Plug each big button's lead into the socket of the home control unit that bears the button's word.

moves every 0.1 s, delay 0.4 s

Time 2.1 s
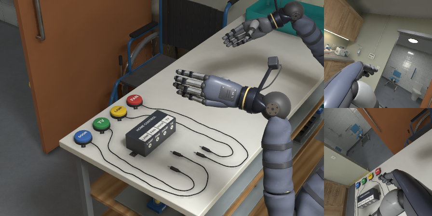C535 R565693627427533439451537579096t515488623i521606624m504606625r487607622l472604602e667728638 L522664513451528583584541536096t515512623i521394624m504394625r487393622l472396602e577733447

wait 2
Ri501500500r500489501l500498501
Ri502500500m501500500r500458494l502476507
Ri502500500m502500500r502437467l506446496
Rm502500500r503449447l507439468
Rr502476456l505461455
Rr501496479l501489465
Rl500501483
Rr500500498
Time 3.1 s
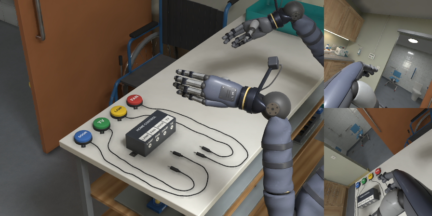C535 R565693627427533439451537579096t515488623i523605624m505606625r488563614l474577609e667728638 L522664513451528583584541536096t515512623i521394624m504394625r487393622l472396602e577733447

Rr500501496l501500497 B505500500
B518500500
Rr500500498 B531500499
Rr500500499 B536500499
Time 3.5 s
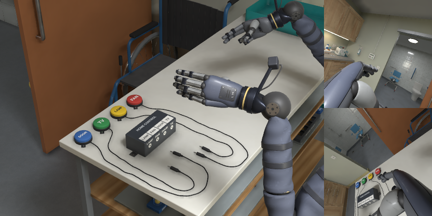C535 R565693627427533439451537579096t515488623i523606624m506606625r490539570l478539563e667728638 L522664513451528583584541536096t515512623i521394624m504394625r487393622l472396602e577733447

B529500499
R500500500 B514500500
hold
hold
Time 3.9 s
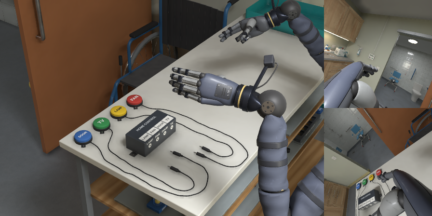C535 R560692629427533440451536579096t515488623i523606624m506606625r490540567l479539560e660728640 L517663515451528583584542536096t515512623i521394624m504394625r487393622l472396602e571733449

hold
hold
hold
hold
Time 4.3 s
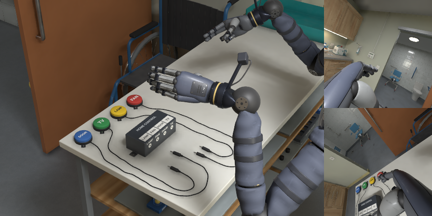C535 R549694634428533439451537579096t515488623i523606624m506606625r490540566l479539560e653728643 L506665520452529583584541535096t515512623i521394624m504394625r487393622l472396602e563733452

hold
hold
hold
R498502500t500504501i500493501m500496500
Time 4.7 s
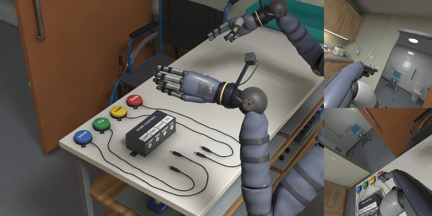C535 R551693633427533440451537579096t515488623i523606624m506606625r490540566l479539560e654728643 L508664519451528583584541535096t515512623i521394624m504394625r487393622l472396602e564733452

R497503499t500512501i500485501m500488500
Ri501486501m500488500
Rt500513500i501489500m500488500
R501499499t500512500i500489500m500488500
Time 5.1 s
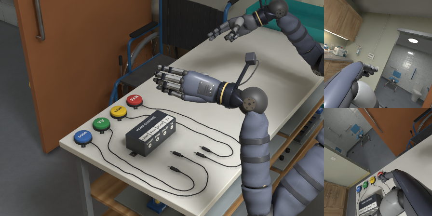C535 R552693632427533440451537579096t515488623i523606624m506606625r490540566l479539560e654728643 L509664518451528583584541536096t515512623i521394624m504394625r487393622l472396602e564733452

Rt500513500i500489500m500488500
Rt500513500i500489500m500488500
Rt500512500i500488500m500488500
Rt500510500i500488500m500488500
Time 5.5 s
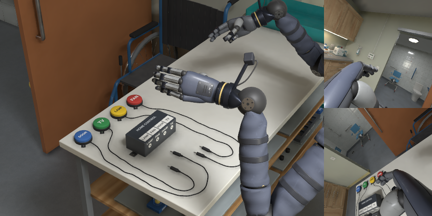C535 R551693632427533440451537579076t515501624i524590626m506593625r490540566l479539560e653728643 L508664519451528583584541536096t515512623i521394624m504394625r487393622l472396602e564733452

Rt500509500i500488500m500488500
Rt500509500i500494500m500489500
R499500500t500509500i500495500m500495500
R498499497498499501500t500503500m500496500
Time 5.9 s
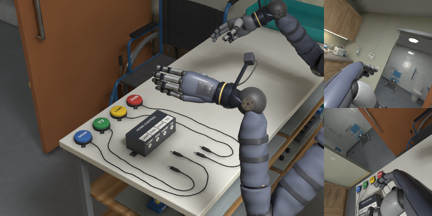C535 R551693632427533440451537579045t515516624i524575626m506578625r490540566l479539560e653728643 L508664519451528583584541535096t515512623i521394624m504394625r487393622l472396602e564733452

R497497492495497502500t500501500m500499500e499500500
R495494486492496503500t500506498i499496498m500495498r500500499l500500499e499499501
R493492480488494504500t500502500i500500499m500499500r500501500l500500499e497500500
R492490475484492505500i500501500l500501500e496501499
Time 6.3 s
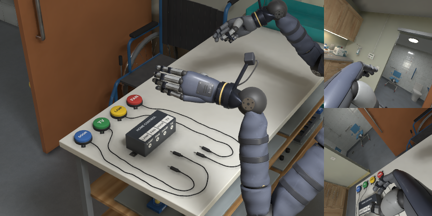C535 R551693632427533440451537579022t515527624i524565626m506565626r490540566l479539560e653728643 L509664519451528583584541536096t515512623i521394624m504394625r487393622l472396602e564733452

R492486471480491506500l500500501e495501499
R492482468475490506500e495501499
R494478467471489505500e494501499
R495475467467488504500r500499500e493500498
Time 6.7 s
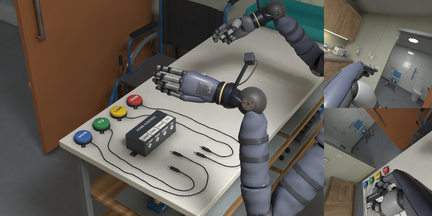C535 R549691626430522432444543571014t515532624i523561624m506561624r490540566l479539559e652728643 L509664519451528583584541536096t515512623i521394624m504394625r487393622l472396602e564733452

R496472469463487503500e492501498
R497469474460487501500e491501498
R497467480456486498500e491500498
R495467487453486495500e490500498
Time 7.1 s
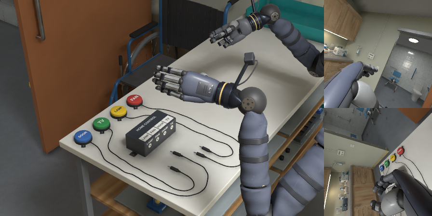C535 R546682612441490420432559543018t515530624i524563625m506563625r490541566l479539560e650729642 L508664519451528583584541536096t515512623i521394624m504394625r487393622l472396602e563734452

R492470495450486492500e490501498
R489475502449486489500e490501498
R484482509448486486500e489500497
R478490513447486483500e488500497
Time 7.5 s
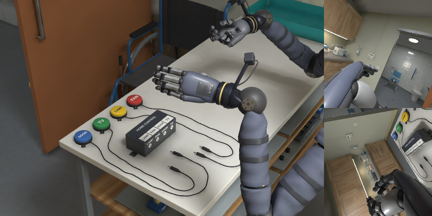C535 R545667601456443431428568489018t515530624i524563625m506563625r490540566l479539560e646729642 L508664519451528583584541536096t515512623i521394624m504394625r487393622l472396602e564733452

R472499514448486480500e486499497
R468509511450487478500e486498498
R466519506452488476500e485497498
R465529499454489474500e485496498
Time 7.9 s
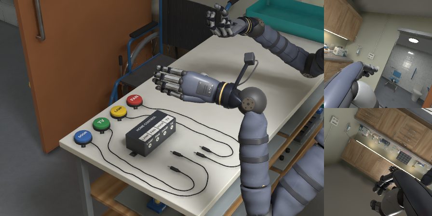C535 R540655603454414479446546430018t515530624i524563625m506563625r490540566l479539560e641729641 L508664519451528583584541536096t515512623i521394624m504394625r487393622l472396602e563733452

R465538493458490472500
R465550486459490468500
R472554481463492467500
R479555477468494468500
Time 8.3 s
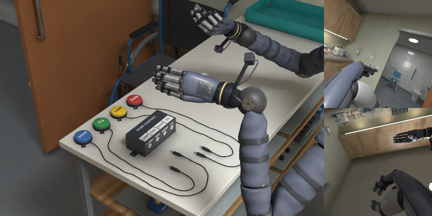C535 R525659610427437527470494405018t515530624i524563625m506563625r490540566l479539560e635728640 L508664519451528583584541536096t515512623i521394624m504394625r487393622l472396602e564734452

R487556475472495468500
R494556472476496468500
R500553472480496469500
R505549474483497471500
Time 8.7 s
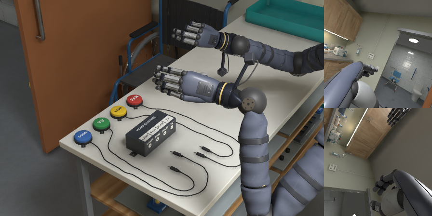C535 R510680605407496537469452418018t515530624i524563625m506563625r490540566l479539560e628725639 L508664519451528583584541536096t515512623i521394624m504394625r487393622l472396602e564733452

R510543476486498474500
R512537478489499477500e492495499
R513531482492499480500e492494501
R512524486494500483500e494495501
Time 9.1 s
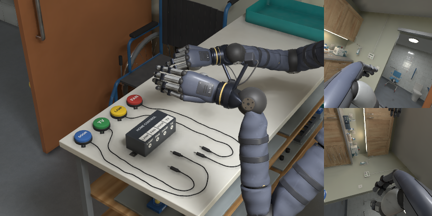C535 R507707593417550523448444435018t515530624i524563625m506563625r490540566l479539560e623722639 L509664519451528583584541536096t515512623i521394624m504394625r487393622l472396602e564733452

R510519489495500487500e496497500
R507512493497500491500
R504506496
R502501499
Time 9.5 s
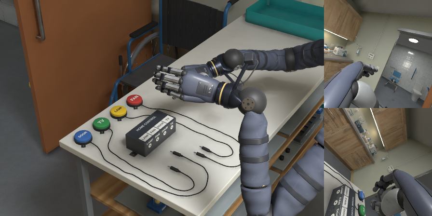C535 R513725583439579511431455443018t515530624i524563625m506563625r490540566l479539560e619720638 L509664519451528583584541536096t515512623i521394624m504394625r487393622l472396602e564734452

hold
hold
R499502499500499499500
R497512495500497496500
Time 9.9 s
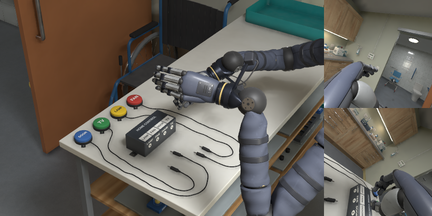C535 R516731580451587507425462445018t515530624i524563625m506563625r490540566l479539560e618720638 L508664519451528583584541536096t515512623i521394624m504394625r487393622l472396602e564733452

R496523490500494492500
R494530487501491489500
R493532486502489487500
R494532487502489485500
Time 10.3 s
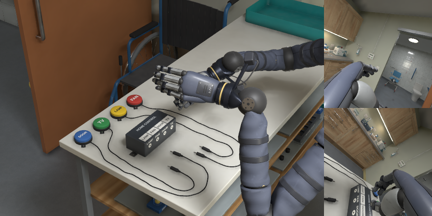C535 R516731579451587507425463445018t515530624i524563625m506563625r490540566l479539560e618720638 L509664519451528583584541536096t515512623i521394624m504394625r487393622l472396602e564733452

R495531489501489485500
R494532490501488485500
R495533491502488485500
R496532492502490487500
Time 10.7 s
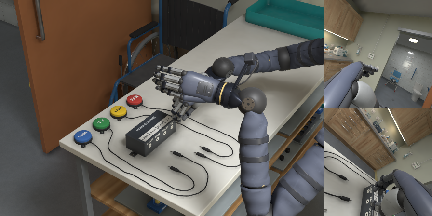C535 R515744574465594503428475435018t515530624i524563625m506563625r490540566l479539560e612718635 L508664519451528583584541536096t515512623i521394624m504394625r487393622l472396602e564733452

R497531493501491488500
R497526495501493491500
R498521496501495494500
R499516498
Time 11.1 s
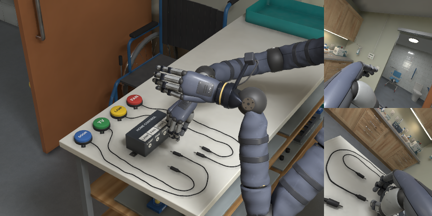C535 R513758570487599501437493423018t515530624i524563625m506563625r490540566l479539560e602715628 L509664519451528583584541536096t515512623i521394624m504394625r487393622l472396602e563733452

R500513500
R501510501
R500507501
R500503500
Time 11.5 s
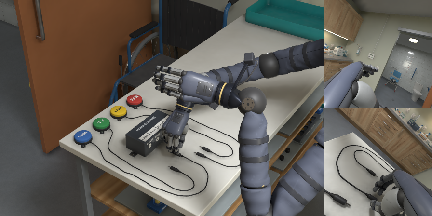C535 R512770567501600502445502416018t515530624i524563625m506563625r490540566l479539560e595716618 L508664519451528583584541536096t515512623i521394624m504394625r487393622l472396602e563733452

Rm500501500
Rm501502500
R500503501
Rt500505500i500498500m500497500
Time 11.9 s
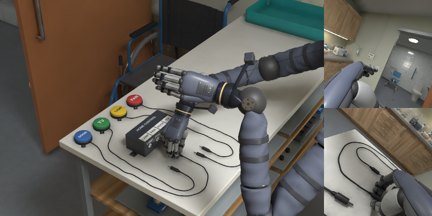C535 R512774567501600502445502416017t515530624i524562625m506562625r490540566l479539560e595717617 L509664519451528583584541536096t515512623i521394624m504394625r487393622l472396602e564733452

R500505501i500496500m500496500
R500507501t500506500m500495500
Rt500506499i500496500m500495500
Rt500506499i500496500m500495500
R500508500t500502499i500496500m499500500
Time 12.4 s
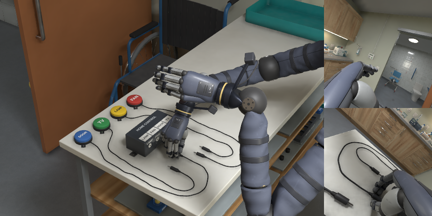C535 R512774567501600502445502416017t515531625i524562625m507563625r490540566l479539560e595717617 L509664519451528583584541536096t515512623i521394624m504394625r487393622l472396602e564734452

Rt500507498i500499499m500498499l500500499
Rt501518494i499496498m499495497r500500498l500500498
Rt502527490i498492497m499490495r500500497l501500497
Rt503527489i498490496m499489495r500500497
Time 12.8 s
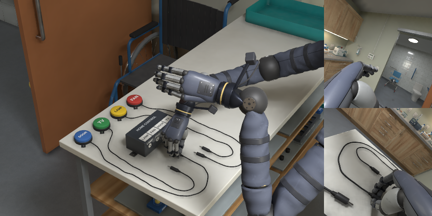C535 R512774567501600502445502416009t515533625i524558625m507557625r490540566l479539560e595717616 L509664519451528583584541535096t515512623i521394624m504394625r487393622l472396602e564734452

Ri498489496r500500497l501501497
Rr500500497
Rr500500497l500500498
R500506501m500489494r500500497l500500498
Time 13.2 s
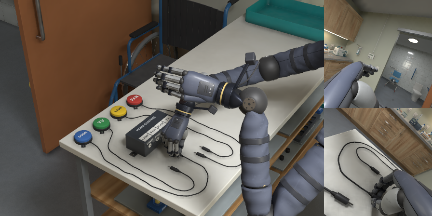C535 R512774567501600502445502416006t515535624i524557625m506557625r490540565l479539558e595717616 L509664519451528583584541535096t515512623i521394624m504394625r487393622l472396602e564734452

R500500501
R501493501499500500500r500501497l500501498
R502484503494501504500
R504477508490503508500
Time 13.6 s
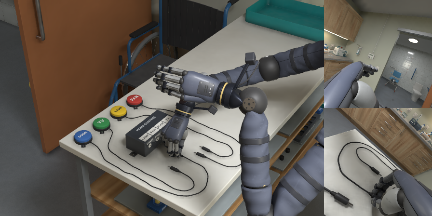C535 R512774567501600502445502416005t515536624i524556625m506556625r490540561l479540555e595717616 L509664519451528583584541536096t515512623i521394624m504394625r487393622l472396602e564734452

R507480515487503509500t502524490r500501499l500501498
R507487520486503510500
R504496524486503510500e527512517
R499501526488503509500r499501499
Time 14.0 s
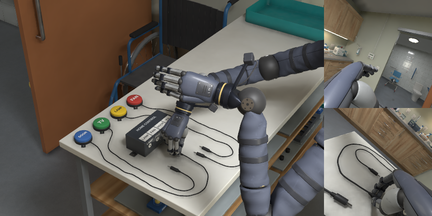C535 R512771567499600499445498416005t516536624i524557625m507557625r490540558l479540553e597718619 L508664518451528583584541536096t515512623i521394624m504394625r487393622l472396602e563734452

R493503522492502505500
R490504515497501502500
R492502507
hold
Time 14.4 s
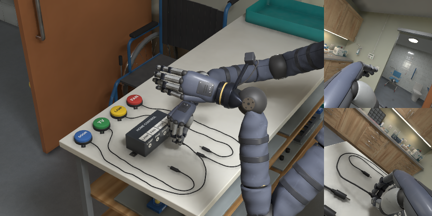C535 R514764575484597480443474422005t516536624i524557625m507557625r490541557l478541551e609722628 L509664519451528583584541535096t515512623i521394624m504394625r487393622l472396602e564733452

hold
hold
R497500501
R493500503500499500500
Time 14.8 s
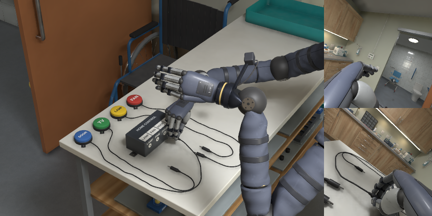C535 R511766582479594473443466425005t516536624i524557625m507557625r490542556l478541551e610724628 L508664519451528583584541536096t515512623i521394624m504394625r487393622l472396602e564733452

R492499503
R494500503
R496500504
R496500504
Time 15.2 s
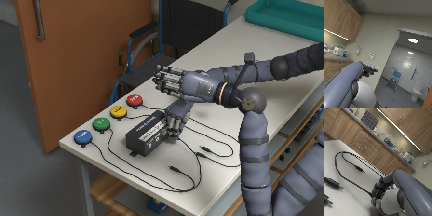C535 R510766582479594474443466425005t516536624i524557625m507557625r490542556l478541551e609724627 L509664519451528583584541535096t515512623i521394624m504394625r487393622l472396602e564733452

R496499504
R496500504
R495500505
R495500506
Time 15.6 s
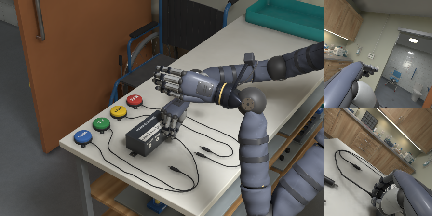C535 R507766583479594473444466424005t516536624i524557625m507557625r490542556l478541551e607723626 L508664519451528583584541536096t515512623i521394624m504394625r487393622l472396602e564733452

hold
hold
R498500503
hold
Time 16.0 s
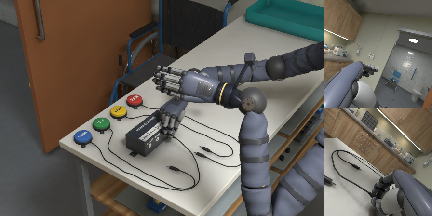C535 R506766584479594473444466424005t516536624i524557625m507557625r490542556l478541551e605722625 L509664518451528583584541536096t515512623i521394624m504394625r487393622l472396602e564733452

Rt501518493i498491496m499491495r500501500
R500500501t500506498i499497499m499497499
R501500500t500499500i500501500m500501500r500499500
R501501499t500498500i500502500m500502500r500499500
Rt500497500i500503500m500503500
R502501498t500497500i500504500m500504500
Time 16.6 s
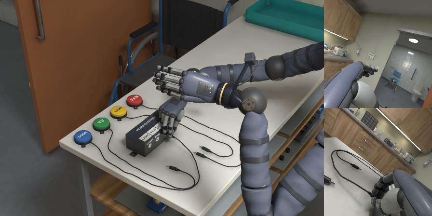C535 R506765585479594473444466424005t516536624i524557625m507557625r490542556l478541551e604722624 L509664518451528583584541536096t515512623i521394624m504394625r487393622l472396602e564733452

R503501496t500497500
R504502496r500499502l501498502
R504502497499500499500t499499500r500499506l501498505
Rm499501500l501498505
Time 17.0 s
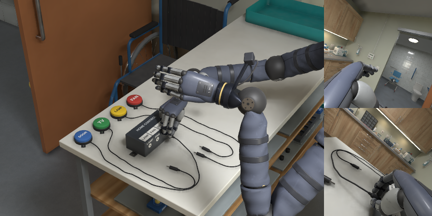C535 R506766585479594473444466425011t516534624i524559625m507559625r490541556l478541551e605722625 L508664519451528583584541535096t515512623i521394624m504394625r487393622l472396602e564733452

R501501499l500499503
R500500499r500500502l500500502
Rr500500502l500500502
Rr500500502
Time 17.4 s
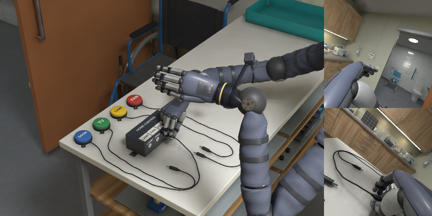C535 R507766583479594473444466425017t516531624i524563625m507562625r490540559l479540553e606723625 L508664519451528583584541535096t515512623i521394624m504394625r487393622l472396602e564733452

Rr500500502l500500502
Rt500505500i500495500m500495500r500500502l500500502
hold
Ri500495500m500495500
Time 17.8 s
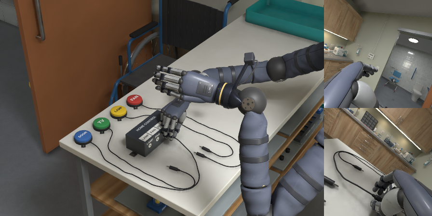C535 R507766583480594472444466425017t515531624i524563625m506563625r490540563l478539557e606723625 L508664519451528583584541536096t515512623i521394624m504394625r487393622l472396602e564733452

Ri500495500m500495500
Rt500499500i500495500m500499500
Ri500494500
Rt500507498i499498499m500496498
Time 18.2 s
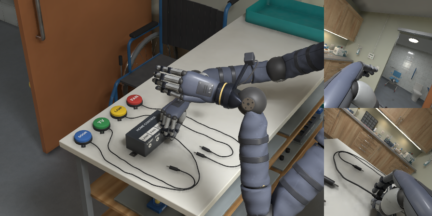C535 R507766583480594472444466425010t515534624i524558625m506559625r490540566l478539559e606723625 L508664519451528583584541536096t515512623i521394624m504394625r487393622l472396602e564733452

Rt502519494i498494497m500491496r500500498l501501498
Rt503529488i496488494m499486493r500500497
Rt503530487i496486494m499485493l501501497
Rr500500497
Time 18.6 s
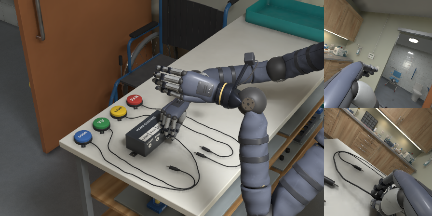C535 R507766583480594472444466425009t515532625i525554626m506558626r490540566l478539560e606723625 L508664519451528583584541536096t515512623i521394624m504394625r487393622l472396602e564733452

Rr500500497l500500498
R500500501t503529487i498485493l500500498
Rt503530487r500500497l500500498
hold
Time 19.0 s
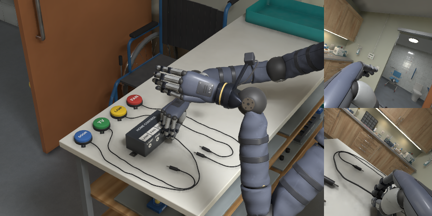C535 R507766583480594472444466425005t515536624i522554625m508556625r490540563l479540557e606723625 L508664519451528583584541536096t515512623i521394624m504394625r487393622l472396602e564733452

Rr500501497l500501498
R499500501
R497500503
R495500505m497484492r500501498l500501498
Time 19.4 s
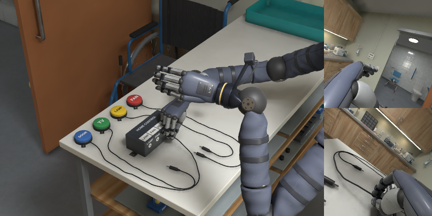C535 R507766583480594472444466425004t515536624i522554625m509556625r490540560l479540554e606723625 L509664519451528583584541536096t515512623i521394624m504394625r487393622l472396602e564733452

R493499507
R492499509
R492500510r499501499
R492500510
R491500512
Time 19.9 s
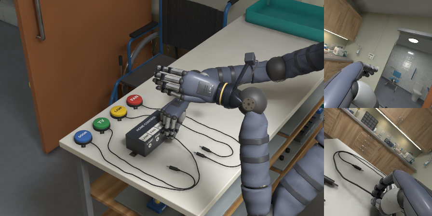C535 R507766583480594472444466425004t517536624i522554625m510556626r490541557l478541552e605723624 L509664518451528583584541536096t515512623i521394624m504394625r487393622l472396602e564733452

R491500513501502501500
hold
R491500512
hold
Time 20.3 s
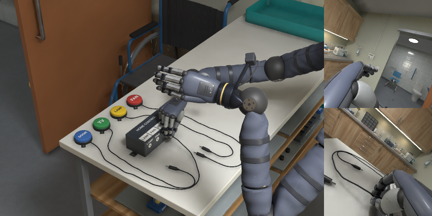C535 R506766584481594472444466424004t518536624i523555625m510557626r490542556l478542551e603722623 L509664518451528583584541536096t515512623i521394624m504394625r487393622l472396602e564733452

hold
R496500505t500515495i499491497m497491496
R500500500t500499500i500499500m500499500
R501500499t500499500i500502500m500501500
R502499499t500498500i500503500m501503500
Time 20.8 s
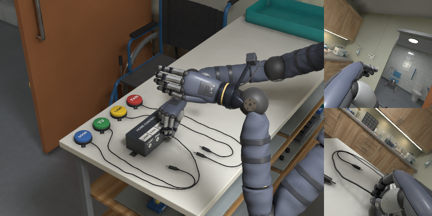C535 R506766585481594472445466424005t519537624i523555626m510557626r490542556l478542551e603721623 L509664518451528583584541536096t515512623i521394624m504394625r487393622l472396602e564733452

R506493496t500497499i500504499m500503499
R510486492t499494500i500506500m500507499r500499502l500499501
R518484487500500501500t498496500m499505499r500498506l500500503e517501517
R527487481500501503500t497499500m497502499r500499505l500499503e525504520
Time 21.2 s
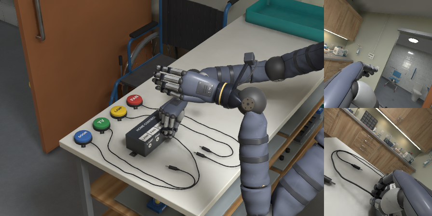C535 R506766584479594473444466425008t519534625i524556626m511558627r490542556l478542551e605722624 L508664519451528583584541535096t515512623i521394624m504394625r487393622l472396602e564733452

R536494475500501505500i500501500m497499500r500499503l501498506
R541499470500501507500m497498500r500500502
R542504469500501507500t499500500l500500503
R539506471499502506500r500500502l500500502
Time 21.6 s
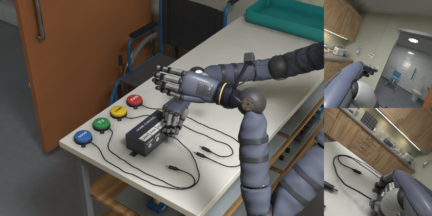C535 R510761581479594473444466425019t518530624i524562626m510565626r490541558l478541552e609723628 L508664519451528583584541535096t515512623i521394624m504394625r487393622l472396602e563734452

R533507476499501505500r500500502
R525506481500500504500
R514504489r500500502l501500501
Rr500500502
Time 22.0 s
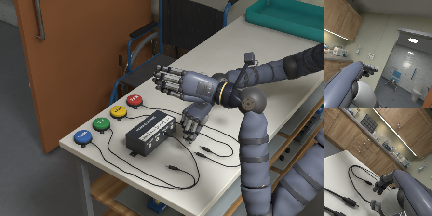C535 R526761569469592474445461426018t516530624i524563626m507563625r490541562l478539558e624727635 L509664519451528583584541535096t515512623i521394624m504394625r487393622l472396602e564733452

R500500500
hold
R501500500501500499500
R504504498504499495500
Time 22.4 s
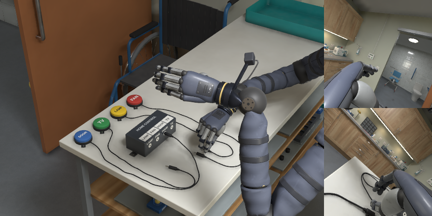C535 R537763561464590474447458427018t515530624i524563626m507563625r490541564l478539559e632732635 L509664519451528583584541535096t515512623i521394624m504394625r487393622l472396602e564733452

R506507495508498490500
R506509495510498487500
R505508495510498487500
R505508496510498487500
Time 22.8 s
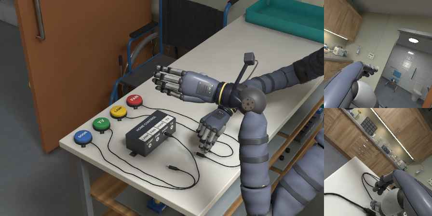C535 R537763561465590475446458426018t515530624i524563626m506563625r490540566l479539560e632732635 L508664519451528583584541536096t515512623i521394624m504394625r487393622l472396602e564733452

R504508496510498487500
R504510497510498487500
R502510497509498489500
R495508502506499493500
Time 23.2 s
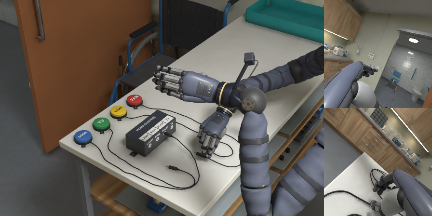C535 R540767560481597486443478421018t515530624i524563626m506563625r490540566l479539560e626730633 L508664519451528583584541536096t515512623i521394624m504394625r487393622l472396602e564733452

R488505508
R485503511
R484501511
R486500510
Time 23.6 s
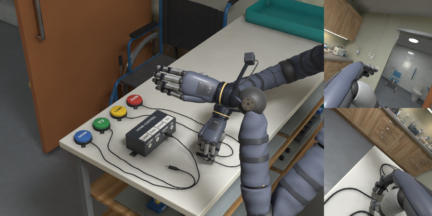C535 R543771559500600500444500417018t515530624i524563626m506563625r490540566l479539560e616728629 L508664519451528583584541536096t515512623i521394624m504394625r487393622l472396602e564733452

R488500508
R491500506
R495502503
R498503502
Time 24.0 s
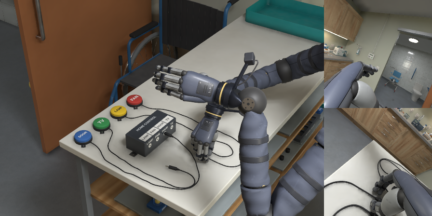C535 R537773563502600502444503417018t515530624i524563626m506563625r490540566l479539560e613726628 L509664519451528583584541536096t515512623i521394624m504394625r487393622l472396602e564733452

R500504500
hold
hold
Ri500501500
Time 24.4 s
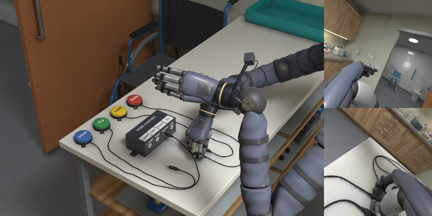C535 R533773565502600502444503417018t515530624i524563626m506563625r490540566l479539560e611725627 L508664519451528583584541536096t515512623i521394624m504394625r487393622l472396602e564733452

hold
R501503501t500503500i500496500m500496500
R501504501t500504500m500495500
R501506501t500504500i500496500m500495500
Rt500504500i500495500m500495500
R502507502t500499500i500495500m500495500
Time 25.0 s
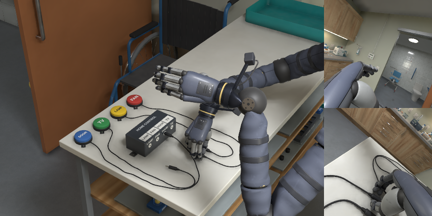C535 R533774565501600502444502417017t515530624i524562625m506563625r490540566l479539560e611726627 L509664519451528583584541536096t515512623i521394624m504394625r487393622l472396602e564733452

Ri500494500m499500500
Rt500502499i500498499m500499499
Rt501512497i499495498m500495498r500500499l500500499
Rt502522493i498491496m500490496r500500497l500500497
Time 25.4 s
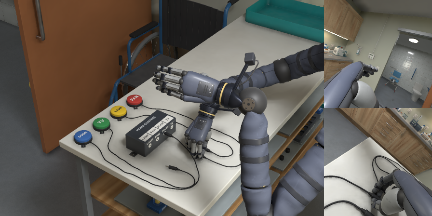C535 R532773565501600501444502417009t515534625i524558626m507557626r490540566l479539560e611726627 L509664518451528583584541536096t515512623i521394624m504394625r487393622l472396602e564733452

Rt503527490i497487495m499487494l501500497
Rr500500497
Rr500500497l501501498
Rl501500498
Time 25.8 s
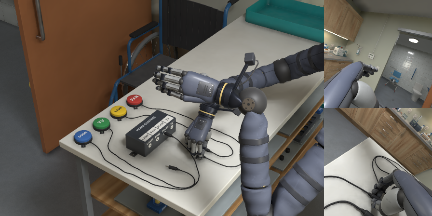C535 R532774565501600501444501417007t515534624i524556625m507556625r490540565l479539559e611726627 L509664518451528583584541536096t515512623i521394624m504394625r487393622l472396602e564734452

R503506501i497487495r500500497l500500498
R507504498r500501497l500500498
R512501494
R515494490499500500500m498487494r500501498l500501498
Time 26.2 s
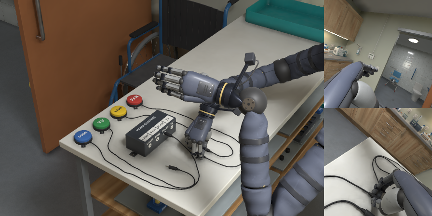C535 R532774565501600502444502417005t515536624i524556625m507556625r490540561l479540556e611726627 L509664518451528583584541536096t515512623i521394624m504394625r487393622l472396602e564734452

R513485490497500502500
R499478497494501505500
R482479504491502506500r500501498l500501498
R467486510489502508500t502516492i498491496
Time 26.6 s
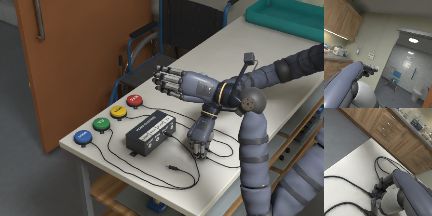C535 R535773563501600502444502417005t515536624i523556625m507556625r490541558l479540553e612726627 L508664519451528583584541535096t515512623i521394624m504394625r487393622l472396602e564734452

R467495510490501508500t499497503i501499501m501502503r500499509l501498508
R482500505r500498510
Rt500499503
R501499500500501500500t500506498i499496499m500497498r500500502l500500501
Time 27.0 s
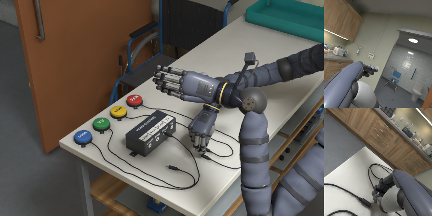C535 R532765563494599492442490419000t516545622i523552624m505549623r490542556l478541551e614726629 L509664519451528583584541535096t515512623i521394624m504394625r487393622l472396602e564733452

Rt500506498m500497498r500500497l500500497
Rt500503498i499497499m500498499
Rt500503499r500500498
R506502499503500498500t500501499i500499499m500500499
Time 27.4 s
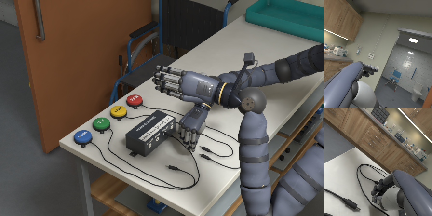C535 R525764564488598485443481420000t515542625i524552626m506551626r490540566l479539560e613727627 L508664519451528583584541536096t515512623i521394624m504394625r487393622l472396602e564733452

R516505497506500495500t500495500i500505500m500506500r500500502l500500501
R521508496508500494500t500489500i501512501m500512500l500500502
R521510496509500493500t499489501i501511501m500512501r500500502
R518510497509500493500i500507500r500500502l500500502
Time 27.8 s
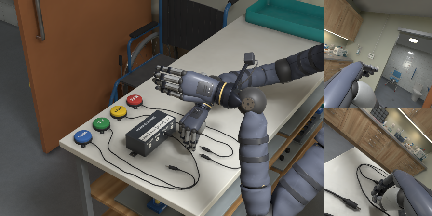C535 R525764564489598485442481421000t515542624i524551625m506550625r490540563l479539557e613727628 L508664519451528583584541536096t515512623i521394624m504394625r487393622l472396602e564733452

R513509498507500495500
R508509498
R503510499501500499500
R501510500
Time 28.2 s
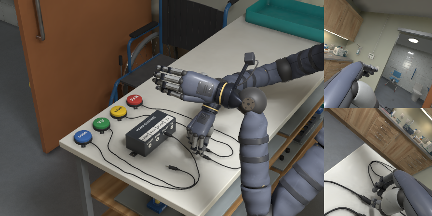C535 R534768563498600498441497419014t515533624i525562626m506562625r490540565l479539558e613726629 L509664519451528583584541536096t515512623i521394624m504394625r487393622l472396602e564733452

R500508500
R500505500
hold
hold
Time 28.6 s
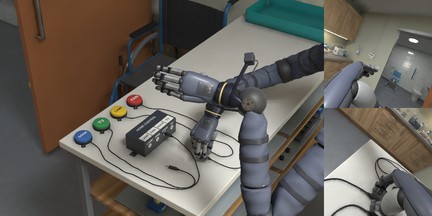C535 R537772563501600502441503419017t515531625i524563626m506563626r490540566l478539560e613727628 L509664519451528583584541536096t515512623i521394624m504394625r487393622l472396602e564733452

hold
R500504500t500507499i500496500m500495500
R500506500
Ri500495500m500495500
Rt501500500i500495500
Rt501504499i500498500m500498499
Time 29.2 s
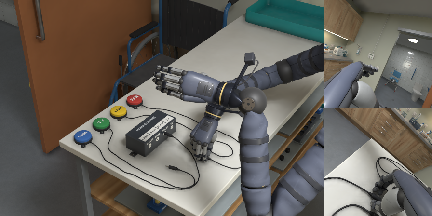C535 R537774563501600502441502419017t515531625i524562625m506563625r490540566l478539560e614727628 L509664519451528583584541536096t515512623i521394624m504394625r487393622l472396602e564733452

Rt502514495i499495498m500495497r500501498l501501498
Rt502522491i498492496m500491495r500500497
Rt502522491i498490496m500490495l501500497
Rr500500497l500500498
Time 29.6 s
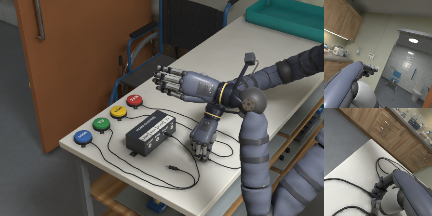C535 R536774562500600502441502419009t515535625i524558626m506559626r490540566l478539560e613727627 L509664518451528583584541536096t515512623i521394624m504394625r487393622l472396602e564733452

R502506503i498489496r500500497l500500498
Rr500500497l500500498
Rr500500497l501501498
R501505503
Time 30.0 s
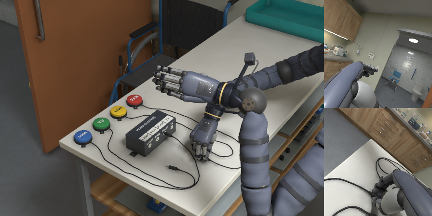C535 R536774562501600501441501419006t515538623i524559625m507558625r490540564l479540557e613727627 L509664519451528583584541536096t515512623i521394624m504394625r487393622l472396602e564734452

R501499502r500501497l500501498
R499491502
R492481502498500501500
R484476503495500504500m498490495r499501498l500501498
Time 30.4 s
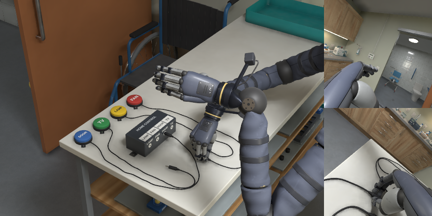C535 R536774562500600501441501419006t515538623i524559625m507558625r490540560l479540555e614727627 L509664518451528583584541536096t515512623i521394624m504394625r487393622l472396602e564733452

R474482506491501507500
R465489509488501510500
R460495511486501511500r500502499
R459498513487501511500
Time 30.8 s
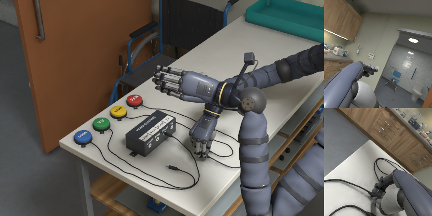C535 R535770563501600501441501419005t515538623i524558625m507558625r491541558l479541553e612726628 L508664519451528583584541535096t515512623i521394624m504394625r487393622l472396602e563733452

R463501513490501509500
R468503513493500506500
R474503512496500503500
R481503511
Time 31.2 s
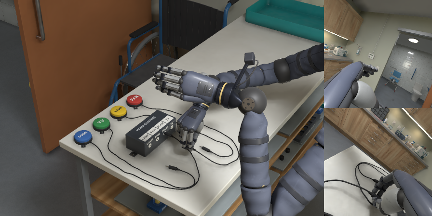C535 R521764566488598485441480421005t515538623i524558625m506558625r490542556l478542551e611726626 L509664519451528583584541536096t515512623i521394624m504394625r487393622l472396602e564733452

R490502506
hold
R501500500
hold
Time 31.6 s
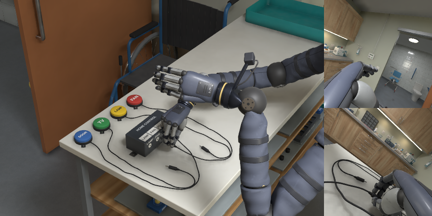C535 R506765571479594473443466425005t515538623i524558625m505558625r490543556l478542551e605726619 L508664519451528583584541536096t515512623i521394624m504394625r487393622l472396602e564733452

hold
hold
Rt501519493
R499500502
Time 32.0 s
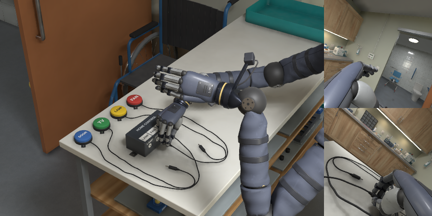C535 R504765572479594473443466425005t515538623i524558625m505558625r490543556l478542551e603725618 L508664519451528583584541536096t515512623i521394624m504394625r487393622l472396602e564733452

R497500505
R495500506500499501500
R494500505
R495500503
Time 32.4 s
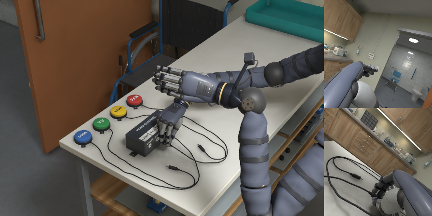C535 R504765572479594473443466425005t515538623i524558625m505558625r490543556l478542551e603725618 L508664519451528583584541536096t515512623i521394624m504394625r487393622l472396602e564733452

R495499503
R496499504
R496500504
R496500504
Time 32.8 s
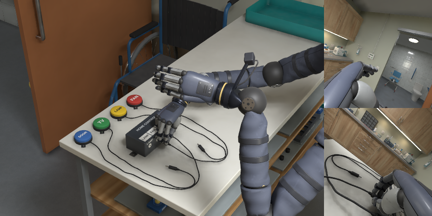C535 R502766575479594473444466424005t514537624i524558625m505558625r490543556l478542551e601724617 L508664519451528583584541536096t515512623i521394624m504394625r487393622l472396602e564733452

R495500505
R496500505
hold
R498500503
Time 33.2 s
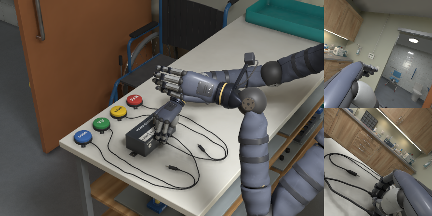C535 R500766576479594473444466424005t514537624i524558625m505558625r490543556l478542551e599723616 L509664519451528583584541536096t515512623i521394624m504394625r487393622l472396602e564733452

hold
hold
hold
R499500501t500510497i499495498m500495498
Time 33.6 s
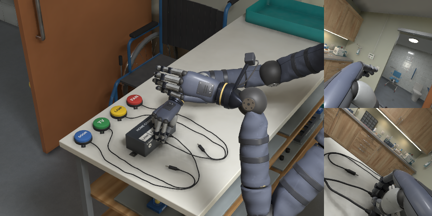C535 R499765576479594473445466424005t515538624i524558625m506558625r490543556l478542551e598722615 L509664518451528583584541536096t515512623i521394624m504394625r487393622l472396602e564733452

R500500500t500501500i500500501m500499500
R501500500t500499500i500502500m500502500
Rt500498500i500503500m500503500
R502501498t500497499i500503499m500503499
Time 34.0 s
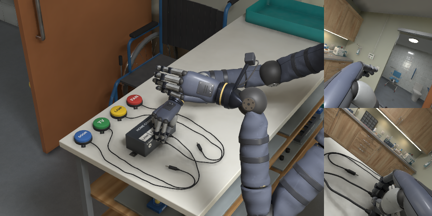C535 R499765576479594473445466424005t515538624i524558625m506558625r490543556l478542551e598722615 L509664518451528583584541536096t515512623i521394624m504394625r487393622l472396602e564733452

R503502495500500499500
R503503494t500497500i500501500m500501500r500499502l500499501
R502503495499500499500t500497501m500501501r500498506l501498505
R502502497i500501501r500498506
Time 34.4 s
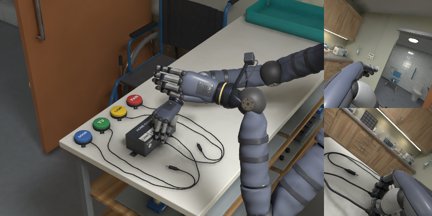C535 R499765576478594473444466424010t515535624i524561625m506561625r490543556l478542551e599722616 L508664519451528583584541535096t515512623i521394624m504394625r487393622l472396602e564733452

Ri500501500l500499503
Rr500500502l500500502
Rr500500502
Rt500505500i500496500m501496500r500499504l501499504
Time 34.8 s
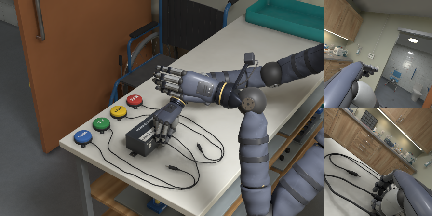C535 R500767574480594473444466425016t515532624i524562625m506562625r490541559l479540554e599723615 L508664519451528583584541535096t515512623i521394624m504394625r487393622l472396602e564733452

R500499500t500506500m501495500
R500498500i500496500m500495500
Rt500501500i500496500m500495500
Ri500496500m500499499
Ri500496500m500500499
Ri500495500
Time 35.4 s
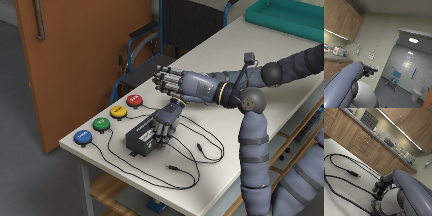C535 R501767574480594473444466425011t515534625i524560625m507560625r490540565l479539559e600723615 L508664519451528583584541536096t515512623i521394624m504394625r487393622l472396602e564733452

R501500500t500503499i500499500m500499500
R500500500t501515496i498496498m499494498r500500499l500501499
R498500502t503526490i497491495m499489495r500500497l500500497
R496499504t504531486i497486494m499486493
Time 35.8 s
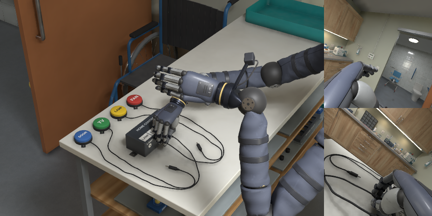C535 R501766574480594473444466425009t515534625i524556625m507559625r490540566l479539560e599723615 L508664519451528583584541536096t515512623i521394624m504394625r487393622l472396602e564733452

R495499506t503530486r500500497l501500497
R493499508r500500497l501501497
R492499510
R491499511t501529487m499485493r500500497l500500498
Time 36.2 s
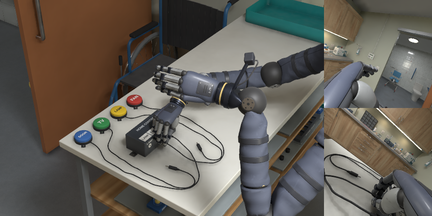C535 R501766574480594472444466425005t515536625i523556625m506558625r490540565l479539559e599723615 L509664519451528583584541536096t515512623i521394624m504394625r487393622l472396602e564733452

R490498512r500500497l500500498
R489498514
hold
Rt498527487r499501498l500501498
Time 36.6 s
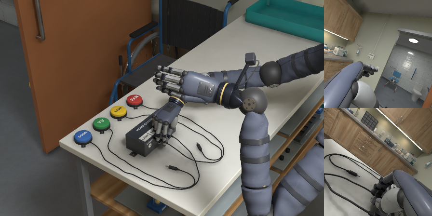C535 R500766575481594472444466424004t519538624i525556626m507558625r490540561l479540555e598722614 L509664518451528583584541536096t515512623i521394624m504394625r487393622l472396602e564733452

hold
hold
R489498514r500502499l500501499
R488498516
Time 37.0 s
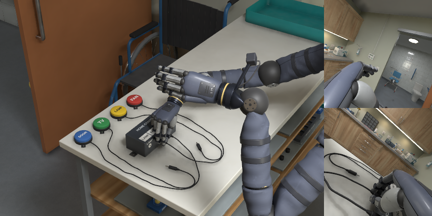C535 R499766576481594472445466424004t522539624i526558626m509559626r491540558l479540553e596721613 L509664518451528583584541536096t515512623i521394624m504394625r487393622l472396602e564733452

R487498517
R487498518
R490497515
R492495514
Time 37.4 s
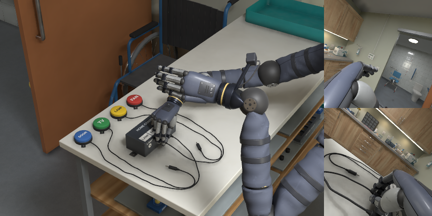C535 R499766576482594471445466424004t523539624i527558626m509559626r490542556l478541551e596721613 L509664518451528583584541536096t515512623i521394624m504394625r487393622l472396602e564733452

hold
hold
hold
hold
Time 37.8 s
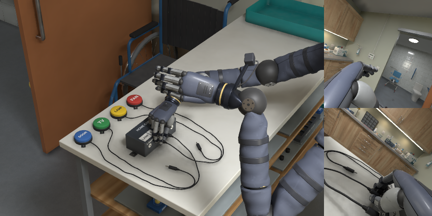C535 R497767578481594472445466424004t524540624i526559627m509559626r490542556l478541551e594719612 L509664518451528583584541536096t515512623i521394624m504394625r487393622l472396602e564733452

R497498506t496520491i495486495m497488494r500501500
R500500501t499507498i498495499m498496499r500501500
R500500500t500499500i501501500m500501500r500499500
R500499501t501498500i501502500m501502500r500499500
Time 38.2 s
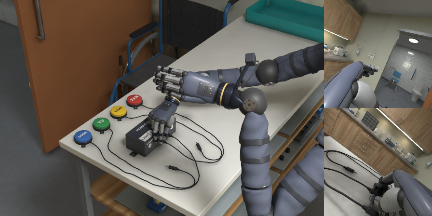C535 R497767578481594472445466424004t524540624i526559627m509559626r490542556l478541551e594719611 L509664518451528583584541536096t515512623i521394624m504394625r487393622l472396602e564733452

R503499498t501497499i501503499m501503499
R506498493t500497499i500504499m501504499e507503508 L500500498
R509498491t496493500i499505499m499504499r500500503l501498502
R508498492t492493501i498502500m497502500r500499503l501498505
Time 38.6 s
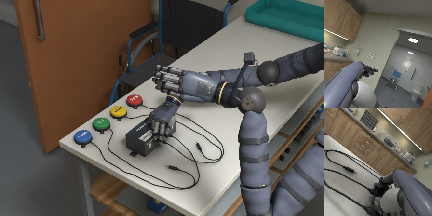C535 R497767578480594472444466425007t523538624i526560627m509560627r490542556l478541551e596721613 L508664519451528583584541535096t515512623i521394624m504394625r487393622l472396602e563733452

R505500495t492494501i498500500m497500500r500499507l500499504
R502500498t495499501i499498500m498499500l500499503
R501500501l500501503 L500500501
Rt500502500r500500502l500500503
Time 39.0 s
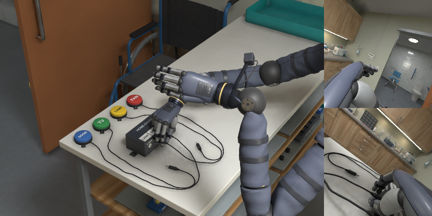C535 R500767575480594473444466425017t522532624i526565626m509565626r490542558l479540552e598722615 L508664519451528583584541535096t515512623i521394624m504394625r487393622l472396602e564734452

Rm500499500r500500502
Rl500500502
Rt500506500i499493500m500494500r500500502l501499502
R499500500
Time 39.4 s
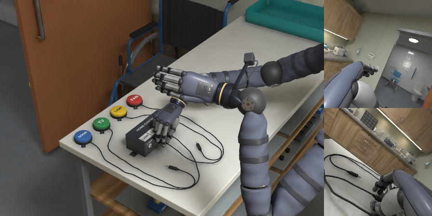C535 R501766574480594473444466425019t515530625i524563626m507564626r490541563l478540557e599723616 L508664519451528583584541536096t515512623i521394624m504394625r487393622l472396602e564734452

Rt500506500i500493500m500494500
Rt500501499i500493499m500494499
Rt500502499i500496499m499498499
Rt501515495i498493497m499493496r500500498l500501499
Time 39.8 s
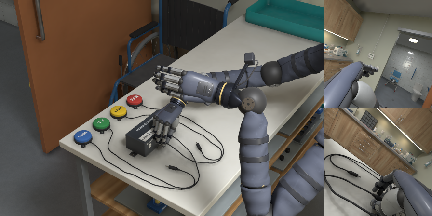C535 R501766574480594473444466425012t515533625i524560626m507561626r490541566l479539559e599723616 L509664519451528583584541536096t515512623i521394624m504394625r487393622l472396602e564734452

Rt503529488i497490495m499489494r500500497l500500497
Rt504536482i496484492m499484491l501500497
R499499502r500500497l501500497
R497499503t504533483r500500497l501501497
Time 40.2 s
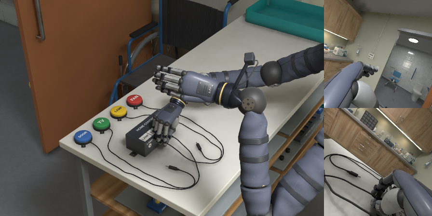C535 R500767574480594472444466425007t515533625i524554626m506557626r490541566l479539560e599723616 L509664519451528583584541536096t515512623i521394624m504394625r487393622l472396602e564734452

R495498505
R494498507r500500497l500500498
R493498509l500500498
R491498511r499500497l500500498
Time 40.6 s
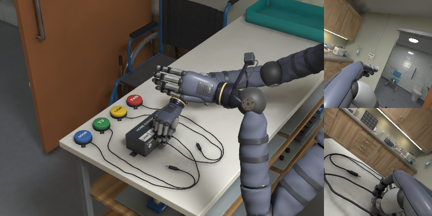C535 R500767574480594472444466425003t516538624i521554625m509557625r490541563l479539556e599723616 L508664519451528583584541536096t515512623i521394624m504394625r487393622l472396602e564734452

R489498513
R488498515
R488497516t501532484r500501498l500501499
hold
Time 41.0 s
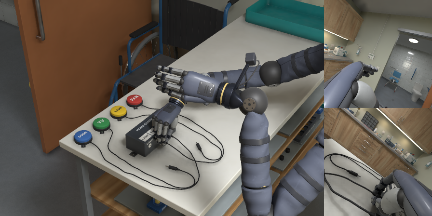C535 R500767574481594472445466424003t518538624i521554625m510557625r491540559l479540553e598722615 L509664518451528583584541536096t515512623i521394624m504394625r487393622l472396602e564733452

hold
R487497517
R486497519r500502499l500501499
R488495515
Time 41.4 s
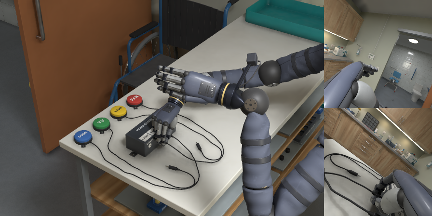C535 R500767575482594472445466423003t519539623i522555625m510557625r490541557l479540552e596721613 L510664517451528583584541536096t515512623i521394624m504394625r487393622l472396602e564734452

R492492513
R491492514
R490492515500503501500
hold
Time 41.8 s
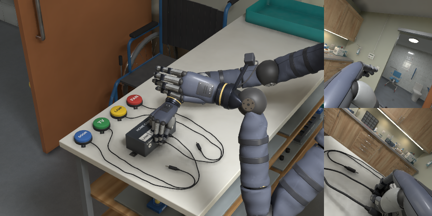C535 R497768577481594472445466424000t522541623i522556626m510557625r490542556l478541551e595720613 L508664518451528583584541536096t515512623i521394624m504394625r487393622l472396602e563734452

hold
hold
hold
R496496507t498515494i499490496m497492496
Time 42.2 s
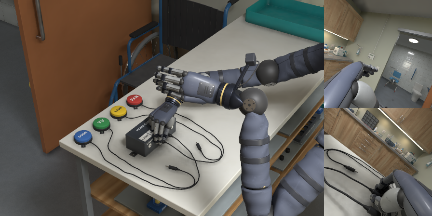C535 R497768577481594473445467424000t523541623i522556626m510557625r490543556l478542551e594719612 L509664518451528583584541536096t515512623i521394624m504394625r487393622l472396602e563733452

R500499501t500501500i500500501m500499500
R501500500t500499500i500502500m501502500
R501499500t500498500i500503500m501503500
R505492499t500497499i499503499m501503499
R510485496t498494500i500505499m500505499r500499502l500499501 L501499498
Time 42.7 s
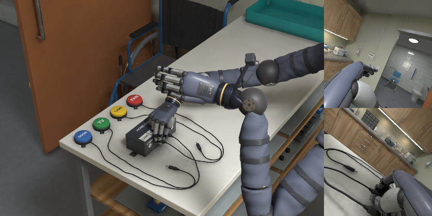C535 R497768577480594473445466424000t523541623i522556626m509557625r490543556l478542551e595720612 L509664518451528583584541536096t515512623i521394624m504394625r487393622l472396602e564733452

R518483496500506501500t495493500i501503499m499503499r500499504l501498505 L501499499
R525485498501512502500t493493501m498501500r500497505l500499504
R528490500501515503500t494497501r500498506l501498504
R526494500501516503500i501501500r500500504l500499504 L501500501
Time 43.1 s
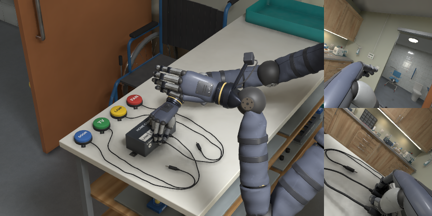C535 R498767577479594473443466425008t523537623i522560626m510561626r490543556l478542551e597721614 L508664519451528583584541535096t515512623i521394624m504394625r487393622l472396602e563734452

R524498499500517503500m498500500r500500504l501499504
R523500499500517503500
R523501499501517503500
R522501500501517504500r500500501l500500501 L500499500
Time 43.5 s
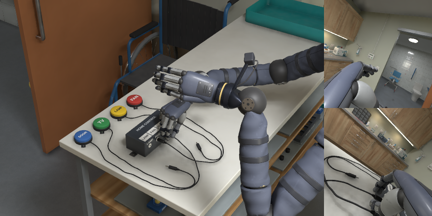C535 R507761577473594479434466433018t516530624i523563625m508563625r490540561l478540555e610726625 L509664519451528583584541535096t515512623i521394624m504394625r487393622l472396602e564733452

R522503501502517504500
R523504501502517503500
R524505501502516503500e532523477
R524505501502514503500
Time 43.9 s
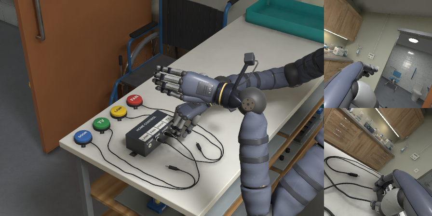C535 R517761576464592487421463451018t515530624i524563625m506563625r490540565l479539559e624733629 L508664519451528583584541535096t515512623i521394624m504394625r487393622l472396602e564734452

R515503501501509502500
R505502501
hold
hold
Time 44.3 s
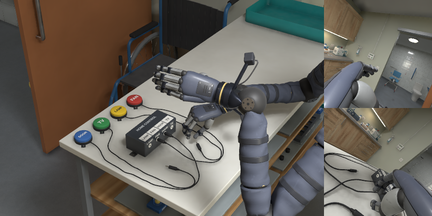C535 R526762577457590499413459471018t515530624i524563625m506563625r490540566l479539560e638744620 L508664519451528583584541535096t515512623i521394624m504394625r487393622l472396602e564733452

hold
hold
R500503499500499493500
R500507498500499486500
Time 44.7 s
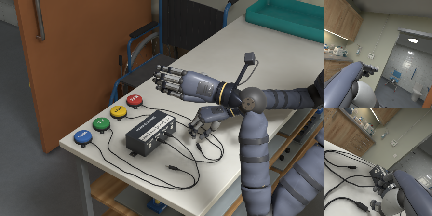C535 R530763578456590503412458478018t515530624i524563625m506563625r490540566l479539560e644747616 L508664519451528583584541536096t515512623i521394624m504394625r487393622l472396602e564733452

R499507498499499484500
R499507498499499484500
R499506498499499484500
R499506499499499484500
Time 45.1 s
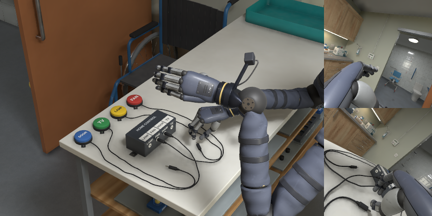C535 R531764578459591503411461477018t515530624i524563625m506563625r490540566l479539560e642747616 L509664519451528583584541536096t515512623i521394624m504394625r487393622l472396602e564733452

R499508499500498484500
R499509499500498485500
R499510499500499490500
R500510500
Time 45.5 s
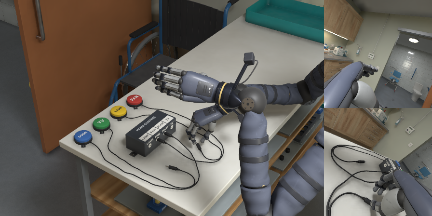C535 R531767577482598501404483476018t515530624i524563625m506563625r490540566l479539560e632744617 L508664519451528583584541536096t515512623i521394624m504394625r487393622l472396602e564733452

R500508500
R500507500
R500504500
hold
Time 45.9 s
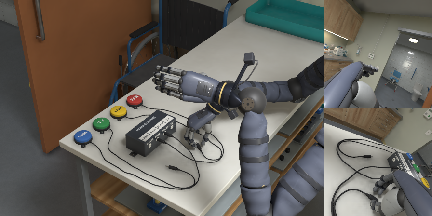C535 R531771576503600501403503474018t515530624i524563625m506563625r490540566l479539560e623741616 L508664519451528583584541536096t515512623i521394624m504394625r487393622l472396602e564733452

Ri500500501
hold
Rt500504500i500498501m500497501
R501505501t500505500i500495500m500496500
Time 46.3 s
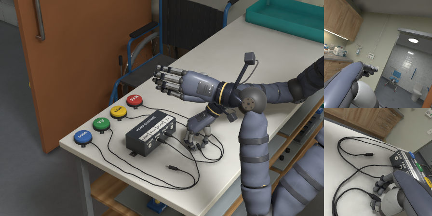C535 R531774576503600501403503474017t515530624i524563625m506563625r490540566l479539560e624741616 L509664519451528583584541536096t515512623i521394624m504394625r487393622l472396602e564733452

R501507501t500505500i500494500m500495500
Rt500505500i500494500m500494500
Rt500502500i500494500
Ri500497499m500499499
Rt501510496i499495497m500496497r500500499l500501499
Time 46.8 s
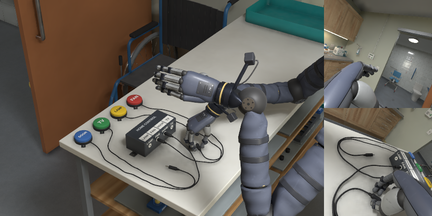C535 R531773576502600501403502474013t515533624i524561626m506561626r490540566l479539560e624741616 L509664519451528583584541536096t515512623i521394624m504394625r487393622l472396602e564733452

Rt502519493i498491496m499493496r500500497l501500497
Rt502524490i498488495m499489495
R503507501t502522491r500500497l501500497
Rr500500497l501500497
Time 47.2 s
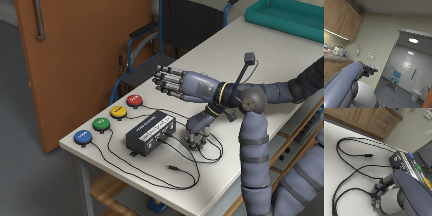C535 R530773576501600501403501474008t515534625i524557626m506558626r490540566l479539560e624741616 L509664518451528583584541536096t515512623i521394624m504394625r487393622l472396602e564733452

hold
Rr500500497l500500498
R503506501
R502500501r499500497l500501498
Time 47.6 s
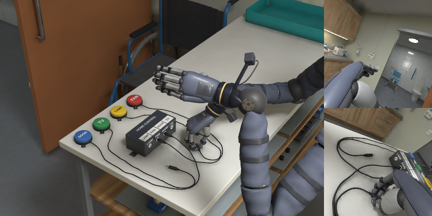C535 R531774576501600501403502474006t515537624i524557625m506557625r491540563l479539557e624741616 L509664519451528583584541536096t515512623i521394624m504394625r487393622l472396602e564733452

R501493500500500499500
R497482498499498501500
R493475496498494503500r500501499l500501499
R488477492497490505500
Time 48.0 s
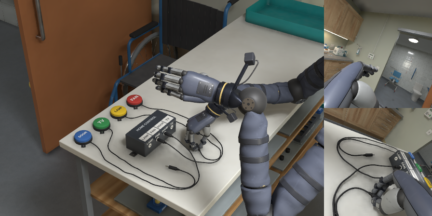C535 R531774576502600501403502474005t515537624i525557625m506557625r491540559l479539554e624741616 L509664519451528583584541536096t515512623i521394624m504394625r487393622l472396602e564733452

R483484489496487507500
R481491488495485507500r500501499l500501499
R481496488495485507500
R482499487495485507500
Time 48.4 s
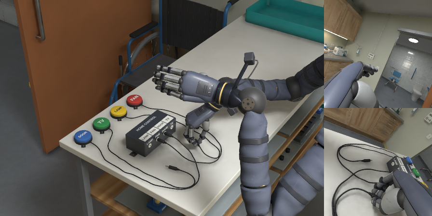C535 R529766575499600499405499469005t515537624i525557625m506557625r490540557l479540552e622740617 L508664519451528583584541535096t515512623i521394624m504394625r487393622l472396602e564733452

R482500487495485508500r500502499
R482500488495485508500
R481500488495486507500
R479501488495486507500
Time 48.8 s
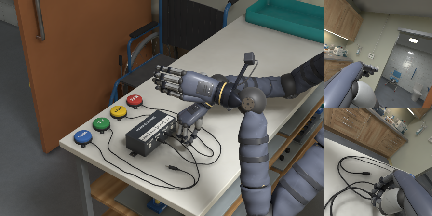C535 R520763569490599491415487449005t515537624i525557625m506557625r490541556l478542551e617737617 L508664519451528583584541536096t515512623i521394624m504394625r487393622l472396602e564733452

R476502490496486508500
R473504495497489506500
R472505500497492504500
R477505505
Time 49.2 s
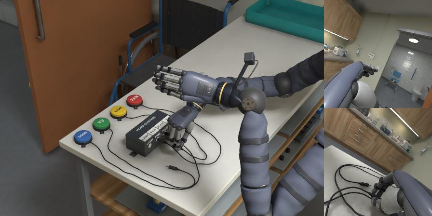C535 R512763563483597481430475433005t515537624i525557625m506557625r490543556l478542551e611734615 L508664519451528583584541536096t515512623i521394624m504394625r487393622l472396602e564733452

R484505508
R492503507
R498501503500500501500
hold
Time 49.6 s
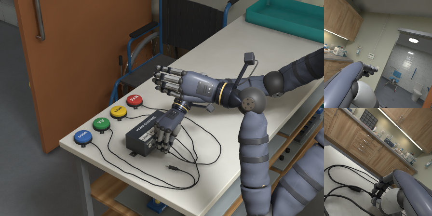C535 R500764562479594473443466425005t515537624i525557625m506557625r490543556l478542551e600729608 L508664519451528583584541536096t515512623i521394624m504394625r487393622l472396602e564733452

hold
R497501502
R495501504500501500500
R494500504
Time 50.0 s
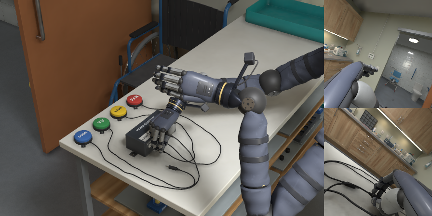C535 R497765564479594473443466425005t515537624i525557625m506557625r490543556l478542551e597726606 L508664519451528583584541536096t515512623i521394624m504394625r487393622l472396602e564733452

R495500504
R496500504
R496499504
R496499503
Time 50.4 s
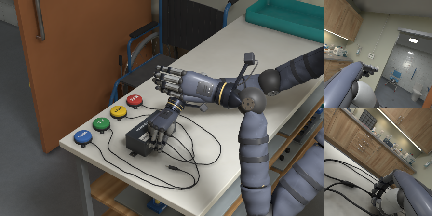C535 R496766565478594473443465426005t515537624i525557625m506557625r490543556l478542551e596725605 L508664519451528583584541536096t515512623i521394624m504394625r487393622l472396602e564733452

R496500504
R495500504
R495500505
hold
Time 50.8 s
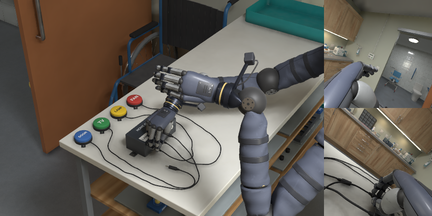C535 R494765566478594473443465426005t515537624i525557625m506557625r490543556l478542551e594723604 L508664519451528583584541536096t515512623i521394624m504394625r487393622l472396602e564733452

hold
hold
R500501501t502516494i497491497m499492496
R501500500t500506498i499497499m500497499
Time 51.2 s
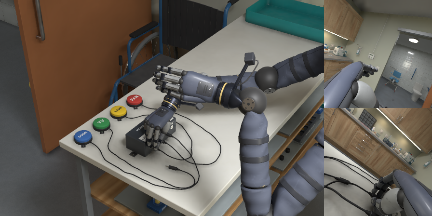C535 R492765567479594473443465426005t516537624i525557625m506557625r490543556l478542551e592721603 L509664518451528583584541536096t515512623i521394624m504394625r487393622l472396602e564733452

Rt500499500i500501500m500501500
R500501500t500498500i501502500m500502500
R501501498t500497500i500503500m500503500
R502501497t500497500i500504500m500504500
R503503496500499499500t500497500
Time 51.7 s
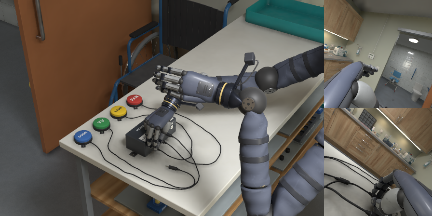C535 R493765567478594473443465426006t516536624i524557625m506557625r490543556l478542551e592722603 L508664519451528583584541536096t515512623i521394624m504394625r487393622l472396602e564733452

R503503496r500499501l500499501
Rr500499502
Ri499500500r500498506l501498505
Rt499500500r500499504l501499504
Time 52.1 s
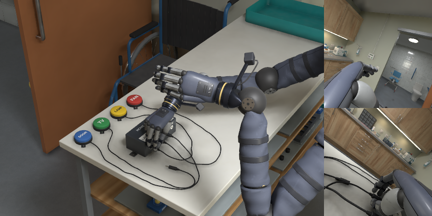C535 R493766566478594473443465426013t516533624i525561625m506561625r490543556l478542551e593722603 L508664519451528583584541535096t515512623i521394624m504394625r487393622l472396602e564733452

Ri499500500r500499507l501498504
R501500500t499503500i500495500m500495500r500499506l500499505
Rt500504500i500494500
R501500499t500504500i500494500m500494500
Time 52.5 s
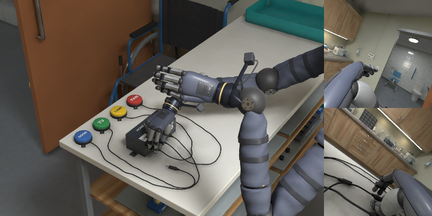C535 R494767565479594473443466425017t516531624i525563626m506563625r490542558l478540553e593722603 L508664519451528583584541536096t515512623i521394624m504394625r487393622l472396602e564733452

Rt500504500i500494500m500494500
R501500500t500499500i500494500m500499500
Rt500501500i500496500m500498499
Rt502513496i498495497m499493496r500500498l500501499
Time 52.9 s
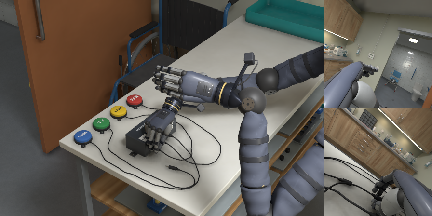C535 R494767565479594473443466425011t515533624i524559626m506559626r491540566l479538559e593723603 L508664519451528583584541536096t515512623i521394624m504394625r487393622l472396602e564733452

Rt503525491i497492495m499488494r500500497l501500497
R500500500t504532486i496486493m499484492l501501497
R498499502t504530487r500500497
R496499504r500500497l501500497
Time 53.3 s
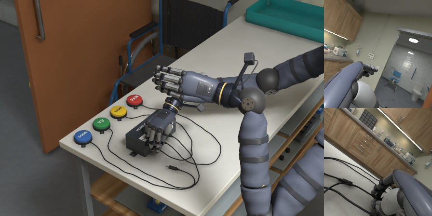C535 R494767565479594473443466425008t514532625i524554626m507557626r490540566l478539560e593723603 L508664519451528583584541536096t515512623i521394624m504394625r487393622l472396602e564733452

R495499505l500500498
R494499508r499500497l500500498
R493499509r499500497l500500498
R492500510
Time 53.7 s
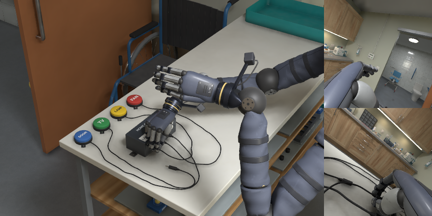C535 R494767565479594473443466425004t515536624i522553625m510556625r491540563l479540557e593723603 L508664519451528583584541536096t515512623i521394624m504394625r487393622l472396602e564733452

R491499511r500501497l500501498
R491498513
hold
Rr500501499l500501499
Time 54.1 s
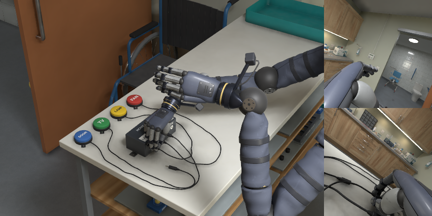C535 R493767566480594473444466425004t517536624i522554625m510557626r490540560l479540554e591720602 L509664518451528583584541536096t515512623i521394624m504394625r487393622l472396602e564733452

hold
R492498513 L497501504
R492498511t500522491i498488495m496487493r500501499
R496499506t500507497i499496498m498495498r500501500
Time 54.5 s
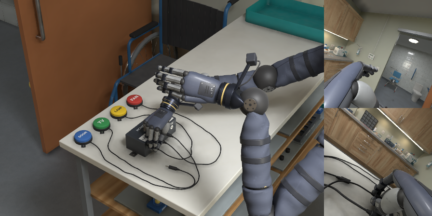C535 R492767567481594472444466424004t518537624i523555626m510557626r490541557l478541552e589718601 L509664517451528583584541536096t515512623i521394624m504394625r487393622l472396602e564733452

R500500500t500499500i500501500m500501500r500499500
R501500499t500498500i499502500m500502500
R501499499t500497500i499503500m501503499r500499500
R505491496t500496500i499503500m501503499 L501500499
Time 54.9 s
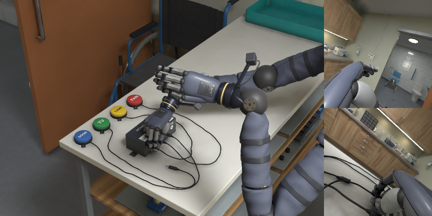C535 R492767567481594472444466424004t518537624i523555626m510557626r490542556l478541551e589718601 L509664518451528583584541536096t515512623i521394624m504394625r487393622l472396602e564733452

R510484491500499501500t498494500i500507499m500505499r500499502l500499504 L501500498
R518483483500497503500t498496500i500505499m498503499r500500505l500499503
R526488475499494505500t498499500i501503500m498501500r500499505l501498506e521519511
R532496469499492507500t498501500m497499500
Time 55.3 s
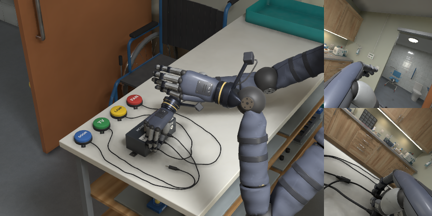C535 R493767567479594473443466425010t518534624i523558626m510560626r490541557l478541551e592721603 L508664519451528583584541535096t515512623i521394624m504394625r487393622l472396602e563733452

R534503466499491508500r500501504l501499504
R530507469499492507500m498499500r500501504 L500500500
R523508477499494506500
R513505487l500500501
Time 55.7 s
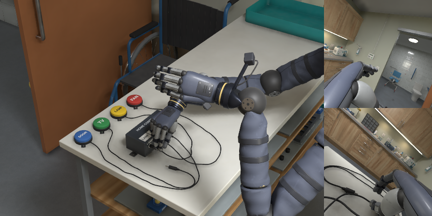C535 R500761560477593472448464423019t516529624i523563625m509564625r490540561l478540555e599727607 L508664519451528583584541535096t515512623i521394624m504394625r487393622l472396602e564733452

L500500501
hold
hold
R504503498506499495500
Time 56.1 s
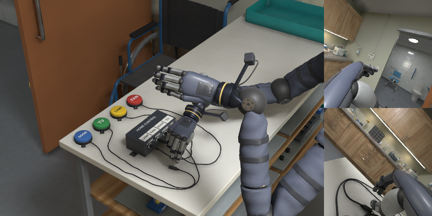C535 R512763547470590468461458418018t515531624i524563626m507563625r490541565l479539559e608736607 L508664518451528583584541536096t515512623i521394624m504394625r487393622l472396602e564733452

R508507496511498491500
R508508496513497490500
R506508497512497489500
R505508497512498489500
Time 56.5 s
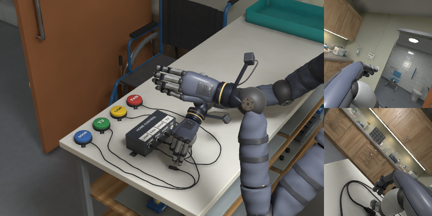C535 R513763546470590468462457418018t515531624i524563626m507563625r490541566l479539560e609737606 L508664519451528583584541536096t515512623i521394624m504394625r487393622l472396602e564734452

R505509497513498489500
R505510497513497490500
R503511498511498491500
R495508502506499495500
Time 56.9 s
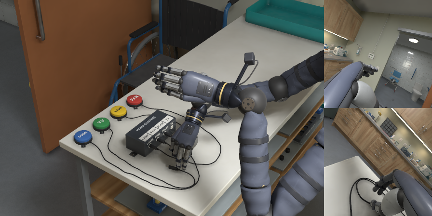C535 R517767545484597483461478411018t515531624i524563626m506563625r490541566l479539560e603732606 L508664519451528583584541536096t515512623i521394624m504394625r487393622l472396602e564734452

R487504506
R483502507500500500500
R482501507e487485495
R484500506e487484497
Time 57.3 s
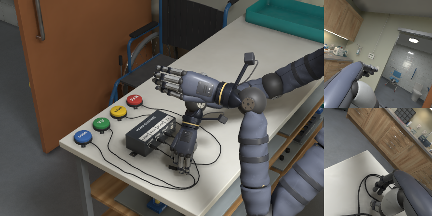C535 R519771544500600501462500408018t515531624i524563626m506563625r490541566l479539560e596727602 L508664519451528583584541536096t515512623i521394624m504394625r487393622l472396602e564734452

R487500506e490487497
R491501504e493490497
R494502503e495493498
R497503501e497496500
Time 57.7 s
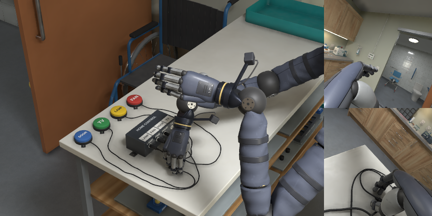C535 R513773547501600502462503407018t515531624i524563626m506563625r490541566l479539560e591722599 L508664519451528583584541536096t515512623i521394624m504394625r487393622l472396602e563734452

R500504500e498498501
hold
Ri500501500
hold
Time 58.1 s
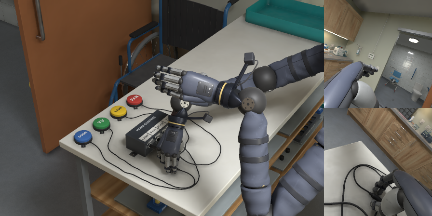C535 R508773549501600502462503407017t515531624i524563626m506563625r490541566l479539560e588717598 L508664519451528583584541536096t515512623i521394624m504394625r487393622l472396602e564733452

Rt499500501m500501500
Rt500503500i500497500m500496500
R500505501t500505500i500496500
R500507501t500506500m500495500
Ri500495500m500495500e499499501
Rt499506499i500496500m500495500
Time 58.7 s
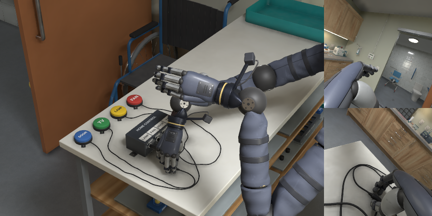C535 R508774549501600502462502407017t515531624i524562625m506563625r490541566l479539560e587717598 L509664519451528583584541536096t515512623i521394624m504394625r487393622l472396602e564734452

Rt500503499i500499500m500499500
Rt500512497i499496499m499495498r500500499l500500499
Rt501521493i498492497m499492496r500500497l500500497
Rt502527490i498489496m499489495l501500497
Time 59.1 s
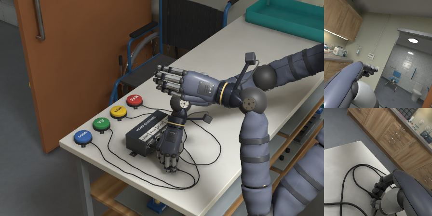C535 R508773549500600502462502407009t515534625i524558625m506558625r490541566l479539560e587716598 L509664519451528583584541536096t515512623i521394624m504394625r487393622l472396602e564734452

Rr500500497
Rr500500497l501501497
hold
Rr499500497
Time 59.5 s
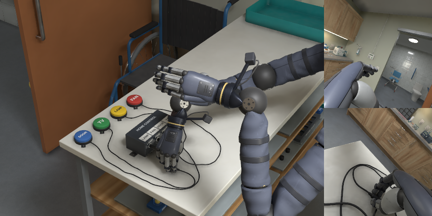C535 R508773549501600502462502407007t515535625i524557625m506556625r490541565l479539559e587716598 L509664519451528583584541536096t515512623i521394624m504394625r487393622l472396602e564734452

R502507501r499500497l500500498
R507505499
R512501496t502525490r500501497l500500498
R516492494
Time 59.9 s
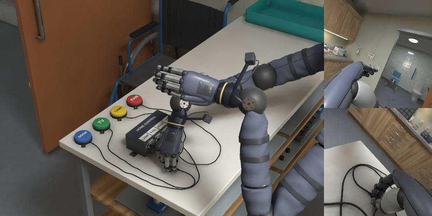C535 R508774549500600502462502407006t516535625i524556625m506556625r491541561l479540555e587716598 L509664519451528583584541536096t515512623i521394624m504394625r487393622l472396602e564734452

R517482495498501501500
R514474505495504503500m499488494r500501499l500501499
R511472518493506504500
R511481534491507505500
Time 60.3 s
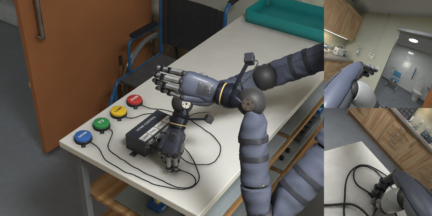C535 R510773548501600502462502408006t515536625i524556625m506556626r490541558l479540553e588717601 L508664519451528583584541536096t515512623i521394624m504394625r487393622l472396602e564734452

R513493545489508506500
R514500550488509506500
R513501550488509507500e543512533
R511502549489508506500
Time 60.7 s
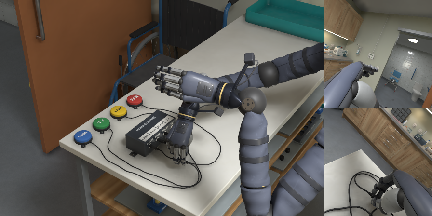C535 R516764550497600497457496410005t515536625i524557625m505556626r490542556l478541551e594720612 L508664518451528583584541536096t515512623i521394624m504394625r487393622l472396602e563733452

R507504546491507505500
R498506539494505503500
R490507531
R486507521
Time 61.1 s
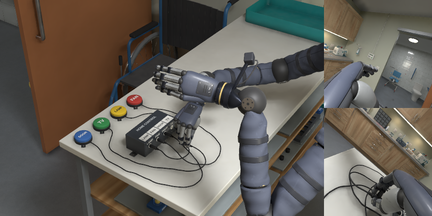C535 R521762569485597481448476418005t515536625i524557625m505556626r490542556l478541551e612726628 L508664519451528583584541535096t515512623i521394624m504394625r487393622l472396602e564733452

R487507513500500500500
R492504506
hold
hold
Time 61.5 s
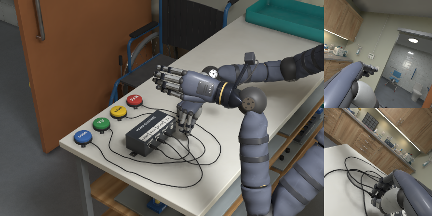C535 R521764587479594473443466425005t515536625i524557625m505556626r490542556l478541551e620727632 L509664519451528583584541535096t515512623i521394624m504394625r487393622l472396602e564733452

hold
R497500502501499500500
R494500504501498501500
R493499504
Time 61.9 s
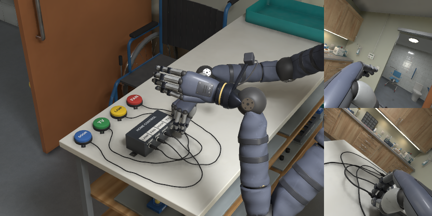C535 R517766590479594473443466425005t515536625i524557625m505556626r490542556l478541551e617727631 L508664519451528583584541536096t515512623i521394624m504394625r487393622l472396602e564733452

R495500504500499500500
R496500504
R496500503
R496500503
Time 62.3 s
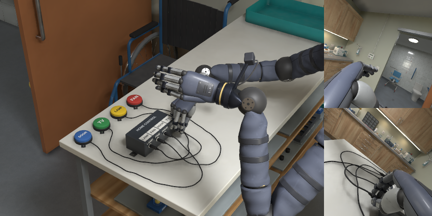C535 R516766591479594474445466424005t515536625i524557625m505556626r490542556l478541551e615726630 L508664519451528583584541536096t515512623i521394624m504394625r487393622l472396602e564733452

R496500504
R495500505
R495500505
hold
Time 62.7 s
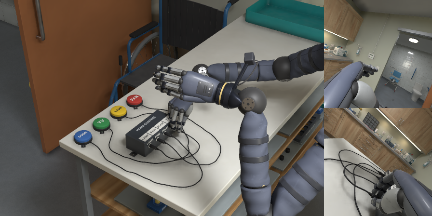C535 R514766592479594473445466423005t515536625i524557625m505556626r490542556l478541551e613725629 L508664519451528583584541536096t515512623i521394624m504394625r487393622l472396602e564733452

hold
R498500503
Rt501524490i497488495r500501499l500501500
Rt500519494i498491497m500491496r500501500
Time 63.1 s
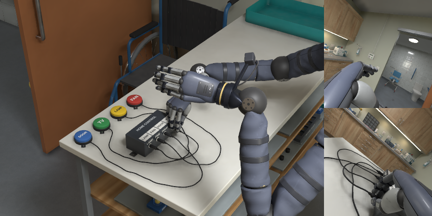C535 R512766593479594473446466423005t516536625i524557625m505556626r490542556l478541551e611725628 L509664519451528583584541536096t515512623i521394624m504394625r487393622l472396602e564733452

R499500501t500506498i499497499m500497499l501500500
R501501500t500499500i500501500m500501500r500499500l500499500
R501501500t500498500i500502500m500502500
Rt500497500i500503500m500503500
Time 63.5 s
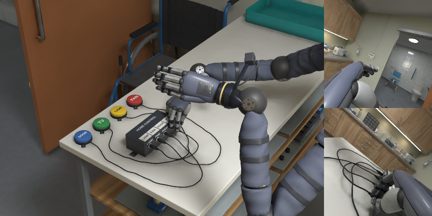C535 R512765593479594473446466423005t516536625i524557626m505556626r490542556l478541551e611724628 L509664518451528583584541536096t515512623i521394624m504394625r487393622l472396602e564733452

R502501498500501500500t500496500i500504500m500504500
R503502497499501499500i500504500m500505500r500498503l500500503
R503502496499501499500t500498499m501503499r500499506l501499503
R503502496499501499500r500499505l501499506
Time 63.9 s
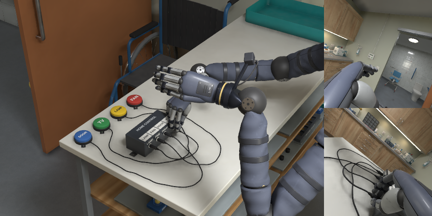C535 R512766593479594473446466423009t516534625i524559626m505558626r490542556l478541551e611725628 L508664519451528583584541535096t515512623i521394624m504394625r487393622l472396602e564733452

Rt499500500
Rr500501504
Rl500500502
hold
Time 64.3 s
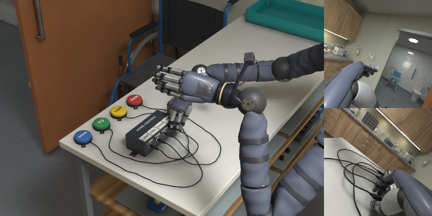C535 R513766592479594473444466424017t516531625i524563626m506563626r490540559l478540553e612725628 L508664519451528583584541535096t515512623i521394624m504394625r487393622l472396602e564733452

Rt500506499i500494499m500496500r500499502l500499502
R501500499
Rt500506500i500494500m500495500
Rt500499500i500496500m500495500
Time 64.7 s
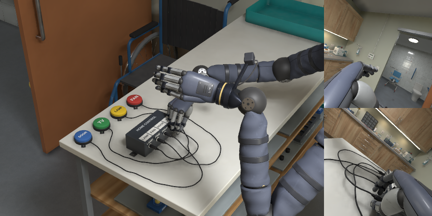C535 R514767592480594473444466425018t515530625i524563626m506563625r490541564l478540558e613726628 L508664519451528583584541536096t515512623i521394624m504394625r487393622l472396602e564733452

Ri500496500m499500500
Ri499494500m500501500
hold
Rt501507498i499498499m500496499
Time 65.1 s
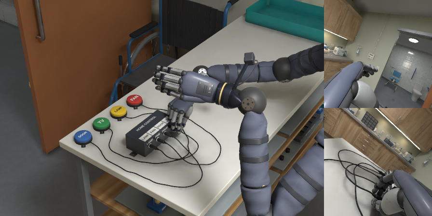C535 R514767592480594473444466425009t515535624i524558625m506559625r490540566l478539560e613726629 L508664519451528583584541536096t515512623i521394624m504394625r487393622l472396602e564733452

Rt502519494i498494496m500491496r500501498l501501498
R499500502t504529489i497488494m499486494r500500497
R496500504t504529487i497486493m499486493l501501497
R495499506i497486494r500500497
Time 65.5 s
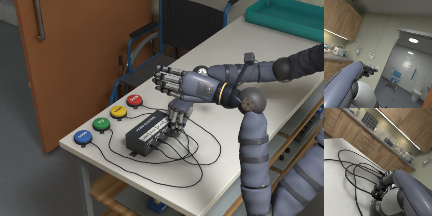C535 R514767592480594473444466425009t514532624i524554626m506559626r490540566l478539560e613726628 L508664519451528583584541536096t515512623i521394624m504394625r487393622l472396602e564733452

R494499508r500500497l500500498
R492499510t502527488l500500498
R491499511t502527488r500500497l500500498
R492499511
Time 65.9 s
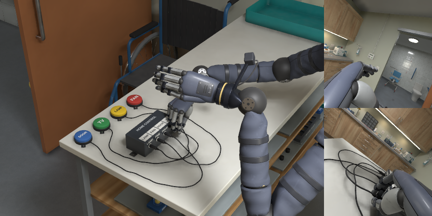C535 R514767592480594472444466425004t516536624i524554625m506557625r491540563l479540558e612726628 L509664519451528583584541536096t515512623i521394624m504394625r487393622l472396602e564733452

R491498512t501527488m499485493r499500497l500501498
hold
hold
Ri495483493m497484492r500501499l500501498
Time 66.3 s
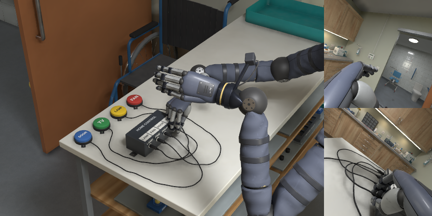C535 R512767593481594472444466424004t518537623i525555626m506557625r491540560l479540555e611725627 L509664518451528583584541536096t515512623i521394624m504394625r487393622l472396602e564733452

hold
Rt498520492i495487495m498488494
R497498504t499507498i497496499m501495498l500500501
R501499500t499499500i499501500m502501500r500499501
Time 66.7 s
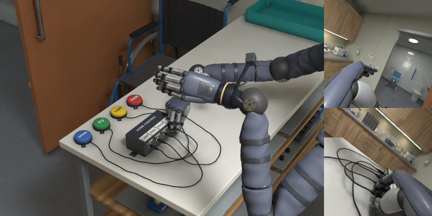C535 R512767594481594472445466424003t521539623i526556626m508558626r490540558l478541553e609724627 L509664518451528583584541536096t515512623i521394624m504394625r487393622l472396602e564733452

R502500499t499498500i500502500m502502500
R502499499t499497499i500503499m501503499l500499501
R504492497t500496500i499504499m501504499
R506484495501501501500t497487501i499513499m500511499r500500503l500500502
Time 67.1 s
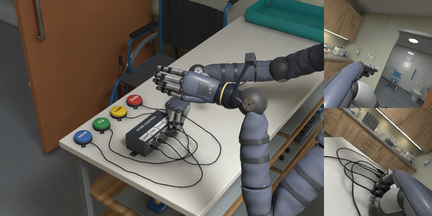C535 R512767594481594472444466424004t521539624i526557626m506559626r490541557l478542552e610725627 L509664518451528583584541536096t515512623i521394624m504394625r487393622l472396602e564733452

R509476494502504503500t496486501i499512500m499510500r500500504l500500503e515497517
R511472492503508505500t496491501i498508500m498506500r500499504l501499505
R512471492504511506500t497496500r500500502l501498503
R511472491505512507500r500500502l501499503
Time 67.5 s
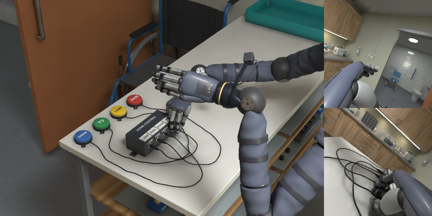C535 R513766593480594473444466425011t520535623i526560626m508562626r490540558l478541553e612725628 L508664519451528583584541535096t515512623i521394624m504394625r487393622l472396602e564733452

R509474491505512508500t499500500r500500502
R509475491505512509500r500500502
R509474492505513509500r500500502l500500501
R509473492505513508500r500501501
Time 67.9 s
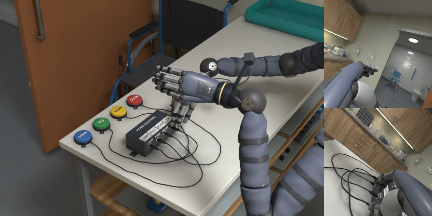C535 R516755591471594480438466429034t516523625i524571626m507572626r490539562l478540557e620724636 L508664519451528583584541535096t515512623i521394624m504394625r487393622l472396602e563734452

R509474493505511507500r500501501
R508476493504509506500
R504485496502506504500
R501495499
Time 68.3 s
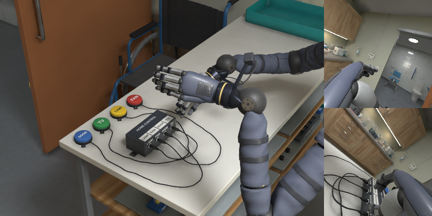C535 R520743587457590494430462439034t516523625i524571626m506571626r490539565l479539559e627725639 L508664519451528583584541535096t515512623i521394624m504394625r487393622l472396602e563734452

hold
hold
R492509497499496497500t499504500i500495500m500495500
R484517494497491494500t499505500i500494500m500494500
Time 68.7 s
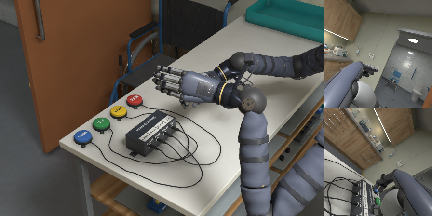C535 R523734585449586505426459446034t516523625i524571626m506571626r490540566l478539560e628728637 L509664519451528583584541536096t515512623i521394624m504394625r487393622l472396602e563734452

R479520494495488492500t500505500i500494500m500494500
R478520494494487492500t500505500i500496500m500496500
R480519495494487492500t501507498i499496499m500496498
R481519495494487491500t500502500i500498500m500498500
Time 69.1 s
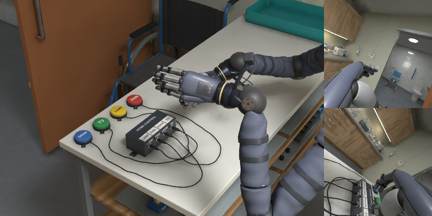C535 R522735585450587504426460445032t515523625i524570626m506570626r490540566l478539560e627728637 L509664519451528583584541535096t515512623i521394624m504394625r487393622l472396602e563734452

R480519494494487491500t501507498i499495499m500495498r500500499l501500499
R479521493494487492500t499498501i500500501m500501501r500500501l501500500
R480526492495489494500i500501500m500501500r500500501
R481530492497492495500r500500501
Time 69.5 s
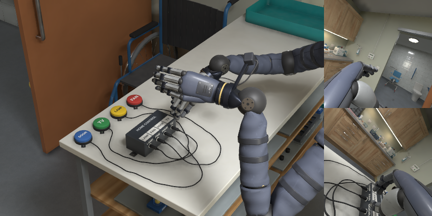C535 R513744582462592489433464435018t515530624i524564625m506564625r490540566l478539560e618722636 L508664519451528583584541536096t515512623i521394624m504394625r487393622l472396602e563734452

R486529493t500499500
R491525494
R495521496500500500500
R497514497
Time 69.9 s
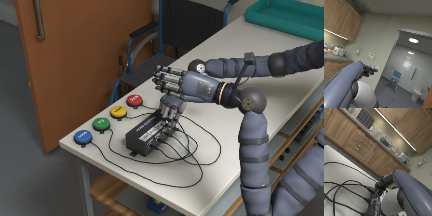C535 R505754578476594475442466426015t515532624i523562626m506562625r490540566l479539559e605720626 L508664519451528583584541536096t515512623i521394624m504394625r487393622l472396602e563734452

R498507498
R499503500
hold
hold
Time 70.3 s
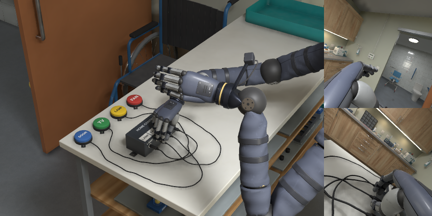C535 R500765575480594473444466425017t515531624i524563625m506563625r490540566l479539560e599722617 L508664519451528583584541536096t515512623i521394624m504394625r487393622l472396602e563734452

R501498500t500504500i500496500m500496500
Rm500495500
Rt500504500i500495500m500495500
Rt500499500i500495500m500495500
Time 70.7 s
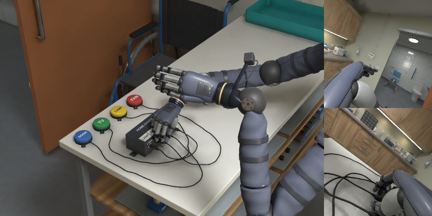C535 R500767575480594473444466425017t515531624i524563625m506563625r490540566l479539560e598722616 L508664519451528583584541536096t515512623i521394624m504394625r487393622l472396602e563734452

Ri500495500m500499500
Ri500495500
Ri500495500m500501500
R500500501t501507498i499497498m500496498r500500499
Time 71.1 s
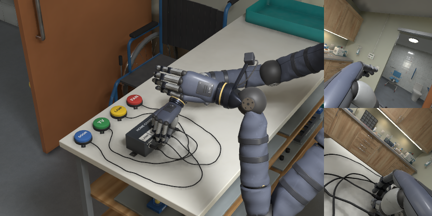C535 R500766575480594473444466425010t515534624i524558625m506559625r490540566l479539560e599722616 L508664519451528583584541535096t515512623i521394624m504394625r487393622l472396602e563734452

R498500503t502521493i498491496m499489495r500500497l500500498
R496499504t504532486i496486493m499484492
R495499506t504534484i496484492m498483491r500500497l500500497
R494499508i496483492r500500497
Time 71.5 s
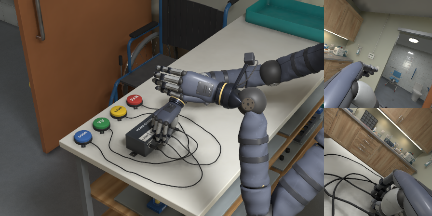C535 R500766575480594473444466425009t515532624i524554626m506558626r490540566l479539560e599722616 L508664519451528583584541536096t515512623i521394624m504394625r487393622l472396602e563734452

R493499510r500500497l501500498
R492499511r500500497l501501498
R490499514r500500497l501501498
R489499515l500500498
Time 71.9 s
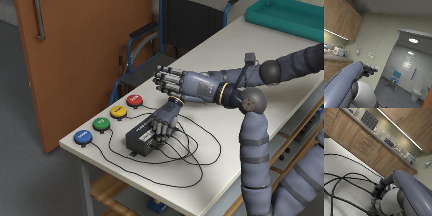C535 R499766575480594472444466424004t517536624i522554625m510556625r490540563l479539557e597721615 L509664518451528583584541536096t515512623i521394624m504394625r487393622l472396602e563734452

R489499515r500501497l500500498
R492499513
hold
R493499511t497532484i499480491r499501499l500501499
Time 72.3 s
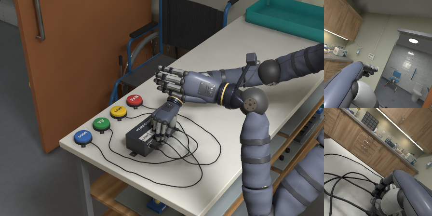C535 R499766576481594472445466424005t519536624i521556626m510557625r491540559l479540554e596720614 L509664518451528583584541536096t515512623i521394624m504394625r487393622l472396602e564734452

hold
hold
R497499506t498525489i502484493m497487494r500501499
R500500501t499509497i501494498m499495498r501500500
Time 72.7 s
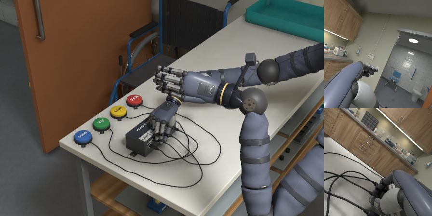C535 R498766576481594472445466424005t523536623i521556626m509557625r491541557l479540552e595719613 L509664518451528583584541536096t515512623i521394624m504394625r487393622l472396602e563734452

R501500500t500499500i499501500m500501500
R502499499t500498500i498502500m501502500r500499500
R504493498t500497500i499503500m501503500
R508484496500501501500t500496500i499504500m501504500
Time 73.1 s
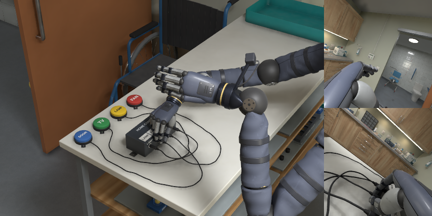C535 R498766576480594473444466424006t523536624i521557626m508557625r490542556l479541552e595720614 L509664518451528583584541536096t515512623i521394624m504394625r487393622l472396602e563734452

R513476497501504503500t496488500i500512499m500512499r500499502l500498502 L501499499
R517471500503507504500t494490501i502512500m500511500r500499506l500498506e524501531
R519470502505510506500l500499505
R521473503505512508500t496498500i502504500m499502500l500500503 L500500501
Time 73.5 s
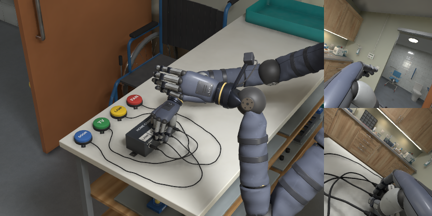C535 R499764576479594473443466425011t523533624i520559626m508560625r490541557l479541552e597721616 L508664519451528583584541535096t515512623i521394624m504394625r487393622l472396602e563734452

R520475503505513509500r500500502l500500502
R519475503505513508500i501500500r500500502
R519474502505513508500t499500500i502500500m499500500r500500502
R519473503505513508500r500500502l501500502
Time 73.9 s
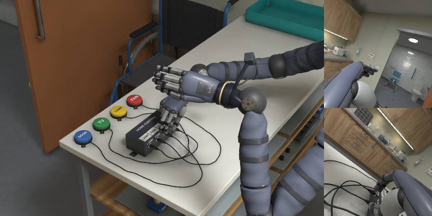C535 R506752576469593482437466430033t517522625i521570626m508571625r490540562l478539557e607721627 L509664519451528583584541535096t515512623i521394624m504394625r487393622l472396602e563733452

R518475504504511507500
R516478505504509506500r500500501
R509486503503505504500
R502495501501502501500
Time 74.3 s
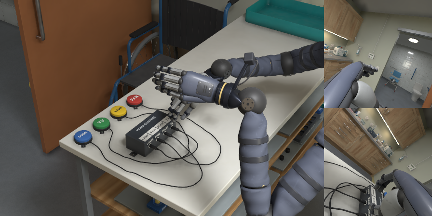C535 R514741578455589496429462440033t516522624i523571626m507571625r490540564l478539558e617723635 L508664519451528583584541535096t515512623i521394624m504394625r487393622l472396602e563734452

L500500500
hold
hold
hold
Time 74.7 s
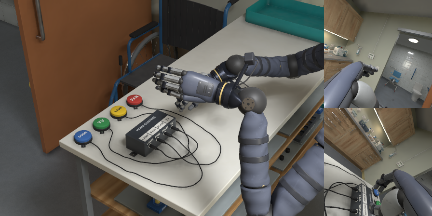C535 R519733580449586505426459446033t515523624i524571626m507571625r490540566l479539560e622726636 L509664519451528583584541535096t515512623i521394624m504394625r487393622l472396602e563734452

hold
hold
hold
hold
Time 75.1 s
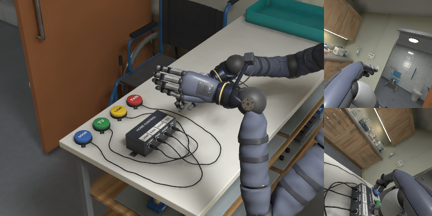C535 R519733580449586506426460447033t515523624i524571626m507571625r490540566l479539560e622726635 L508664519451528583584541536096t515512623i521394624m504394625r487393622l472396602e563734452

hold
hold
hold
hold
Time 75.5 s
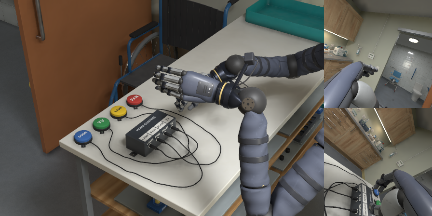C535 R519734580449586506426460447033t515523624i524571626m507571625r490540566l479539560e622726635 L508664519451528583584541536096t515512623i521394624m504394625r487393622l472396602e563734452

hold
hold
hold
hold
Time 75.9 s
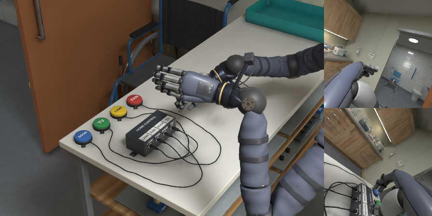C535 R519733580449586506426460447033t515523624i524571626m507571625r490540566l479539560e622726635 L508664519451528583584541536096t515512623i521394624m504394625r487393622l472396602e563734452

done
